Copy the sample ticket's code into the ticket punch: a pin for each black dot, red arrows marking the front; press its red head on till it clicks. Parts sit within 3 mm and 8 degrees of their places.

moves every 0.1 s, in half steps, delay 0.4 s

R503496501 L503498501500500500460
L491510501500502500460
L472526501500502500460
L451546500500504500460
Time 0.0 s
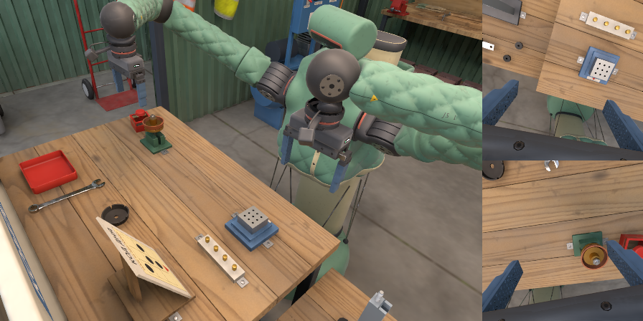C538 R426616468500600500427500568110e427580593 L541607379500600500427500568110e664574356

L436560500500504500460
L428570498500504500478e424508484
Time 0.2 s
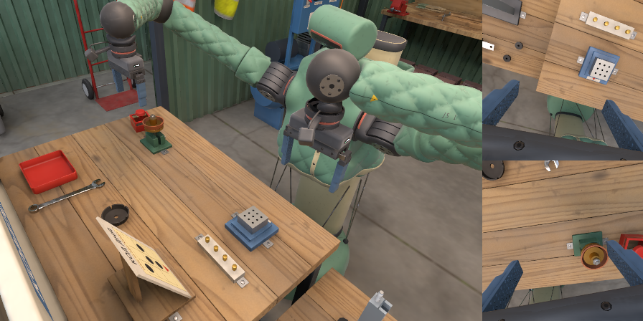C538 R426615468500600500427500568110e427580593 L541607378500600500427500568097e664574356

L426570499e421506486
L427568500499504503500e419512487
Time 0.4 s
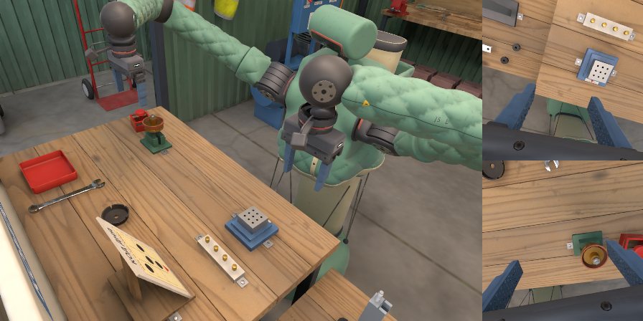C538 R426615468500600500427500568110e427580593 L537610378500600500428500569058e661574356

L427570500e416518486
L426572499500504500500e412522487
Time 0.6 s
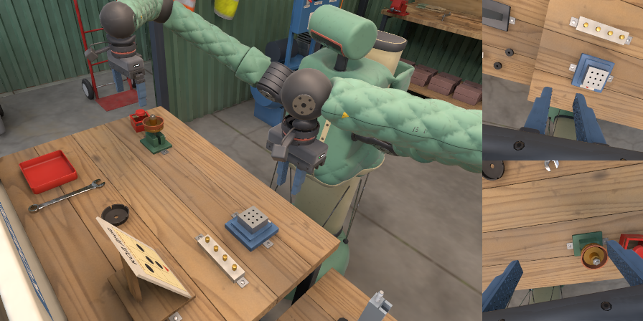C538 R426616468500600500427500568110e427580593 L530617378500600500429500570026e655575354

L425570497500504500500e411520489
L428578498
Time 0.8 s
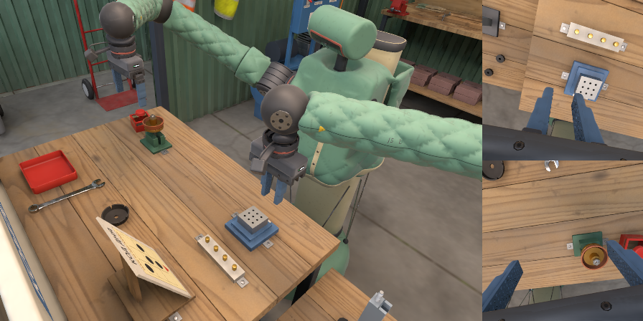C538 R425616468501600500427500568110e427580593 L522625378501600500429500571025e648575353

L436582500499504503500
L450586498499504503500e432540488
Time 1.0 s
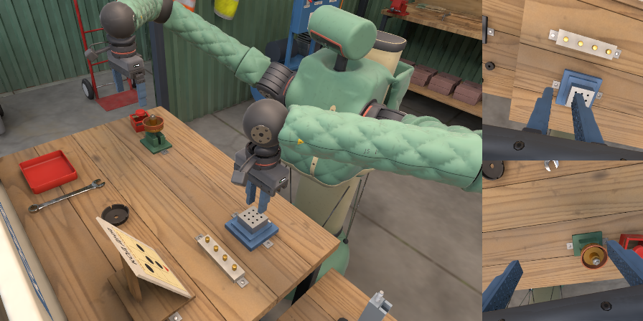C538 R426616468500600500427500568110e427580593 L514632378500600500430500572025e640576351

L464586499499504503500e444538490
L481576500e459536490
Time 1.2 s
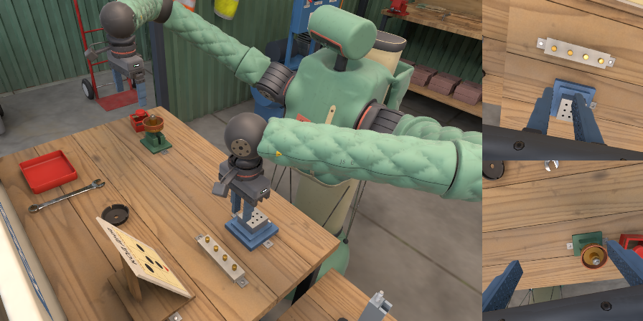C538 R425616468500600500427500568110e427580593 L506640377501600500432500573025e632578350

L493566500500502500500e470536490
L500538500e481526493
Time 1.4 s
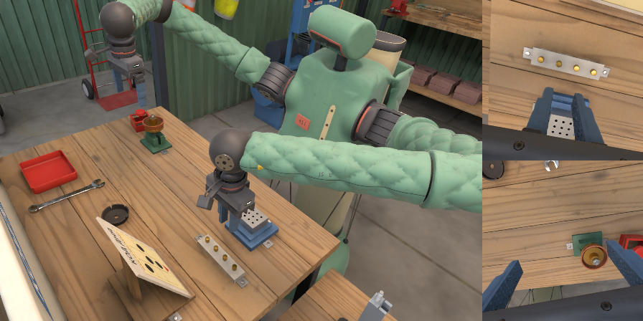C538 R425616468501600500427500568110e427580593 L500649377500600500433500574025e624581349

Le486516497
hold
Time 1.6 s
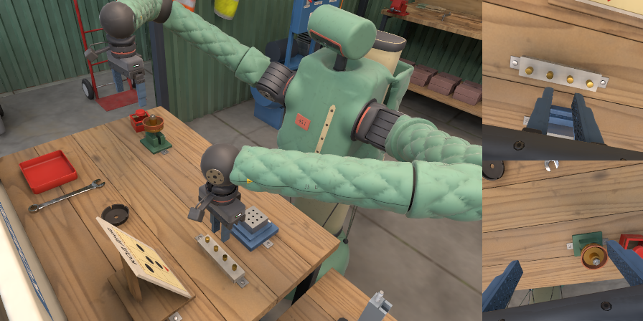C538 R426616468500600500427500568110e427579593 L496658377500600500433500575025e620584348

L503496501
hold
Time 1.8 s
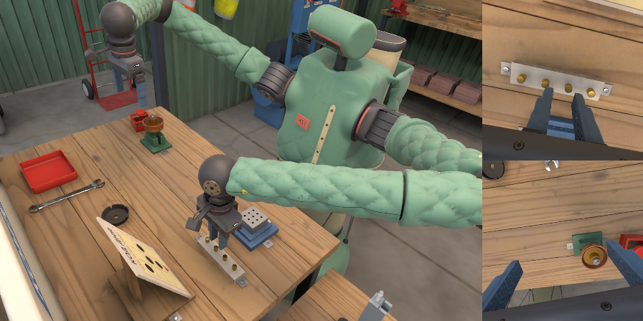C538 R426616468500600500427500568110e427579593 L496664377500600500434500575025e617587348

hold
hold
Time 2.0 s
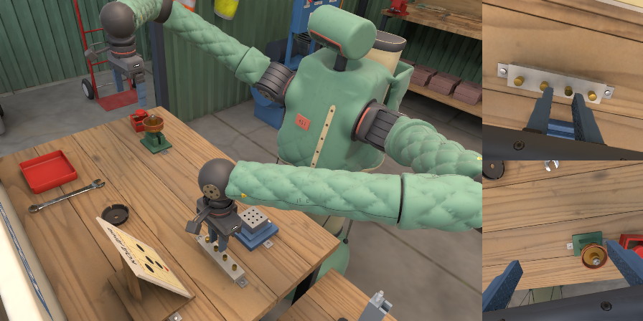C538 R426616468500600500427500568110e427580593 L495665377500600500434500575025e617588347

L504496500
hold
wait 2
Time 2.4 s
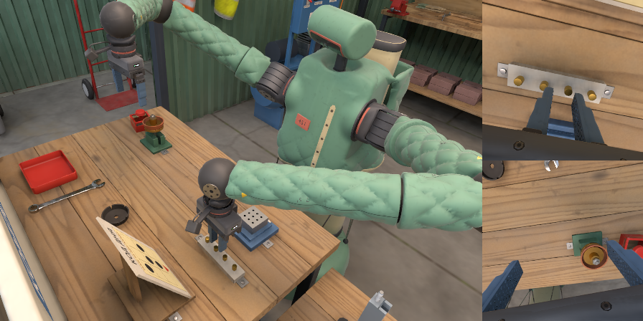C538 R426616468500600500427500568110e427580593 L495665377500600500434500575025e617588347

R503498501 L500512507
L496526512
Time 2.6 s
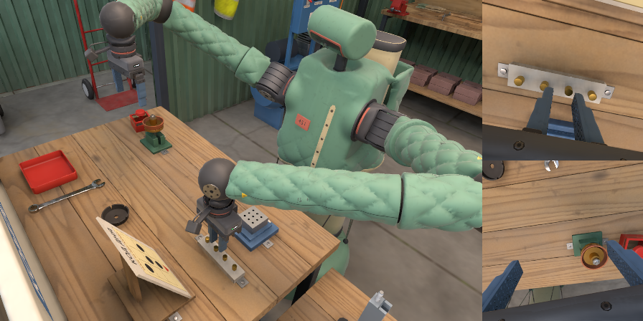C538 R425616468501600500427500568110e427580593 L496665377500600500434500575025e617588347

L496532512
L497524507
L500514504
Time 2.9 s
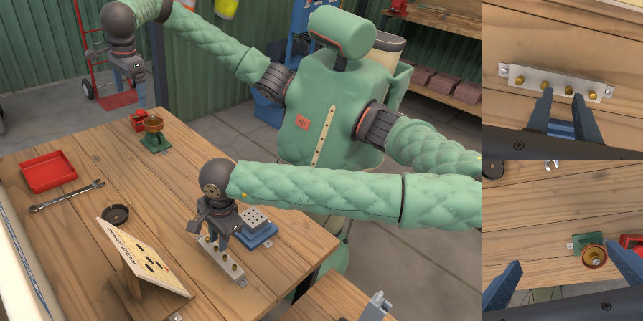C538 R426616468500600500427500568110e427580593 L496665377500600500434500575025e617588347

hold
hold
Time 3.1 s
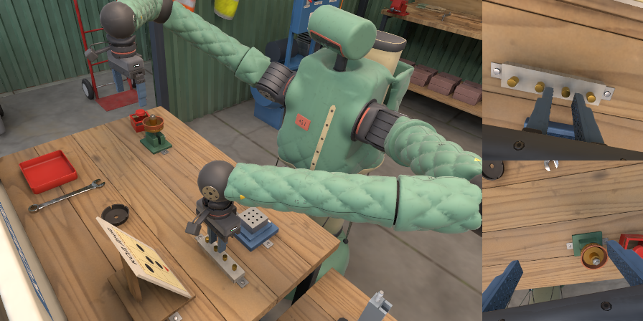C538 R425616469500600500427500568110e427580593 L495669379500600500434500575025e616589347

L503496501500500500474
hold
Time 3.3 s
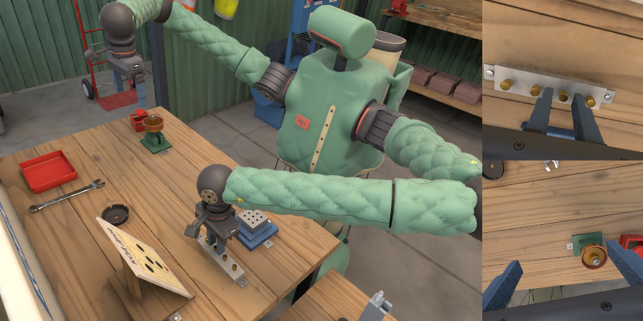C538 R425616468501600500427500568110e427580593 L494671379500600500434500575025e615591347

hold
hold
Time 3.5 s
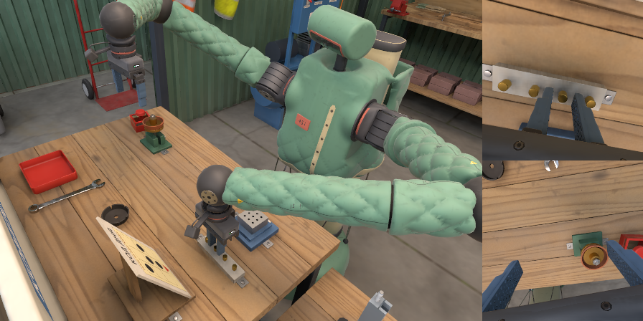C538 R426616468500600500427500568110e427580593 L494672379500600500434500575025e614591347

L503496498
L503484498
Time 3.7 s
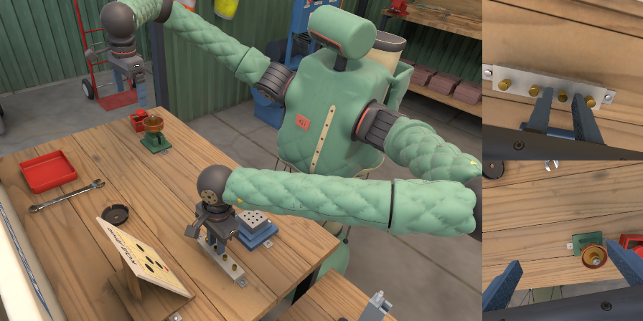C538 R426616469500600500427500568110e427580593 L494672379500600500434500575023e614591347

L503468501e496488505
L503442501e498476508
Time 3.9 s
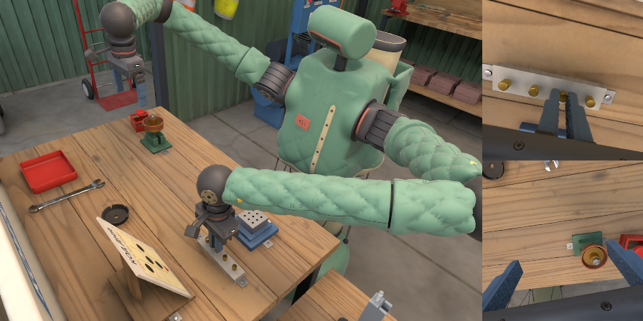C538 R425616469500600500427500568110e427580593 L494672379500600500434500575010e614591347

L505424504e501472509
L519420516e512472509
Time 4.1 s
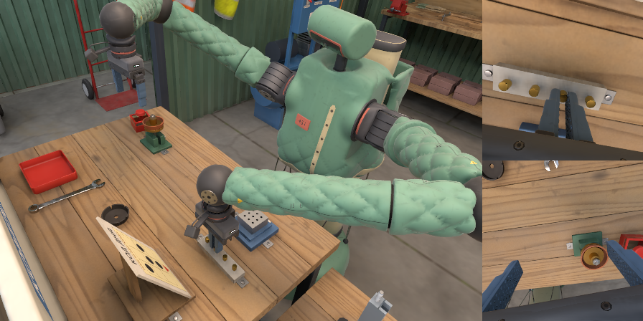C538 R425616469501600500427500568110e427580593 L494671379500600500434500575009e614591347

L536428532e526472507
L559454550e535482504
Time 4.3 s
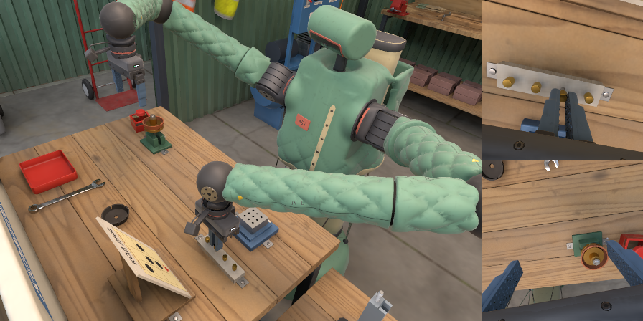C538 R425616468500600500427500568110e427580594 L494668379500600500434500575009e615590347

L575478564e540488501
L582496571e541498498
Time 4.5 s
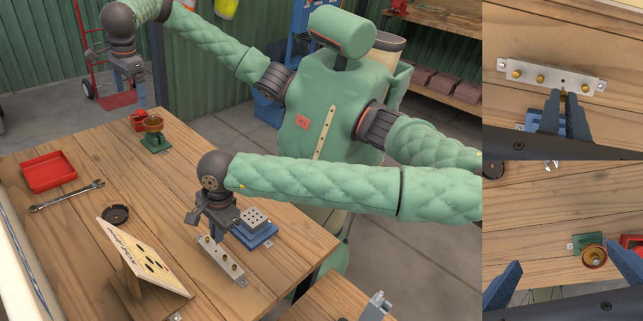C538 R425616469500600500427500568110e427580594 L495660380500600500434500575009e616586348

L580500573e537498498
L572504566e531500497
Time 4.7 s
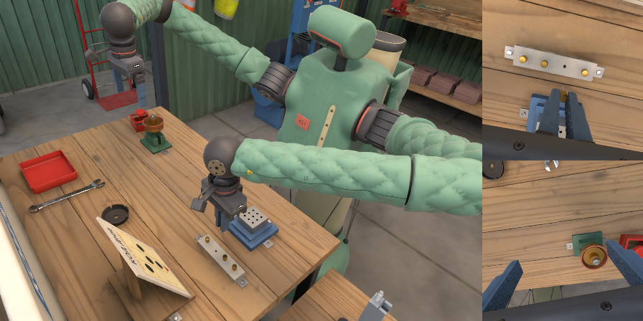C538 R425616469501600500427500568110e427580594 L499653384500600500434500575009e619582349

L559506553e522502498
L537518533e508510495
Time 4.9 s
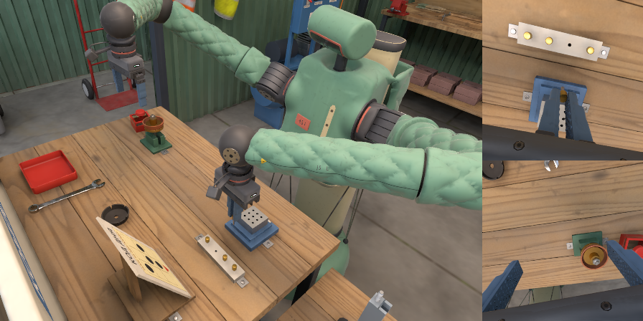C538 R426616469500600500427500568110e427580593 L507652391500600500434500575009e624580350

L519524516e496516493
L507518503e491512494
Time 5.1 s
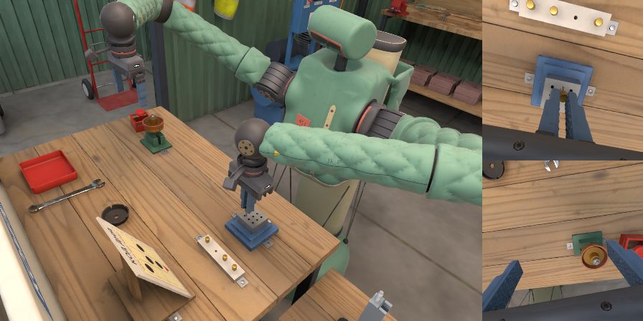C538 R426616469500600500427500568110e427580593 L515652398500600500434500575009e629580350

hold
hold
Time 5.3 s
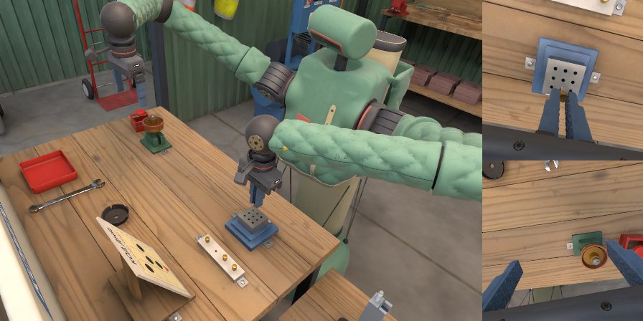C538 R426616469500600500427500568110e427580593 L520653403500600500434500575009e632579350

hold
hold
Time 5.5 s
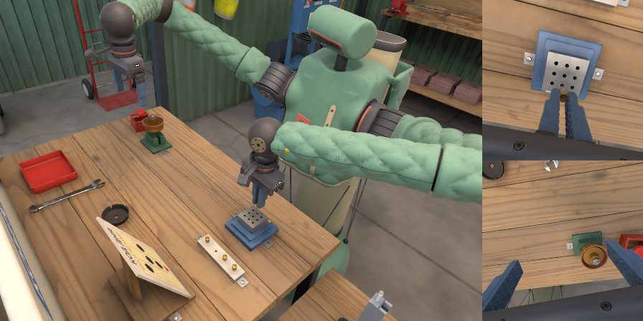C538 R425616469501600500427500568110e427580593 L521656404500600500434500575009e633580349

L502500499
L502504499
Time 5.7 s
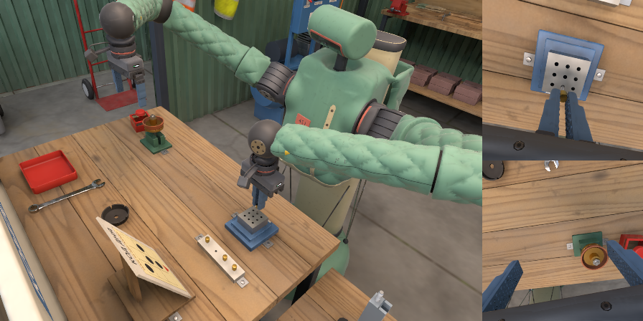C538 R425616468501600500427500568110e427580593 L521657404501600500434500575009e633580349

L503508501
L503514501
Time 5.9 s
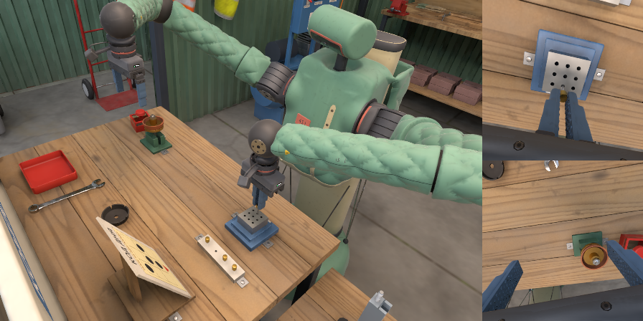C538 R426616469500600500427500568110e427580593 L521657404500600500434500575009e633580349

L503524501
L503530501
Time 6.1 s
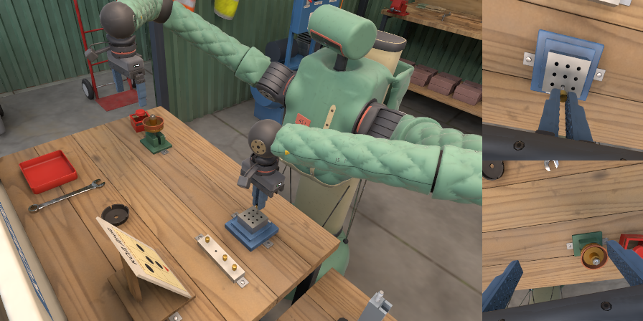C538 R426616469500600500427500568110e427580593 L521657404500600500434500575009e633581349

L503522501
hold
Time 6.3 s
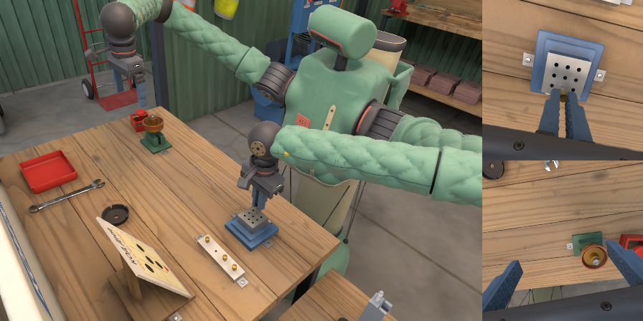C538 R425616468501600500427500568110e427580593 L521658404500600500434500575009e633581349

hold
L503498501501500502510
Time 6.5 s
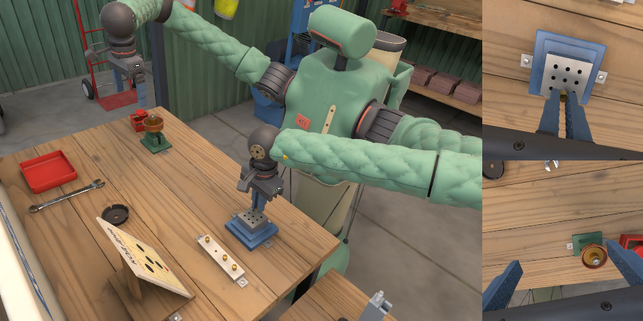C538 R426616469500600500427500568110e427580593 L521661404500600500434500575009e632582348

hold
hold
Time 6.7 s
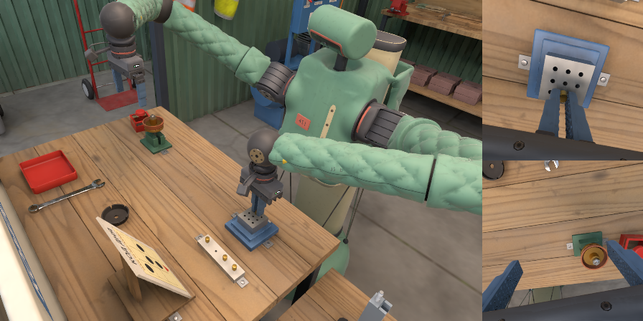C538 R425616468500600500427500568110e427580593 L521663404501600500434500575009e631584348

hold
L502494499
L495480496
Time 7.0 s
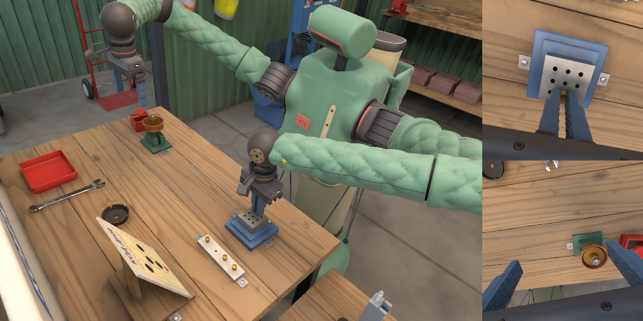C538 R426616469500600500427500568110e427580593 L521663404500600500434500575009e632584348

L485464491498500501507
L459470476e466488507
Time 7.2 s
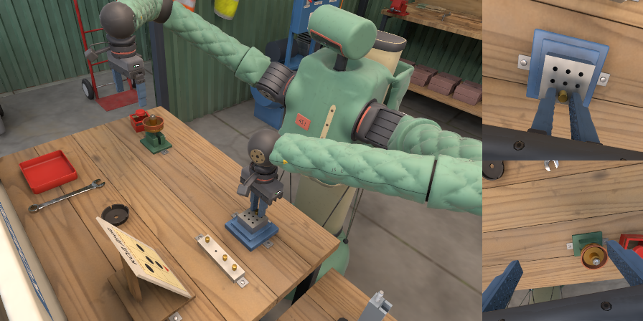C538 R425616468500600500427500568110e427580593 L521663404500600501434499575019e632584348

L432486462e442496505
L414498452e427506503
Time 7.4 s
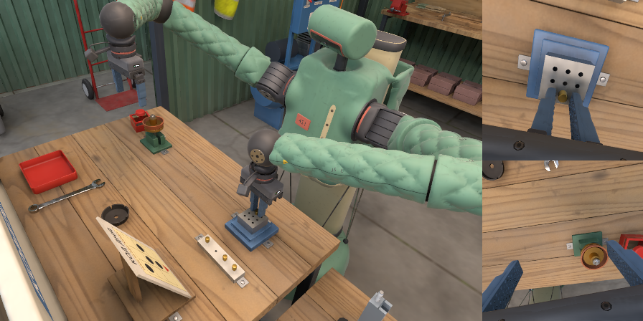C538 R425616469501600500427500568110e427580593 L521663404500600501434499575019e632584348

L408500447e421514502
L406502448500498500500e419516503
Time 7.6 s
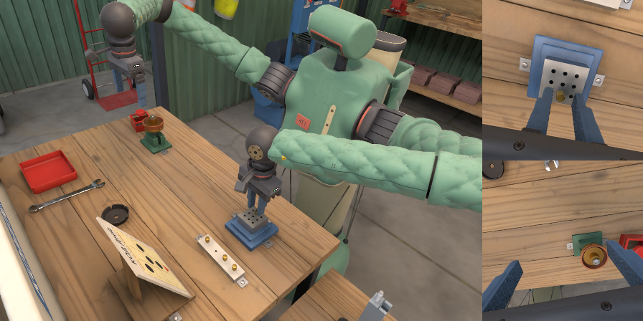C538 R426616469500600500427500568110e427580593 L519659403500600500434500575026e631583348

L413510451e420520505
L434534461e433528502
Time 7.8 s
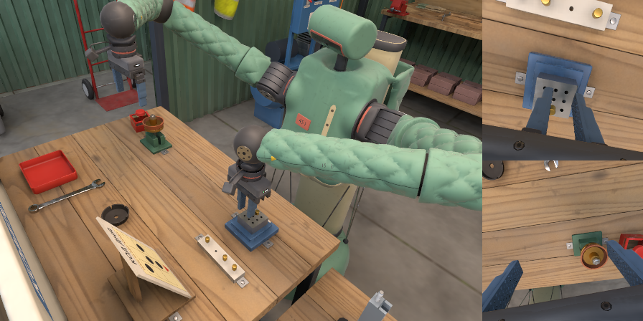C538 R426616469500600500427500568110e427580593 L510658398500600500434500575026e627581349

L458556474e448536497
L484558489
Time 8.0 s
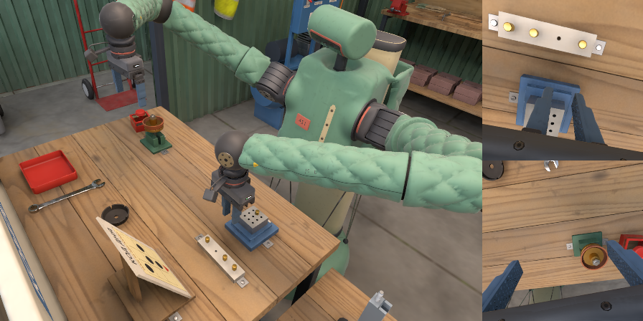C538 R425616468501600500427500568110e427580593 L500659392500600500434500575026e619582349

L496544498
L503524501
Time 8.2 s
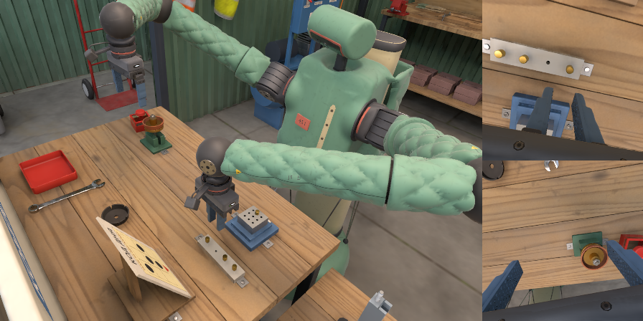C538 R425616468500600500427500568110e427580593 L492660387501600501433500574026e612583350

hold
hold
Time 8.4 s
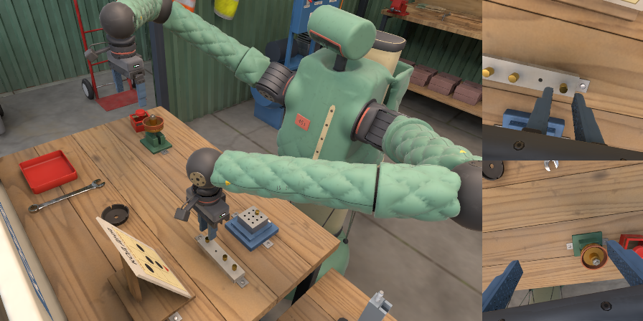C538 R425616469501600500427500568110e427580593 L488667385501600500433500574026e608586350

hold
L503498501500500500474
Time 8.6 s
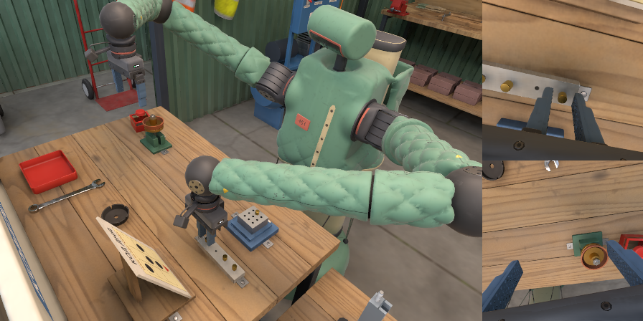C538 R426616468500600500427500568110e427580593 L488671385500600500433500575026e606589349

hold
hold
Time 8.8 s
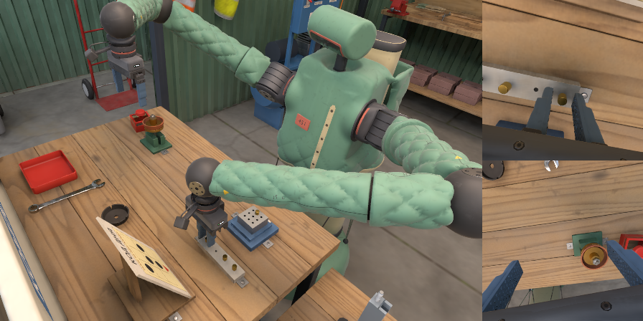C538 R426616469500600500427500568110e427580594 L488672385500600500433500575026e606589349

L503496501
L503494501
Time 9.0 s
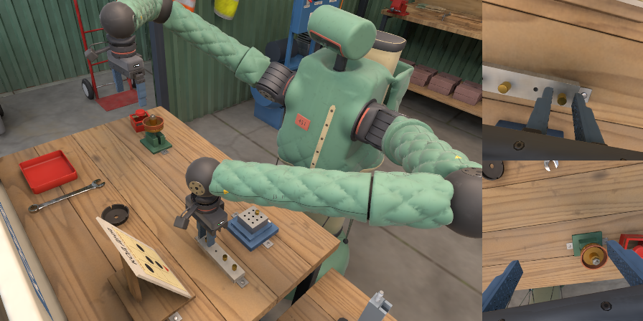C538 R425616469500600500427500568110e427580594 L488672385500600500433500575026e606589349

L503482501
L502468499
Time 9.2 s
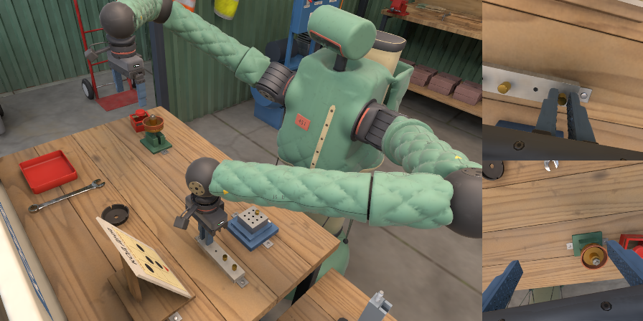C538 R425616469500600500427500568110e427580593 L488672385500600500433500575010e606589349

L502444499e497482507
L506426501e502472511
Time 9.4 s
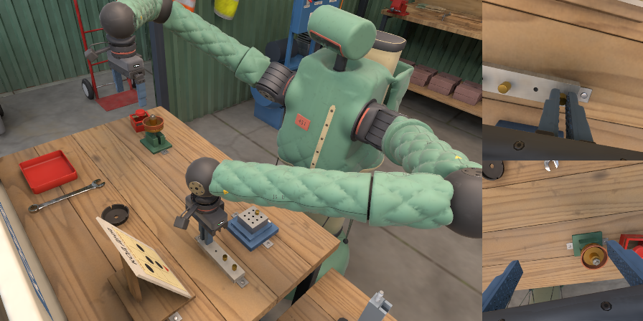C538 R425616469500600500427500568110e427580593 L488672385500600500433500575009e606589349

L522418512e515470509
L541428521e529474505
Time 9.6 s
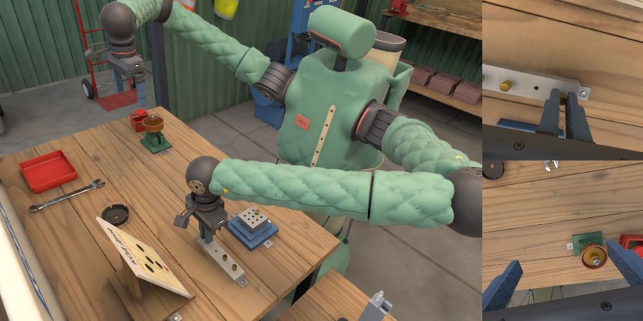C538 R425616468501600500427500568110e427580593 L488670385500600500433500575009e606589349

L567452532e544482499
L584480540e552494493
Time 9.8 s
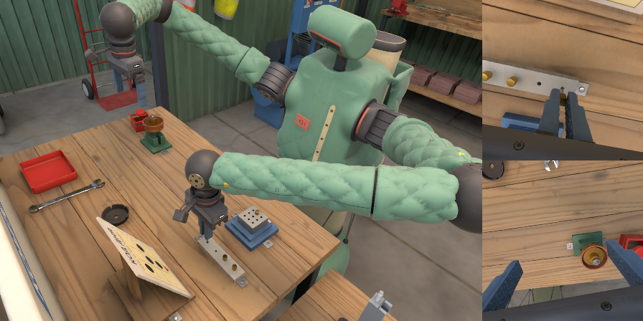C538 R425616468500600500427500568110e427580593 L488664385500600500433500574009e607587349

L592496546e557502493
L590498546e555502494
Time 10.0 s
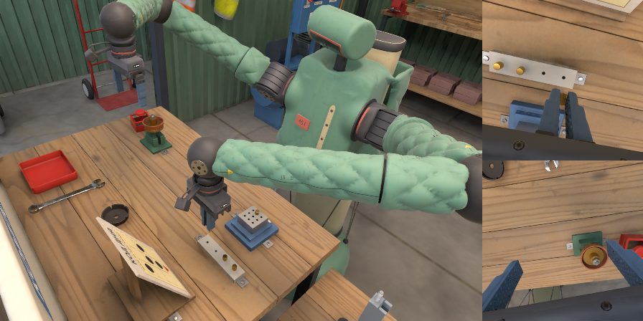C538 R425616469501600500427500568110e427580594 L490656387500600500433500575009e609583350

L579504540e548506494
L565508533e536508494
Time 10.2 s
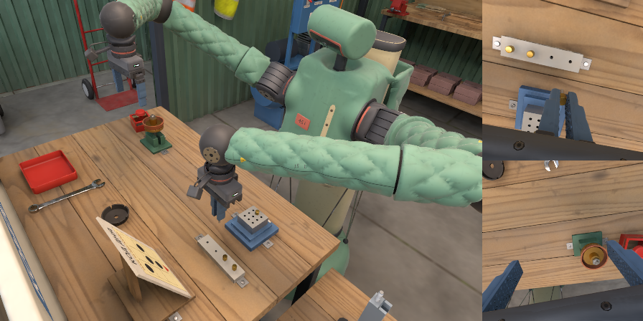C538 R426616469500600500427500568110e427579593 L497652390500600500433500575009e615580351

L540518520e515512493
L520524509
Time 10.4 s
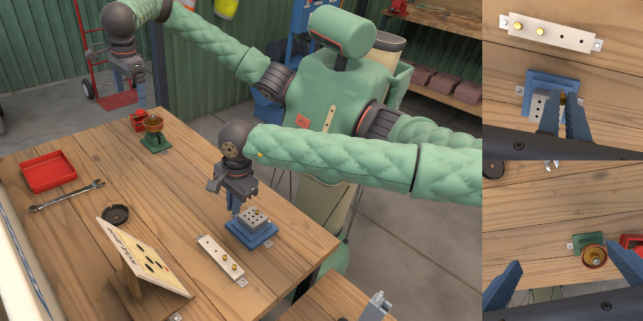C538 R426616468500600500427500568110e427580593 L506652395500600500433500575009e622579350

L507518503
hold
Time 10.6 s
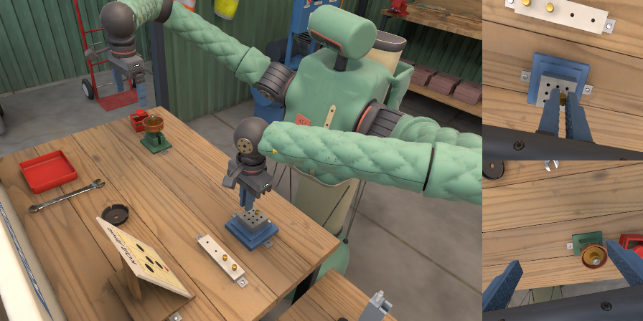C538 R426616469500600500427500568110e427580593 L514653399500600500433500575009e628579350

hold
hold
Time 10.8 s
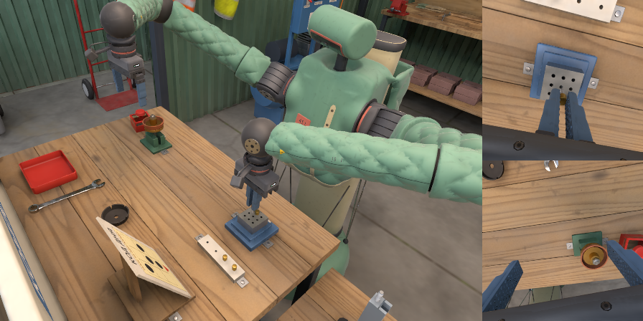C538 R426616469500600500427500568110e427580593 L517655401500600500433500575009e631580349

hold
L502500499
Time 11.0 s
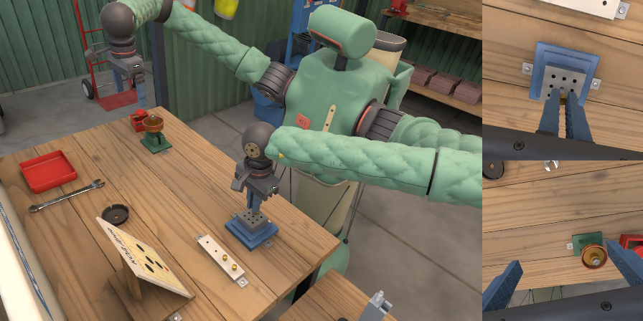C538 R425616468501600500427500568110e427580593 L517657401500600500433500575009e631581349

L502504499
L502510499
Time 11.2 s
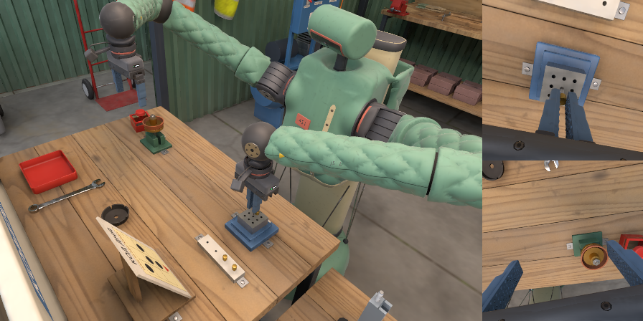C538 R425616468501600500427500568110e427580593 L517657401500600500433500575009e631581349

L504514500
L504524500
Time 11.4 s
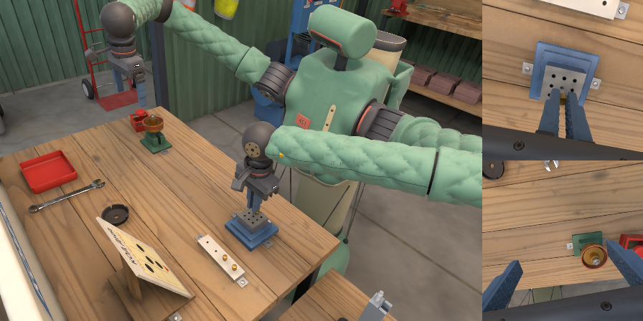C538 R426616469500600500427500568110e427580593 L517656401500600500433500575009e631581349

L503530501
L503524501
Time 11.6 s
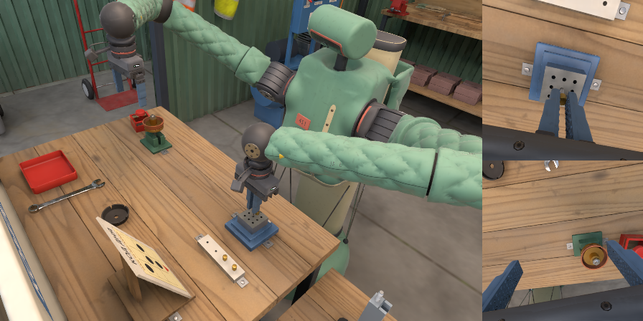C538 R425616468500600500427500568110e427580593 L517657401500600500433500575009e631581349

hold
hold
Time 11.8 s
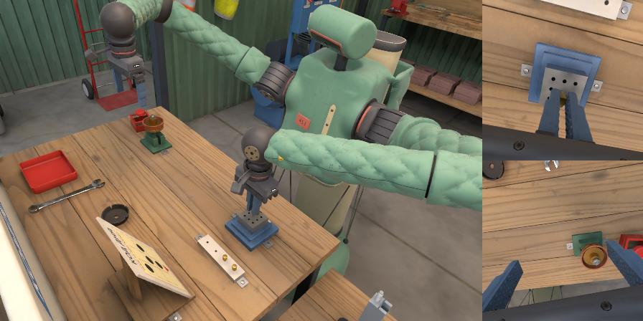C538 R425616469501600500427500568110e427580593 L517659401500600500433500575009e630582348

hold
L503498501500500500510
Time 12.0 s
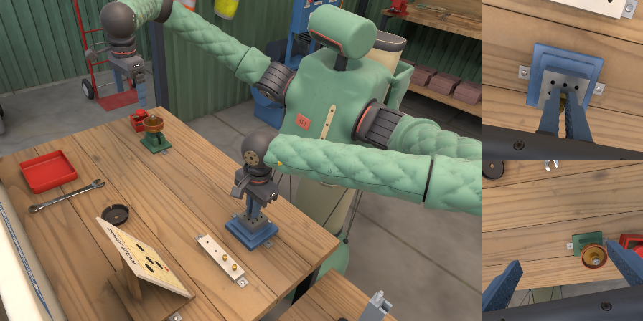C538 R426616469500600500427500568110e427580593 L517663401500600500433500574009e630584348

hold
hold
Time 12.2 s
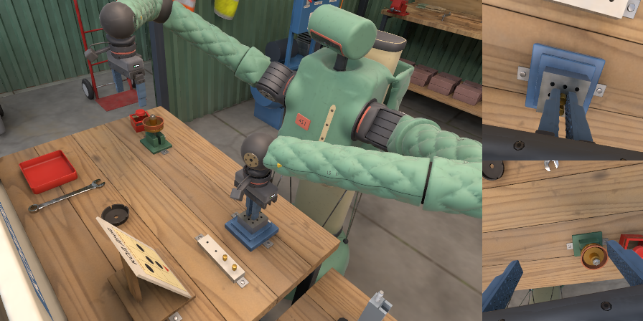C538 R425616469500600500427500568110e427580593 L517663401500600500433500574009e630584348

hold
R500502512500502500490 L501488497
R493512535500506500500 L499470494e498490504
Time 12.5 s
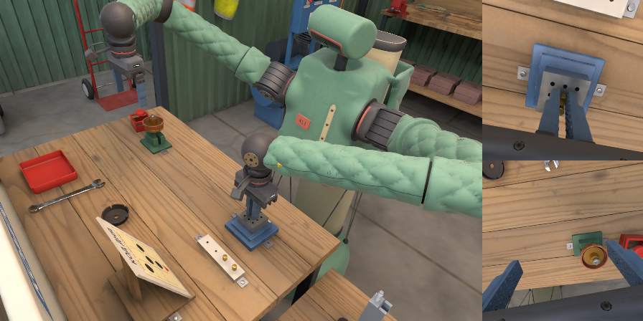C538 R426616469500600500427500568110e427580593 L517663401500600500433500574009e630584348

R487524562500508500500 L489464479500500500507e496492505
R482532582500510500500 L472476454e487506498
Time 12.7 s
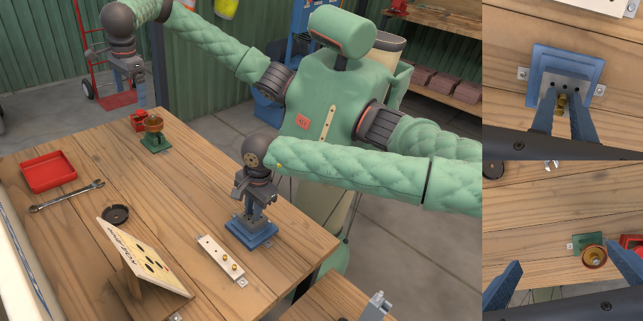C538 R425616469500600500427500568110e427580593 L517663401500600500433500574019e629584348

R480540593500510500500 L457492428e480518494
R476540595500510500500 L450498416e474518493
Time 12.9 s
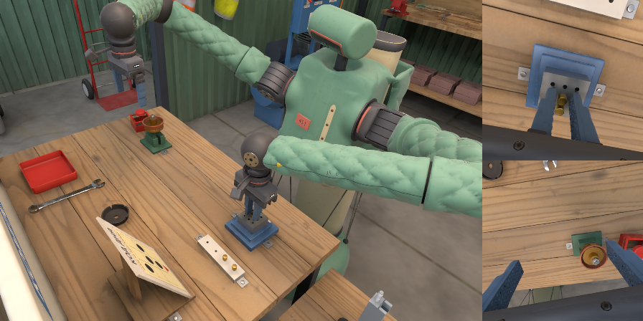C538 R425616470501600500428500569100e427580594 L517662400500600500433500575019e630584348

R478542594501510502500 L451504413e470520493
R478540594501510502500 L452510415e465522493
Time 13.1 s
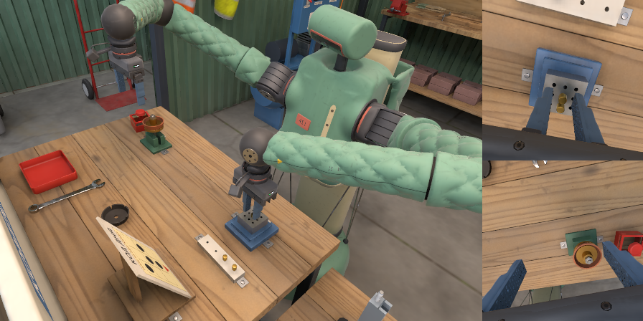C538 R423619477501600500430500571100e427584600 L516659398500600500433500575026e630582349

R477540596501510502500 L460528428e465524493
R479540598500510500500 L474548455
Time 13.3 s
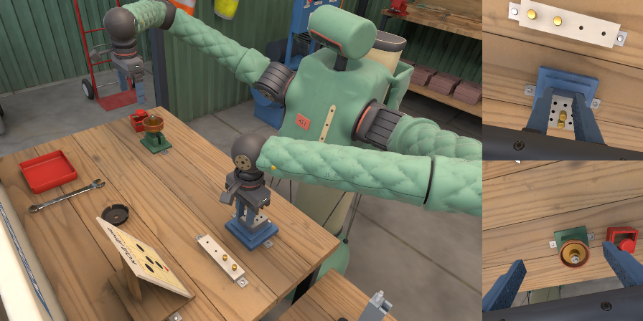C538 R421624487501600500433501574100e428591608 L511658390501600500433500575026e629584348

R479544595500510500500 L488556481
R480550593500510500500 L497550492
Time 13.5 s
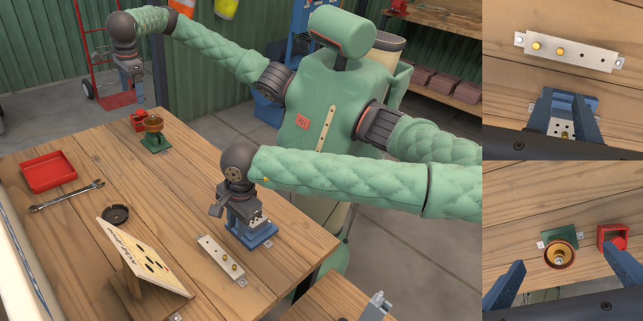C538 R418629496500600500435500576100e429598617 L505659381501600501433500575026e627585347

R480558581501508502500 L502530499499500503500
R486568568503508501500 L504514500
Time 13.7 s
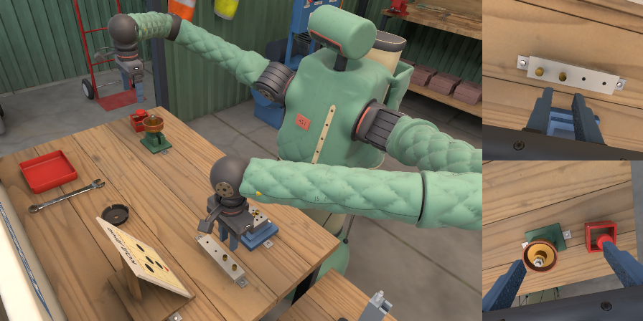C538 R415633506500600500438500578100e432607625 L501662374501600501433500574026e624587347

R491568546502506499500
R496558524
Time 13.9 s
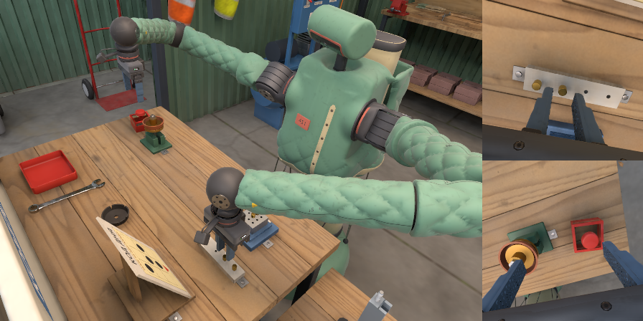C538 R413638516500600499441501581100e435617633 L500669372501600500433500575026e622590346

R499542510
hold
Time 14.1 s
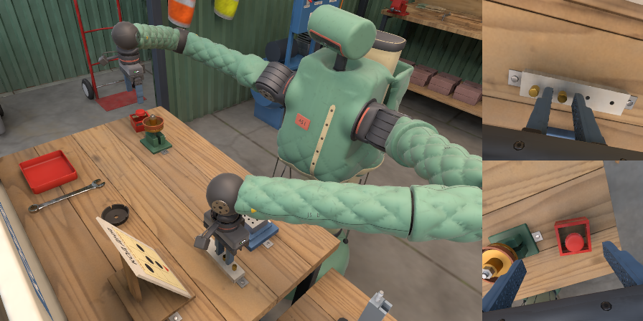C538 R411645524500600499443500582100e438627639 L500672372500600500433500575026e622592345

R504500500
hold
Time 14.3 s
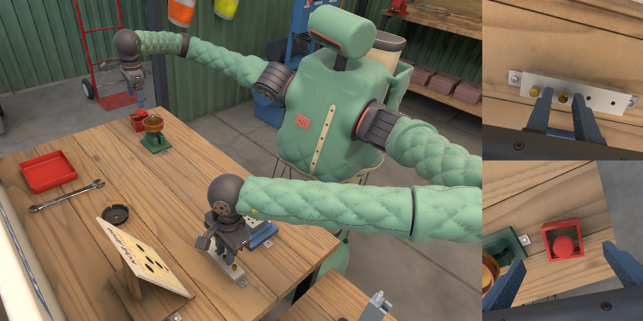C538 R410652528500600500445500583100e441633643 L500672372500600500433500575026e622593345

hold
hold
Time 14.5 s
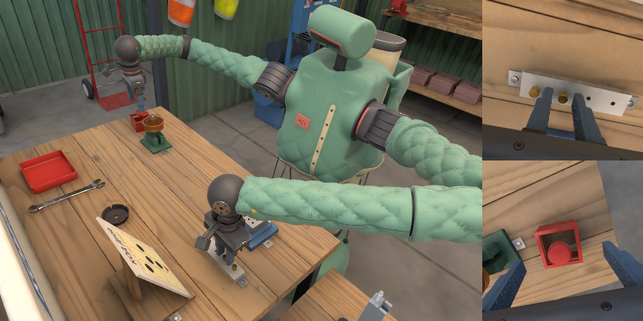C538 R409656529501600500445500583100e442636645 L500672372500600500433500575026e622593345

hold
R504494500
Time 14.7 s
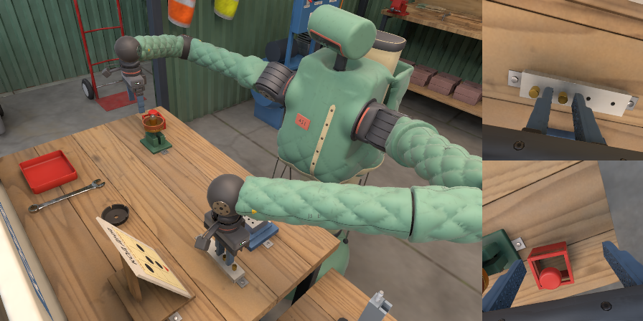C538 R409656529500600500445500583100e442636645 L500672372500600500433500575026e622593345

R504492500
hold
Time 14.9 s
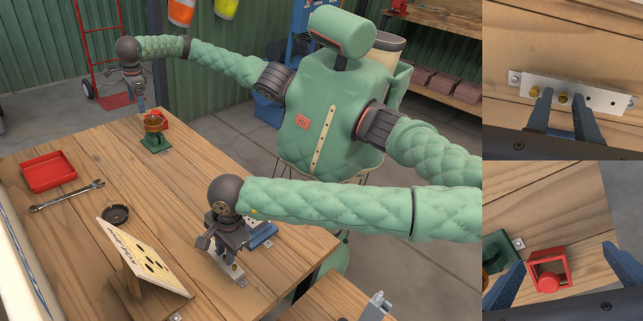C538 R410656529500600500445500583100e442636645 L500672372500600500433500575026e622593345

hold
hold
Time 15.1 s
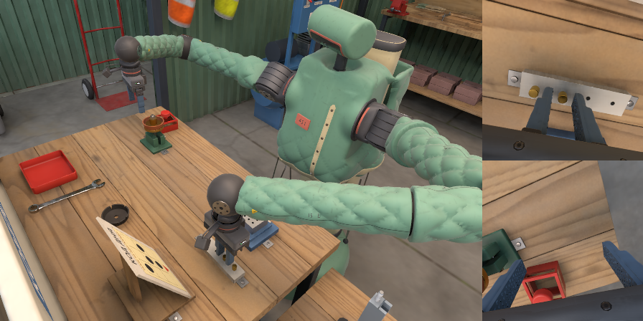C538 R409656529500600500445500583100e442636645 L500672372500600500433500575026e622593345

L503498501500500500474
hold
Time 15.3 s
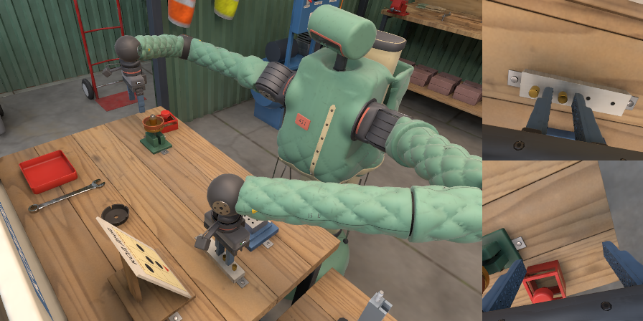C538 R410656529500600500445500583100e442636645 L500672372500600500433500575026e622593345

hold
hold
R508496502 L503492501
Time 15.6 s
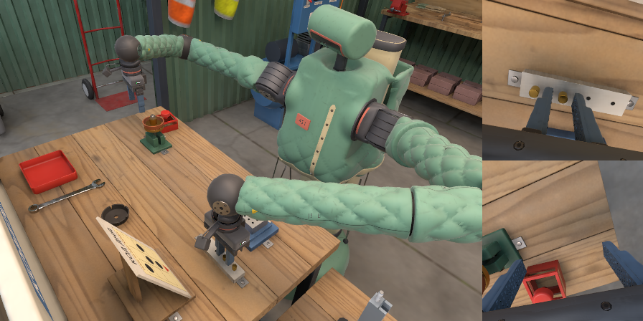C538 R410656528500600500445500583100e442636645 L500672372500600500433500575026e622593345

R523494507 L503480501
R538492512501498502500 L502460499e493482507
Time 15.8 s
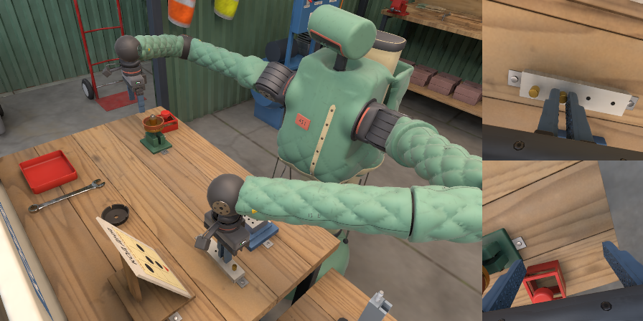C538 R410656528500600500445500583100e442636645 L500672372500600500433500575010e622593345

R551492513 L503436501
R560494510500496500500 L505422508
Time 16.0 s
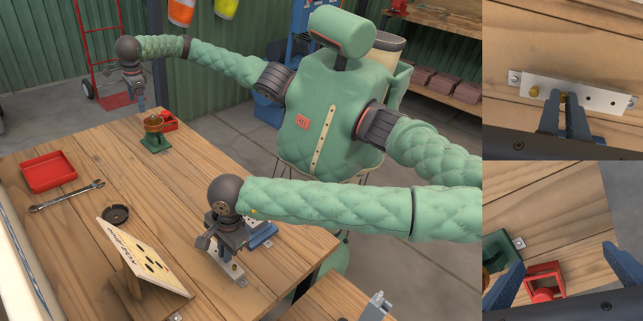C538 R410656528500600500445500583100e442636645 L500672372500600500433500575009e622593345

R564496505 L514422527
R564498500500496500500 L525436548e505470511
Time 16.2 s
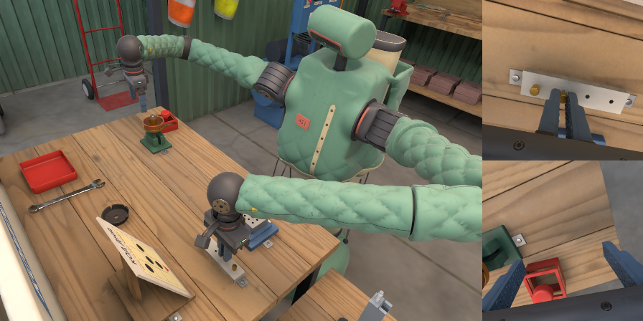C538 R412655529500600500445500583100e443637645 L500670372500600500433500575009e622592345

R559500496 L538464573e506474510
R552502493 L546486589e507480507
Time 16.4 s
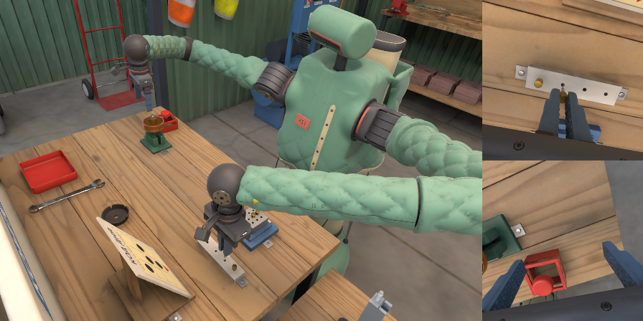C538 R417655531500600500444499583100e444639647 L500663372500600500433500574009e623589346

R540502492 L549498594e503488505
R526500493499498498500 L546500589e499488506
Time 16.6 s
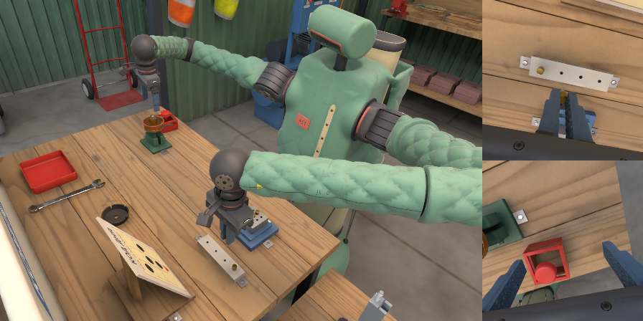C538 R424655531500600500443500582100e445640648 L502655376500600500433500575009e624586347

R514500496 L541504581e496490505
R506498499 L532510563
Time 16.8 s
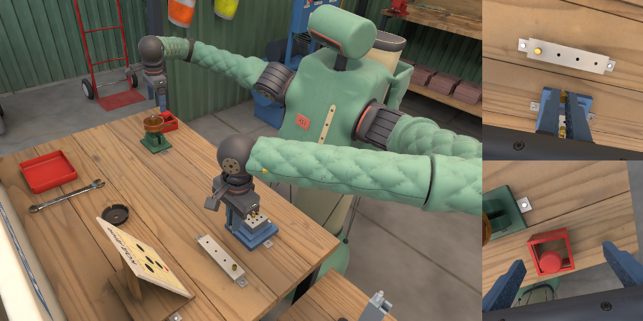C538 R430655531499600500442499581100e446641648 L506652384500600500433500575009e626583349

L519520535
L508524514
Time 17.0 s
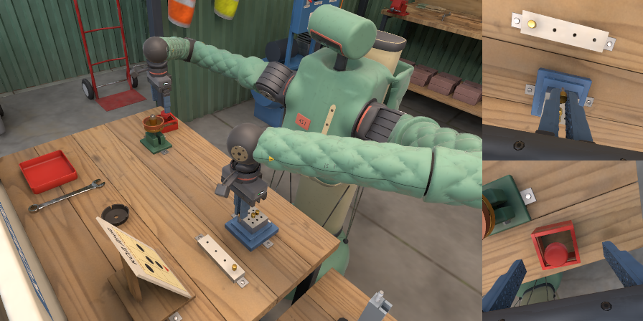C538 R433656530500600500442500581100e446641648 L510652393500600500433500575009e628581349

L504514502
hold
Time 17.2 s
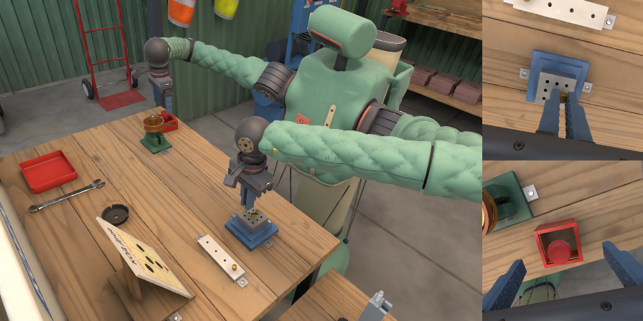C538 R434656530500600500441500581100e446641648 L514653401500600500433500575009e628579350

hold
hold
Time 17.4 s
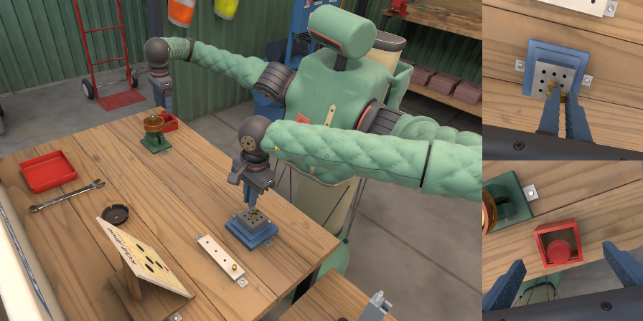C538 R434656530500600500441500581100e445640648 L515656404500600500433500575009e628579350

hold
L503500498
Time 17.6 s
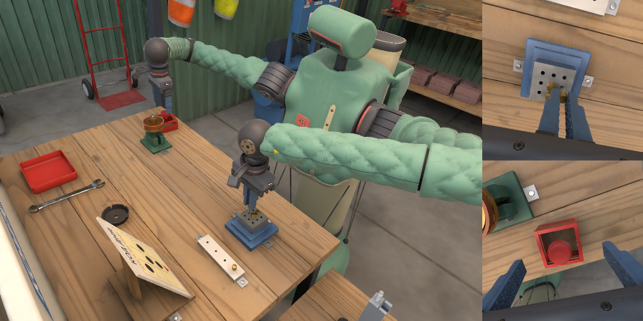C538 R434656529500600500441500581100e445640648 L515657404500600500433500574009e627580349

L503502498
L503506498
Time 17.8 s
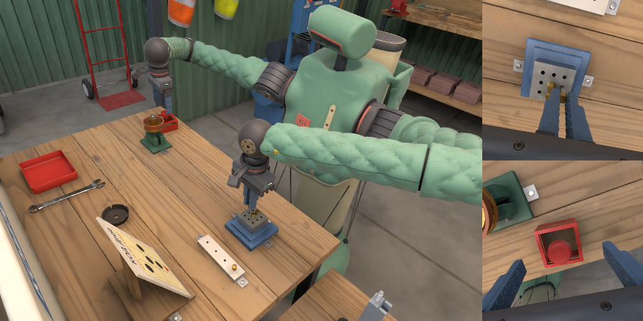C538 R434656529500600500441500581100e446640648 L515657404500600500433500575009e627580349

L503512501
L503518501
L503522501
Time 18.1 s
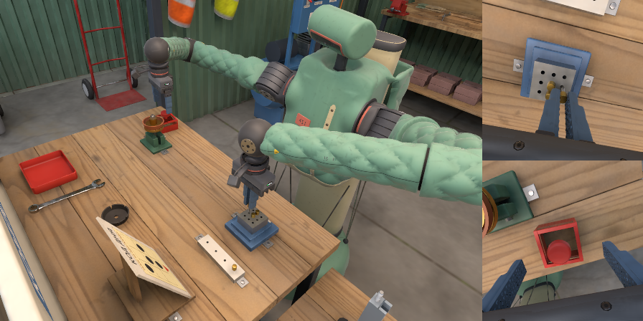C538 R434656529500600500441500581100e445640648 L515657404500600500433500575009e627580349

L504514500
hold
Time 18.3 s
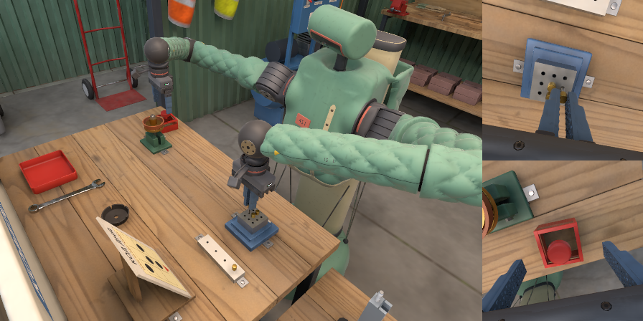C538 R434656529500600500441500581100e445640648 L515658404500600500433500575009e627581349

hold
L503498501
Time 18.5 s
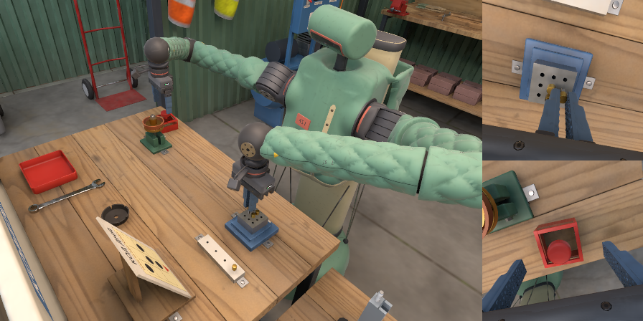C538 R434656529500600500441500581100e446640648 L515660404500600500433500575009e627582349

L503498501500500500510
hold
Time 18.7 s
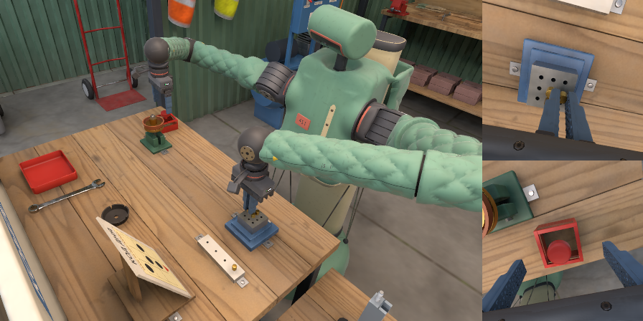C538 R434656529500600500441500581100e445640648 L515662404500600500433500575009e627583348

hold
hold
R504498500 L501496497
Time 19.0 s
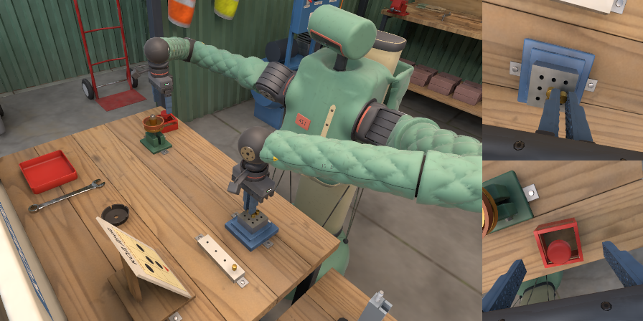C538 R434656530500600500441500581100e446641648 L516662404500600500433500575009e627583348

R509504499 L499484487
R515512498501502502500 L495474473500500500507e501494502
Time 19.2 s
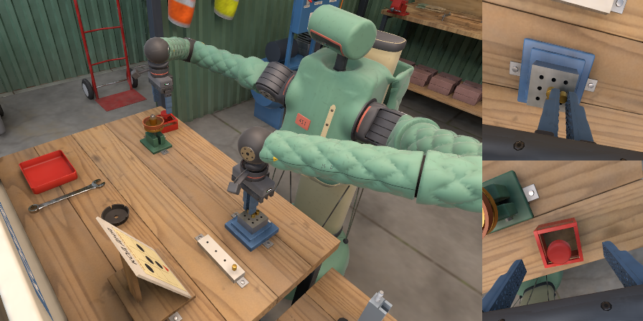C538 R434656529500600500441500581100e446640648 L515662404500600500433500575018e627583348

R515524498 L488478444e506500499
R511534498500502500500 L483490419e506514494
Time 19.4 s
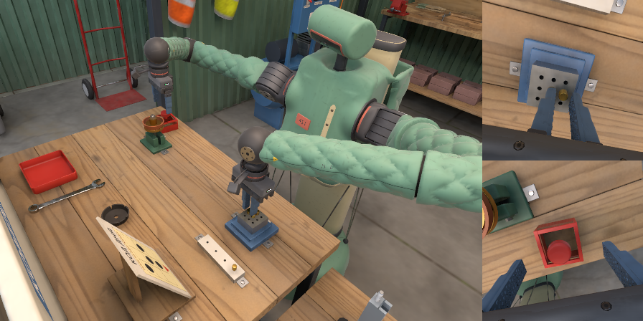C538 R434656529500600500441500581100e445640648 L515662404500600500433500575019e627583348

R504546500 L476498397e505526490
R503548501500500500490 L473498392e501524490
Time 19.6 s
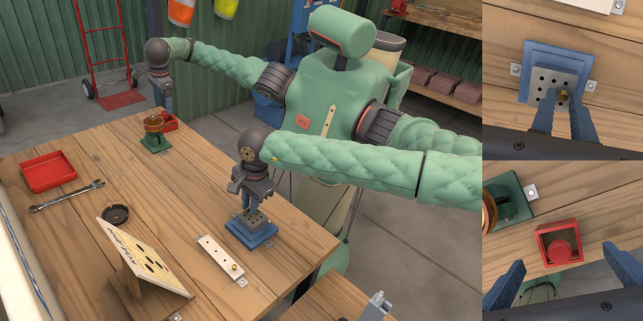C538 R434657529500600500441500581100e446641648 L515661403500600500433500575019e627583348

R503542501 L473502392e495522492
R503536501 L476510397e490522492
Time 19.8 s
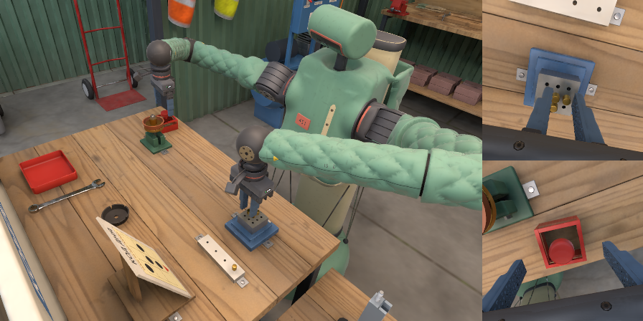C538 R436659529500600500442500581100e446641649 L514658398500600500433500575026e628582349

R503528501 L484534421
R503518501 L490556450
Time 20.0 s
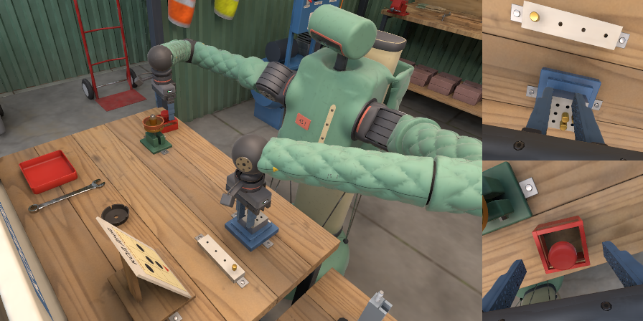C538 R436664529500600500443500582100e447642649 L511658388500600501433500575026e630584348

L496558479
L500546493
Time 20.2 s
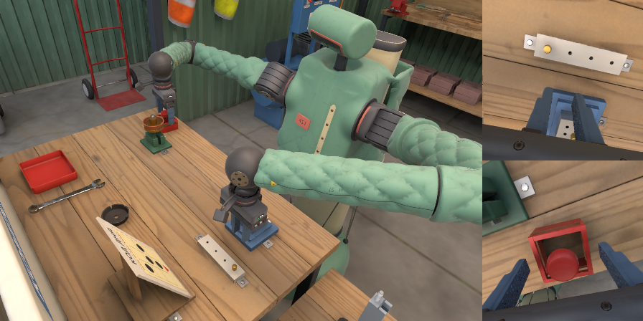C538 R436669529500600500442500582090e448644650 L508659377500600501433500575026e630586347

R503496501 L503522501
L504508502
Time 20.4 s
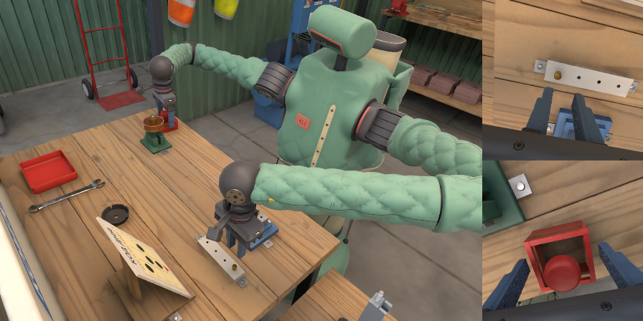C538 R436672529500600500442500582090e448645651 L506662368501600501433500575026e630589346

hold
hold
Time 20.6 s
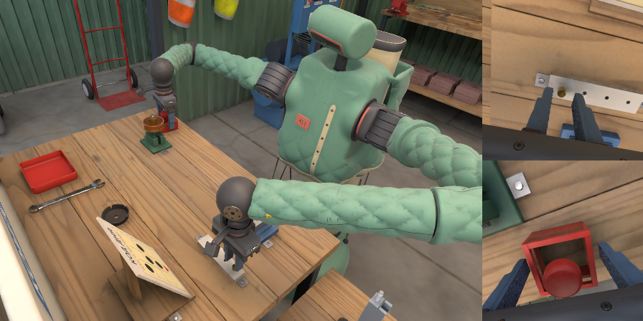C538 R436674529500600500442500582090e449645651 L506668365501600501433500575026e629592345

R502496499500500500460 L502498499498500501474
R502496499500500500460
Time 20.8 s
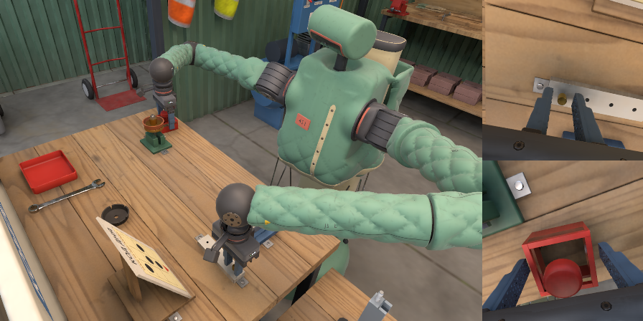C538 R436673529500600500442500582090e449645651 L506672365501600501433500575026e628594344

R503496501500500500460
R503498501500500500460
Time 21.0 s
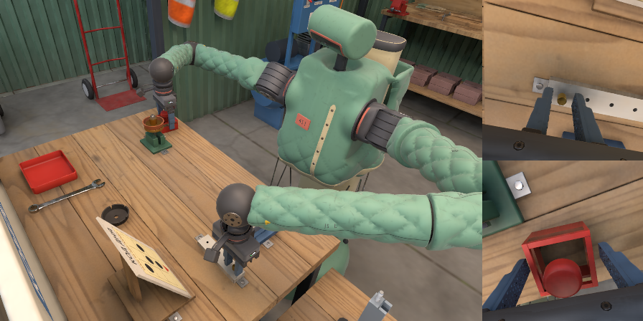C538 R436673529500600500442500582090e449645651 L506672365500600500433500575026e629594344

R503494501500500500490 L503494501
R503472501500500500490 L503484501
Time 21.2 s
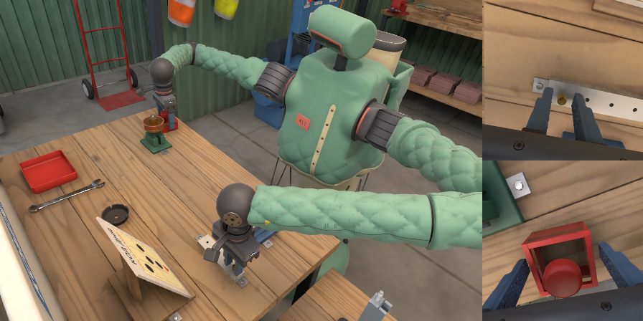C538 R436673529500600500442500582090e449645651 L506672365500600500433500575022e629594344

R503444501500500500490 L503468501e493486504
R503414501 L503444501e495476508
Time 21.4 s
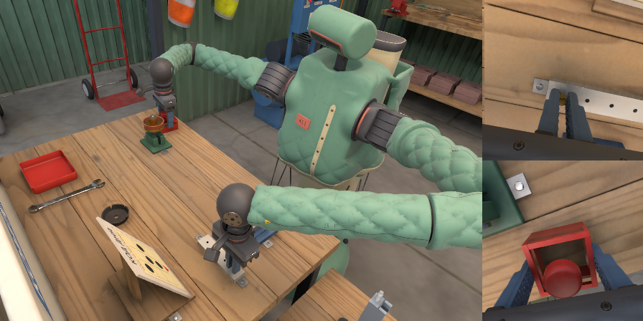C538 R436673529500600500442500582069e449645651 L506672365500600500433500575010e629594344

R504394500 L505424504e499472510
R506382494 L512420519e502472511
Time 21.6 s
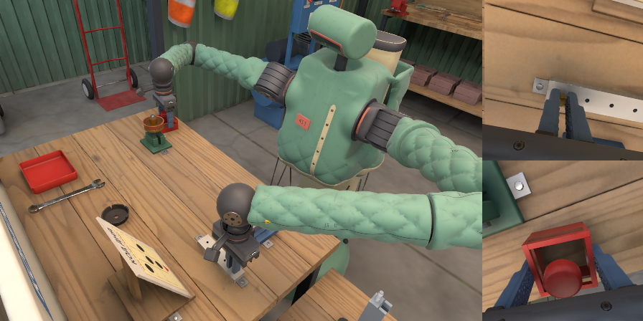C538 R436673529500600500442500582069e449645651 L506671365500600500433500575009e629594344

R511384484500498500500 L519428538e505472511
R530406458500496500500 L527452563e504476510
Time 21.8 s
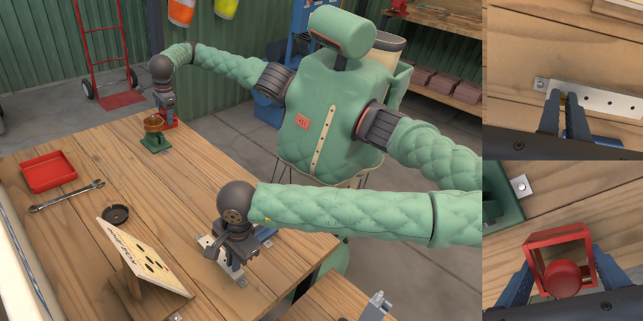C538 R436669529500600500442500582069e448644651 L506669365500600500433500575009e629593345

R547434431500496500500 L535478582e504482507
R560464411500496500500 L538494592e500486504
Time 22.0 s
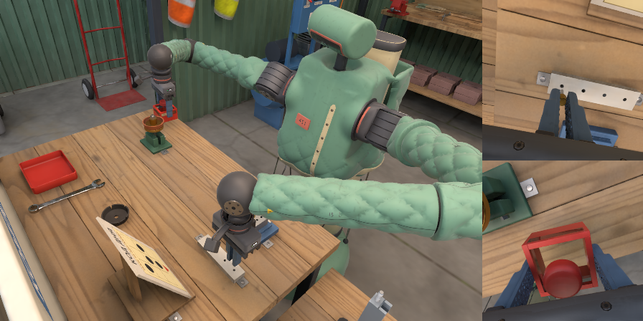C538 R436659529500600500442500582069e446641649 L506662365500600500433500575009e630589346

R563486404500496500500 L538500587e498490504
R564498402500496500500 L532504579e495492503
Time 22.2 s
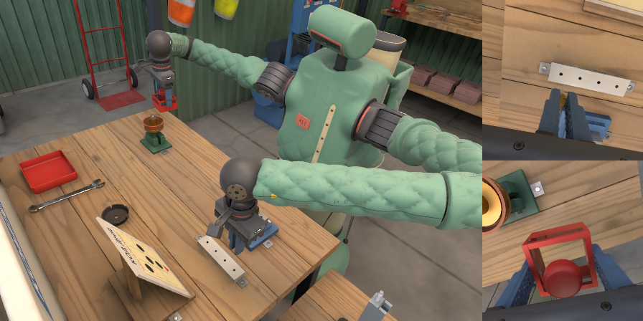C538 R437647528500600500442500581069e443635646 L507655369500600499433500575009e631586347

R561498405498496501500 L527510563e491498501
R555498419497496499500 L517518539e489504497
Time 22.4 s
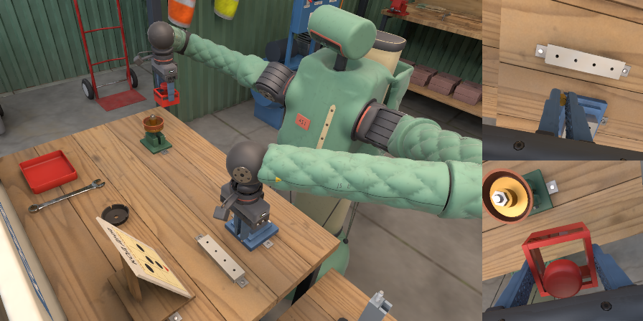C538 R441640521500600500441500580069e438626640 L510652377500600499433501574009e633584348

R544498438497496499500 L508522516
R527500464 L503516505
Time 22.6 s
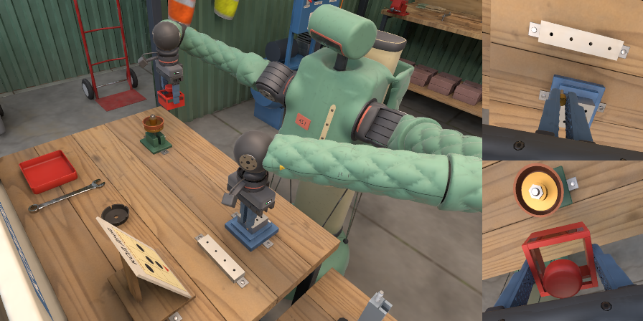C538 R447638512500600501440499580069e434616632 L514652386500600499433500575009e634582348

hold
R504498500
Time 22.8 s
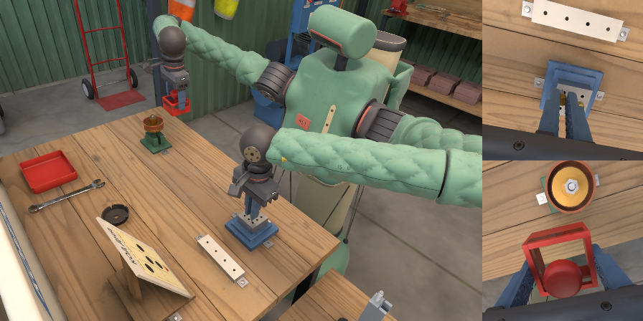C538 R453638502499600501439499579069e430606622 L516653393500600499433501575009e634581349

hold
hold
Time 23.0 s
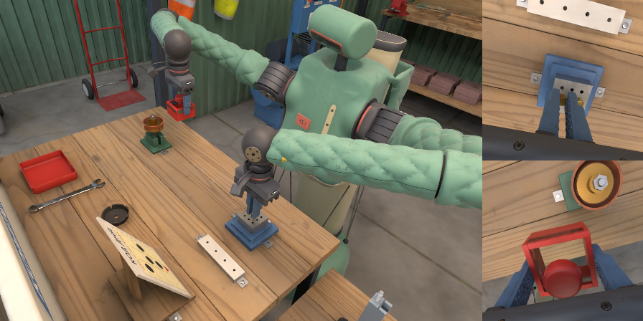C538 R458638495500600500437500578069e428600616 L517656395500600500433500575009e633582349

L503500498
L503502498
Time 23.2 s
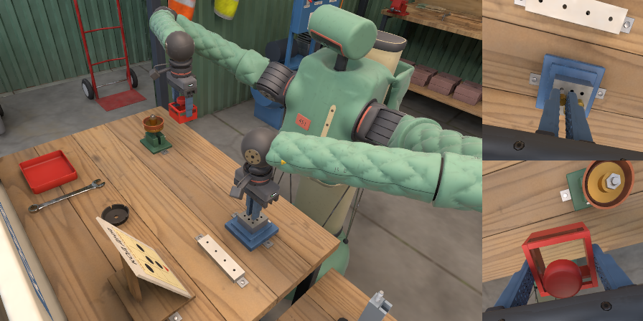C538 R459639493500600500437500578069e428599614 L517657395500600500433500575009e633582348

L503506498
L504512500
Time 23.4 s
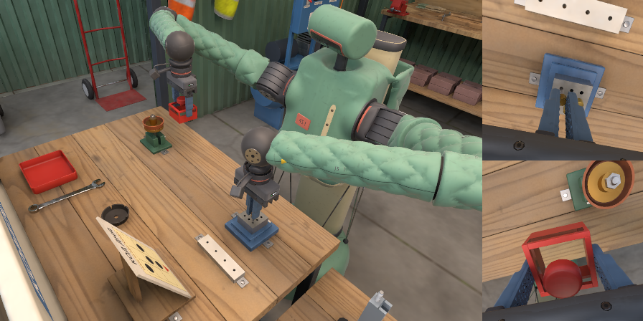C538 R459638493500600500437500578069e428599614 L517657395500600500433500575009e633582348

L503524501
L503532501
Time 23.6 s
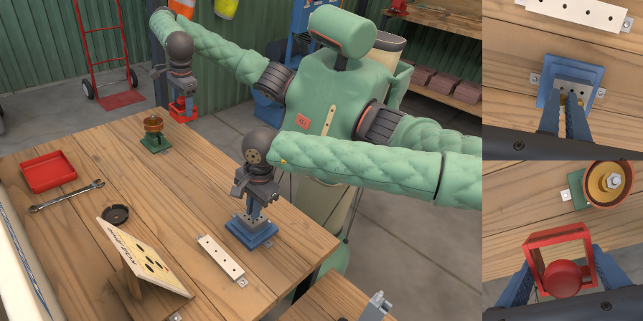C538 R459638493500600500437500578069e428599614 L517657395500600500433500575009e633582348

L503524501
hold
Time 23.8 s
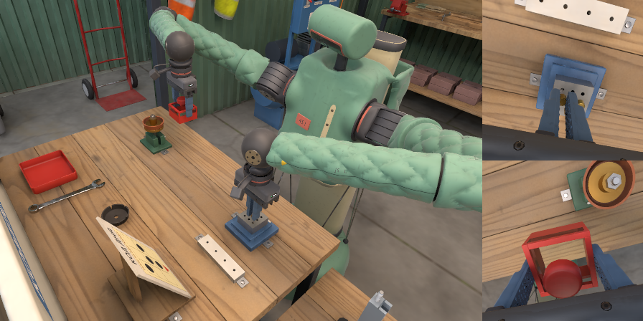C538 R459639493500600500437500578069e428599614 L517657395500600500433500575009e633583348

hold
L503496501
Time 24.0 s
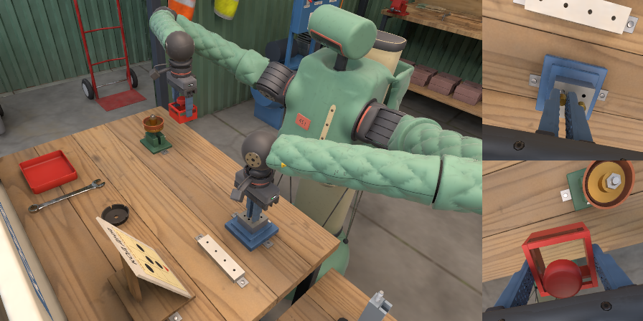C538 R459639493500600500437500578069e428599614 L517660395500600500433500574009e633584348

L503498501500500500510
hold
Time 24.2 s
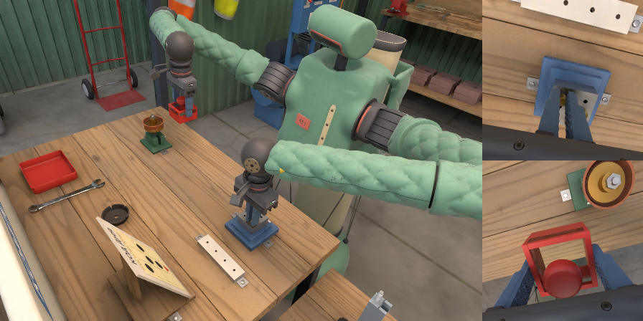C538 R459639493500600500437500578069e428599614 L517663395500600500433500575009e632585347

hold
hold
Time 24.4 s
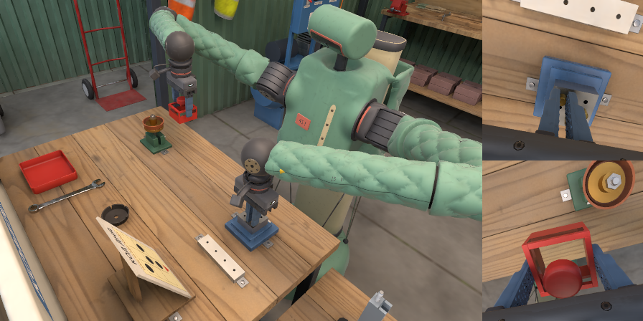C538 R459639493500600500437500578069e428599614 L517663395500600500433500575009e632585347

R505496497 L502492499
R516500481 L502476499e498492504
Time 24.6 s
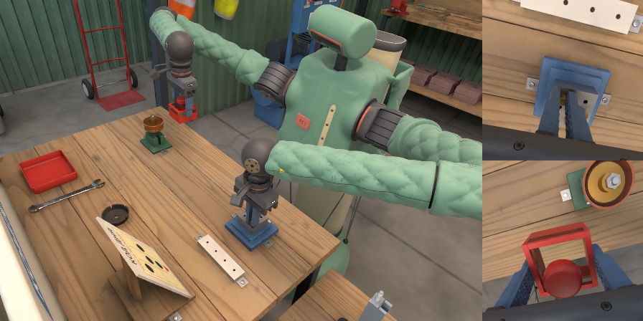C538 R459639493500600500437500578069e428599614 L517663395500600500433500575009e632585347

R529504459500498500500 L506454499e504484507
R544508435 L518434491e521480508
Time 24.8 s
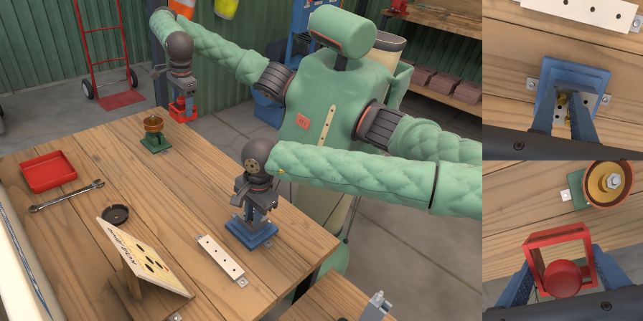C538 R459639493500600500437500578069e428599614 L517663395500600500433500575019e632585347

R555510419500498500500 L533426482e539484506
R563512409 L555434468e564496505
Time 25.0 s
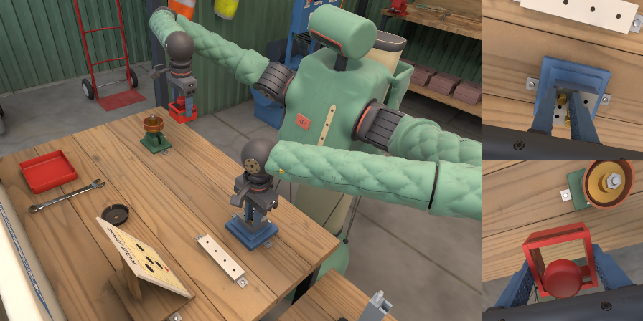C538 R459639493500600500437500578069e428599614 L517663395500600500433500575019e632585347

R562512407 L572452457e577512502
R565512403500498500500 L583464451e593522501
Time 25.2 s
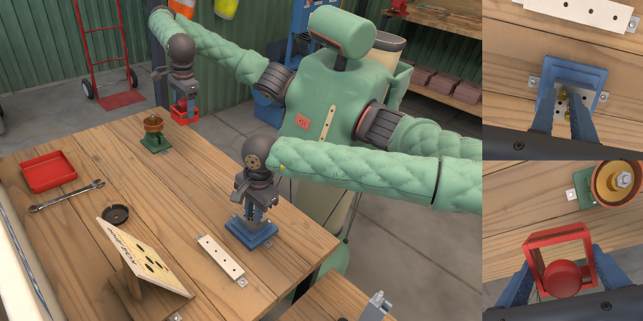C538 R462639489500600500437500577069e426596609 L517659395500600500433500574019e633583348

R563512404 L586474449e593528501
R562512407497498499500 L586480449e592534504
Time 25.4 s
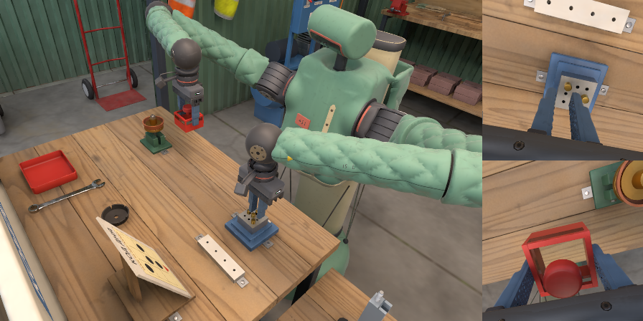C538 R467641481500600500436500577069e425589599 L520651393500600500433500575019e638581349

R562512407 L586480449e591536507
R562512407 L584480453e586536510
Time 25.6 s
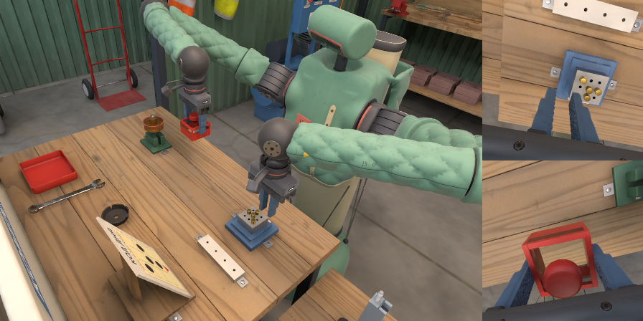C538 R473642472500600500436499577069e424583587 L527646389500600500433500574019e647582349

R561512405500498500500 L582478454e581536513
R561514405 L571482458e567532513
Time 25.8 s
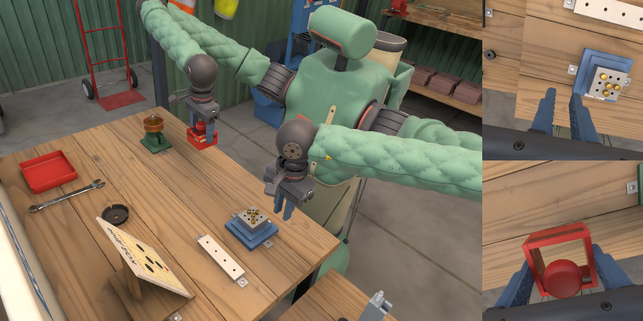C538 R479644462500600501436499576069e424577573 L536644384500600500433500575019e658584350

R561512408 L554484469
R561510408497498499500e531490375 L530488484
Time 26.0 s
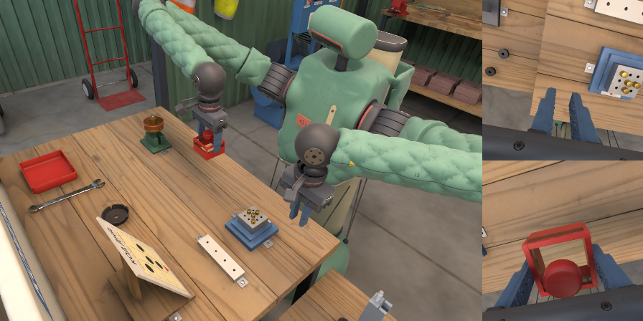C538 R486646452500600500435500576069e425573561 L544642378500600500433500575019e668588351

R559508409e536494379
R560502406e539496381
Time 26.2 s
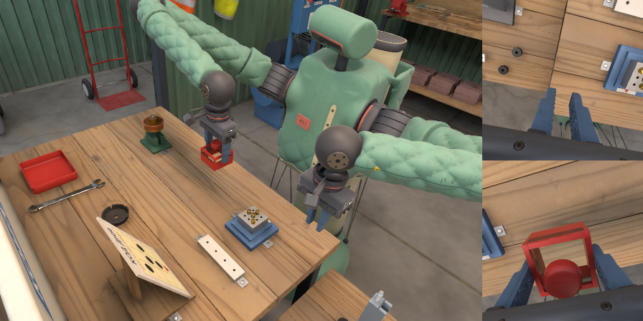C538 R492647442500600501435499576069e427569547 L553640373500600500433500575019e678592353

R559500409e543500384 L499496506500500500500
R556502416e542504394
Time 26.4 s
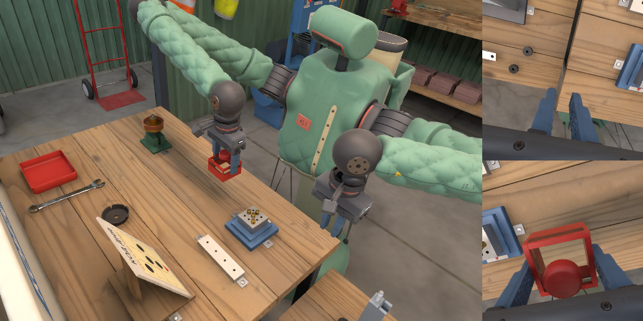C538 R499649432500600501435499576069e429567534 L559639369500600500433500575019e684595354

R550508429499498498500e537510409
R532518452 L499496503
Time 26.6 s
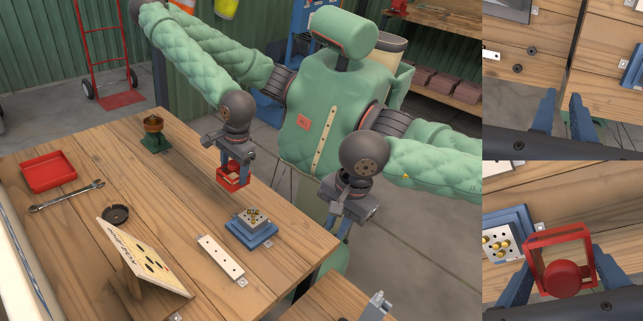C538 R505650423500600500434499575069e433566522 L561638368500600500433500575019e685595355

R513526480
R501520497498500501500
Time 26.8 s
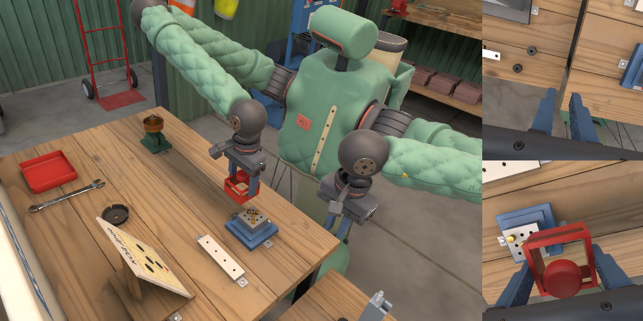C538 R511650413500600501434499575069e438565511 L560638368500600500433500575019e685595355

hold
hold
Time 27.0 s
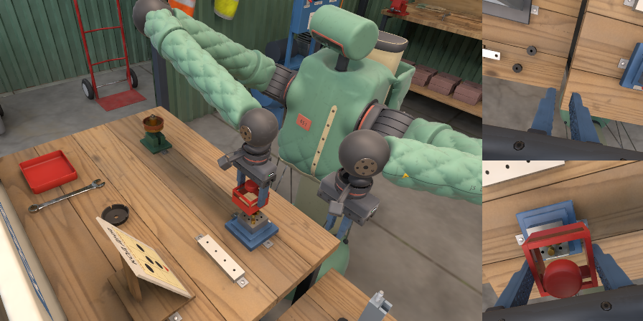C538 R517651405500600501434499575069e442565502 L561638368500600500433500575019e685595355

R502496503
hold
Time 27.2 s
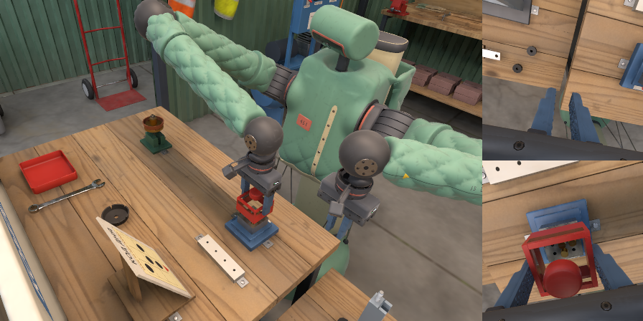C538 R518654402500600501433500575069e443567498 L561638368500600500433500575019e685595355

hold
R498498504 L498496504
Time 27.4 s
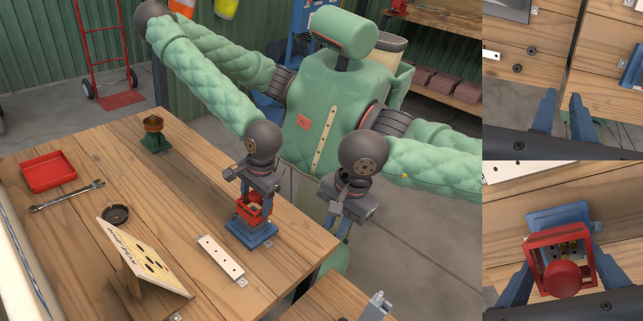C538 R518656402500600500433500575069e443567498 L560638369500600500433500575019e685595355

R497498507 L497496507
L497496507
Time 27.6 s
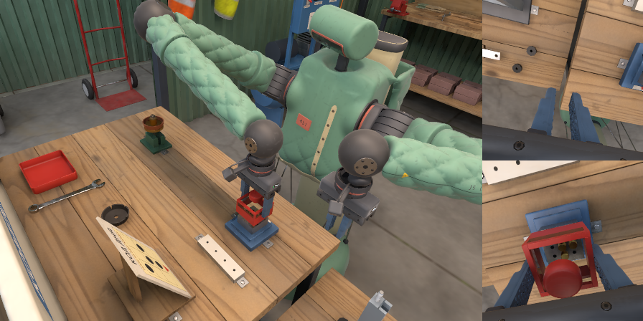C538 R518656402500600500433500574069e443567497 L561638368500600500433500575019e685595355

hold
hold
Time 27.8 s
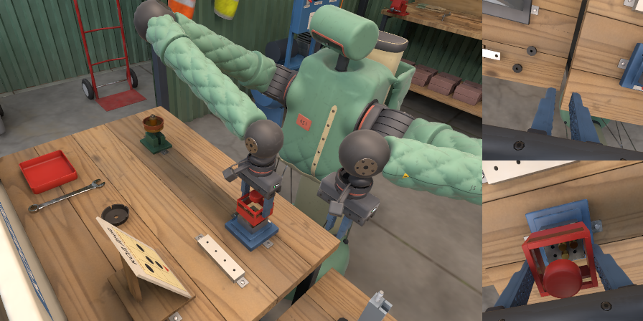C538 R519656402500600500433500574069e443567497 L561638368500600500433500575019e685595355

hold
R500504500
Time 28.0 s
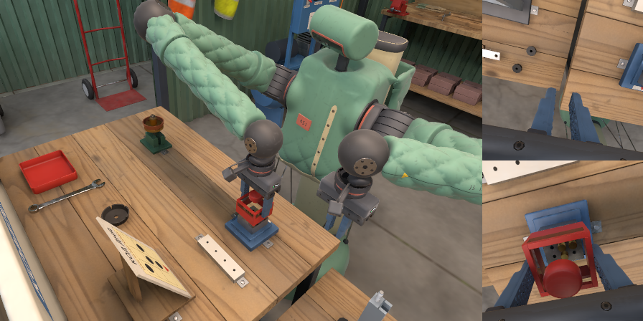C538 R518656402500600500433500574069e443567498 L560638369500600500433500575019e685595354

R499510498
R499512498
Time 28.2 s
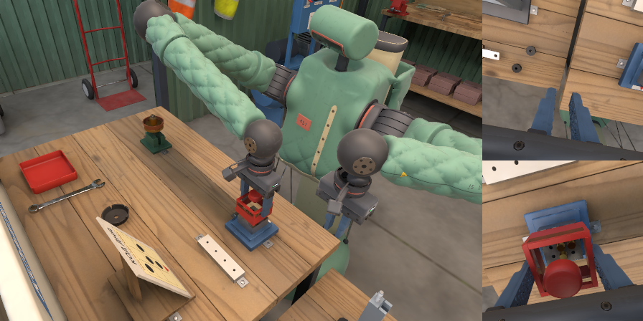C538 R518656402500600500433500574069e443567498 L560638369500600500433500575019e685595354

R500510500
R502510503
R500512504
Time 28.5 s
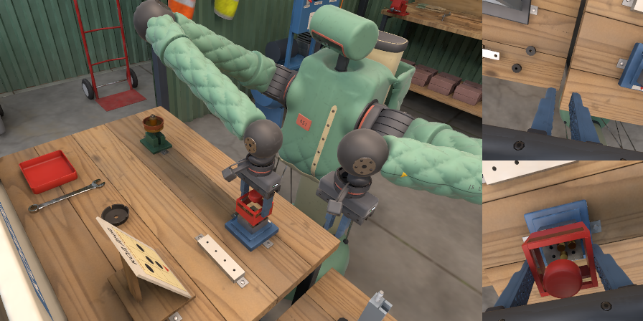C538 R518656402500600500433500574069e443567498 L560638369500600500433500575019e685595354

R499514503
R499514503
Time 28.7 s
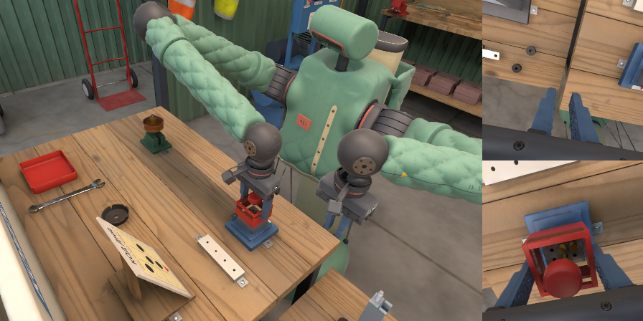C538 R518658401500600500433500574069e443568497 L560638369500600500433500575019e685595354

R499510503
hold
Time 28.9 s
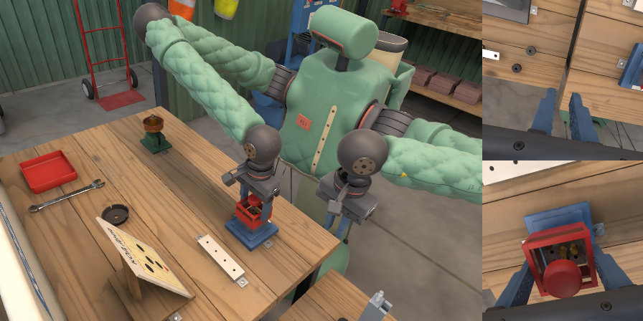C538 R518659401500600500433500575069e443569496 L560638369500600500433500575019e685595354

hold
R499514503e502510487
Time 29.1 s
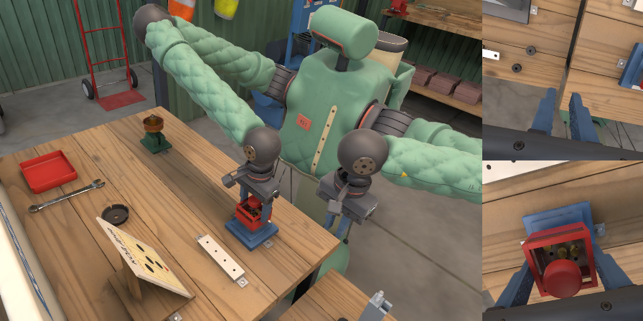C538 R518661401500600500433500575069e442570496 L560638369500600500433500575019e685595354

R499526503
R499530503
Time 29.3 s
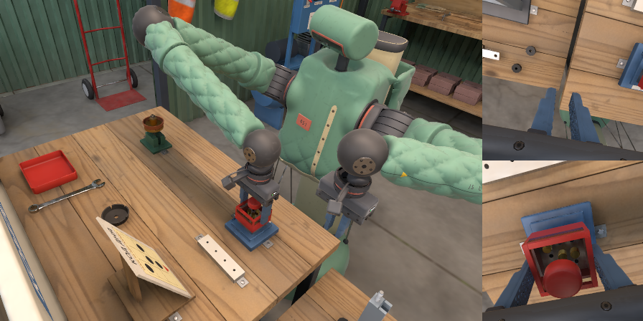C538 R518662401500600500433500574069e442570496 L560638369500600500433500575019e685595354

R499530503
R499534503
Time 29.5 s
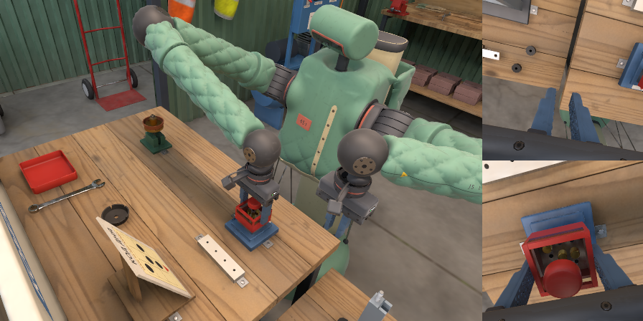C538 R518662401500600500433500574069e442570496 L560638369500600500433500575019e685595354

R499528503
R499528503
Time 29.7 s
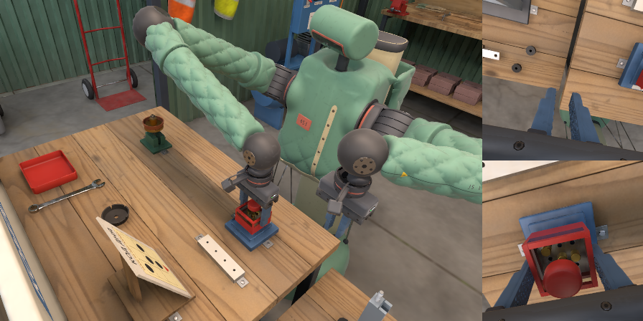C538 R518664401500600500433500574069e442570495 L560638369500600500433500575019e685595354

hold
R499518503
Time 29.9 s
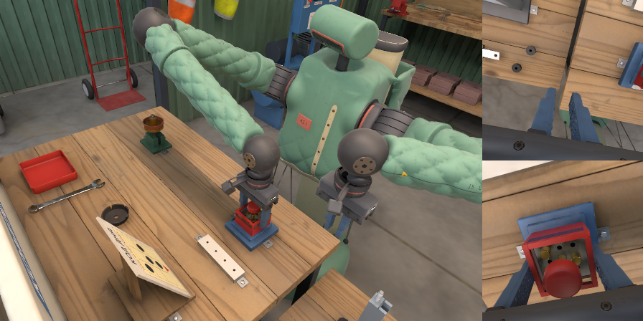C538 R518666401500600500433500574069e442571494 L560638369500600500433500575019e685595354

R499510503
R499502503
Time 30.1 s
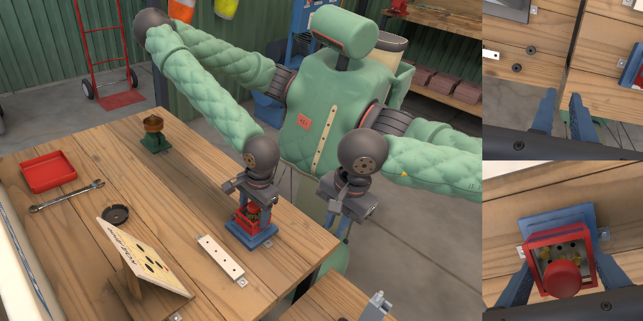C538 R518666401500600500433500574069e442572494 L560638369500600500433500575019e684595354

R499496503
R499494503
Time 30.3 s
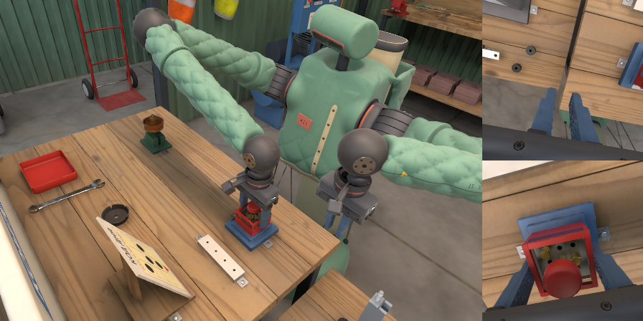C538 R518666401500600500433500574069e442572494 L560638369500600500433500575019e684595354

hold
hold
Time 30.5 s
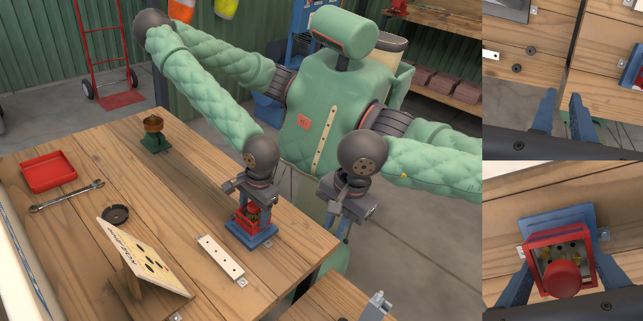C538 R518666401500600500433500574069e442572494 L560638369500600500433500575019e684595354

hold
R499494503500500500526
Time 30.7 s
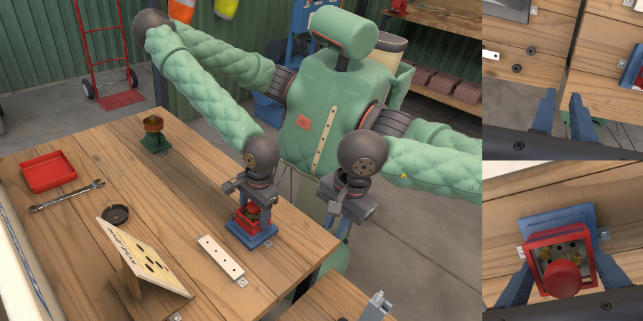C538 R518666401500600500433500574069e442572494 L560638369500600500433500575019e684595354

hold
hold
hold
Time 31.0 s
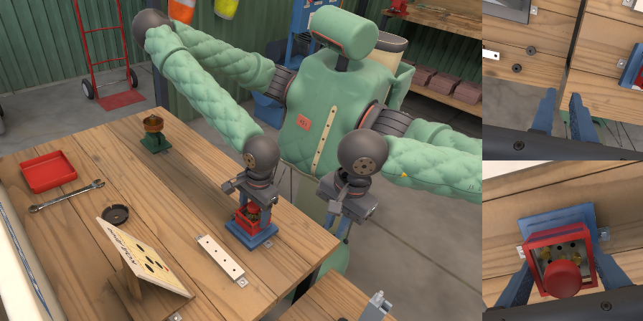C538 R518666401500600500433500574069e442572494 L560638369500600500433500575019e685595354

R501496502e505502492
R501476502e506492499
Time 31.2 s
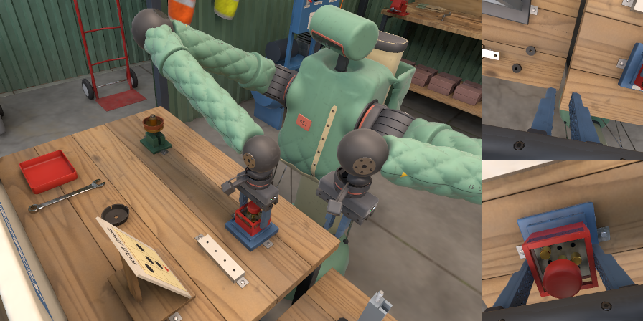C538 R518666401500600500433500574081e442572494 L560638369500600500433500575019e685595354

R502450503
R501422506
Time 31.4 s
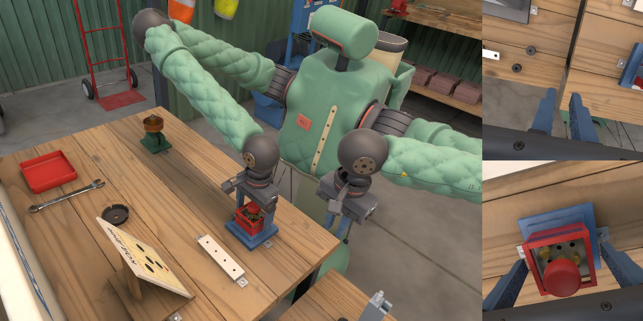C538 R518665401500600500433500574095e442572495 L560638369500600500433500575019e685595354

R504406510e509472518
R508396514e513464520
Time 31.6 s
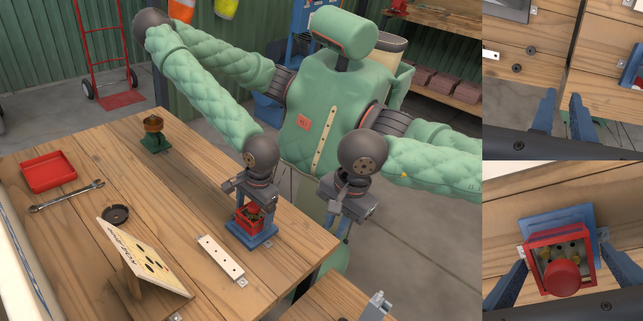C538 R518665401500600500433500574095e442571495 L560638369500600500433500575019e685595354

R515402517e513466518
R515416517e511474514
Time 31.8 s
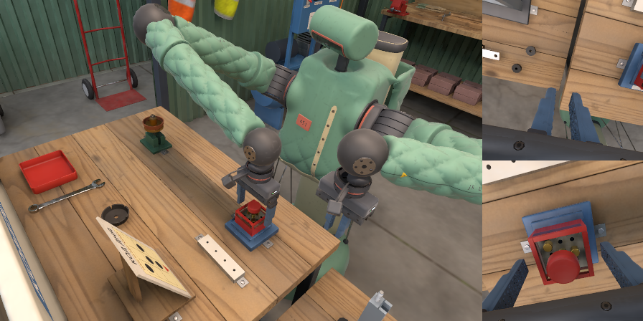C538 R518659401500600500433500574095e443569496 L560638369500600500433500575019e685595354

R512436516e511482510
R506464510
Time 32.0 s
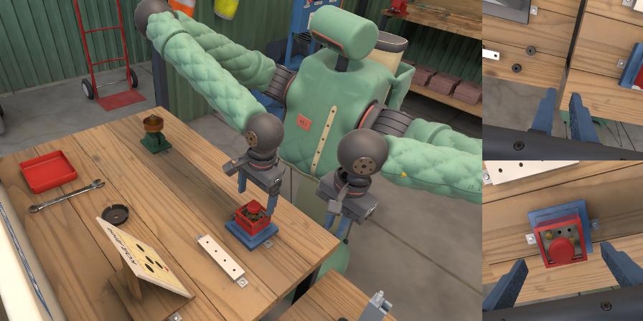C538 R519649402500600500433500574095e444565499 L560638369500600500433500575019e685595354

hold
hold
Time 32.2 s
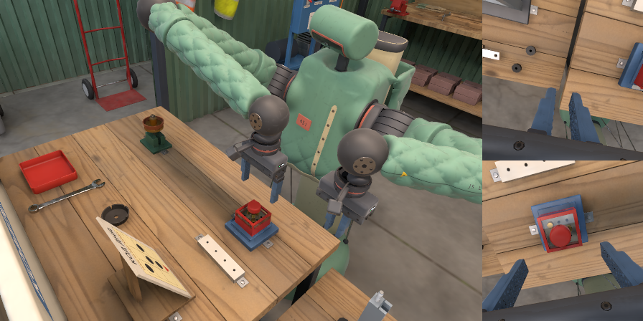C538 R520639404500600500433500574095e445561502 L560638369500600500433500575019e685595354

hold
R500498504
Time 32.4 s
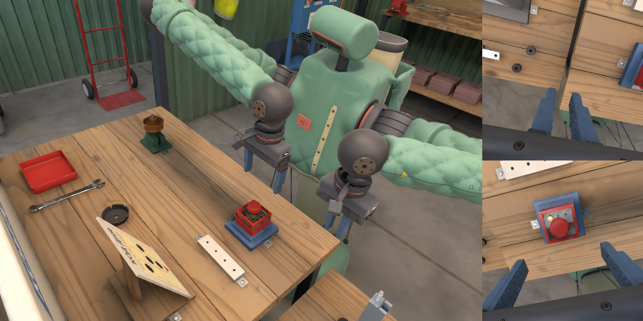C538 R521634405500600500433500574095e446558504 L560638369500600500433500575019e685595354

hold
hold
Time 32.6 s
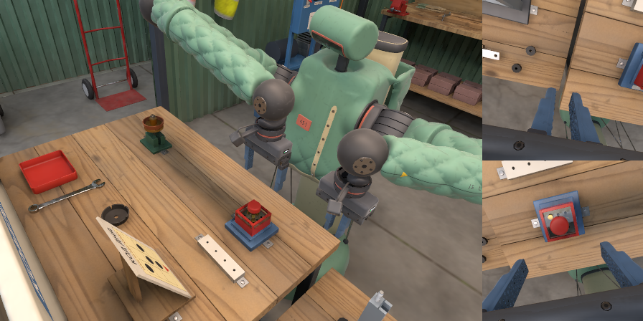C538 R521633405500600500433500574095e447557505 L560638369500600500433500575019e685595354

R500498504
hold
hold
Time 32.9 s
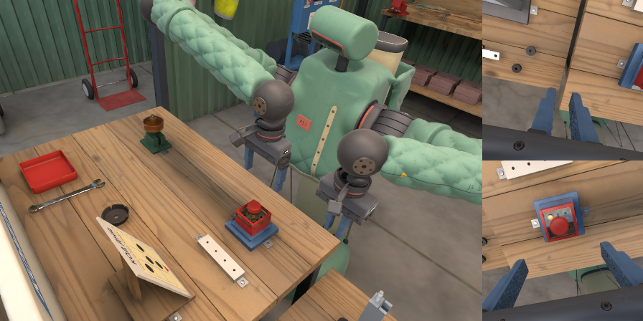C538 R521633405500600500433500574095e447557505 L560638369500600500433500575019e685595354

hold
hold
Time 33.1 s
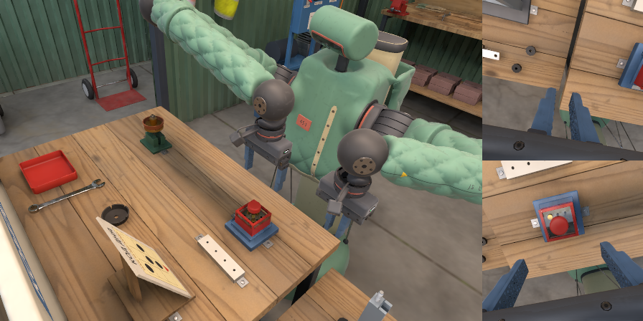C538 R522633405500600500433500574095e447557505 L560638369500600500433500575019e685595354

hold
hold
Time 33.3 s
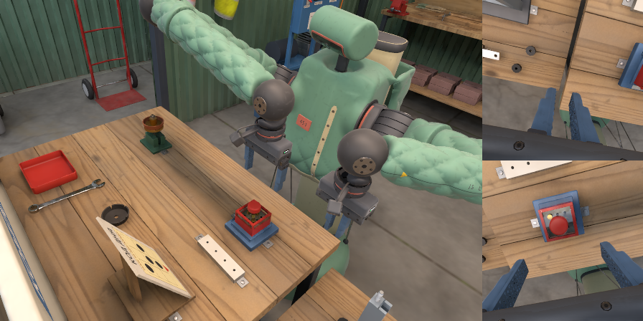C538 R522633405500600500433500574095e447557505 L560638369500600500433500575019e685595354

hold
hold
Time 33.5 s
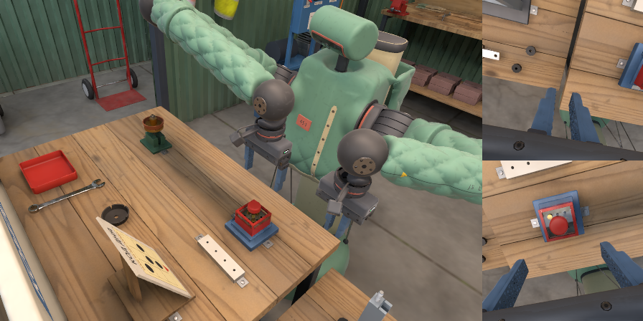C538 R522633405500600500433500574095e447557505 L560638369500600500433500575019e685595354

hold
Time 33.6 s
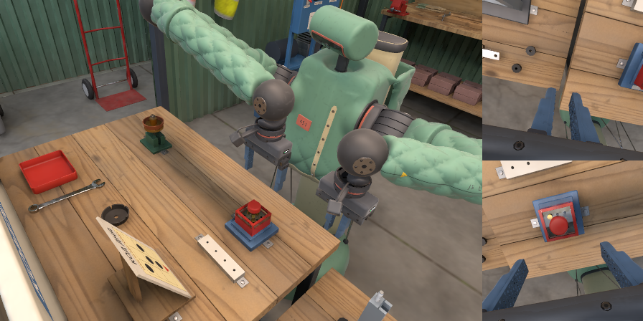C538 R522633405500600500433500574095e447557505 L560638369500600500433500575019e685595354

hold
hold
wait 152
done
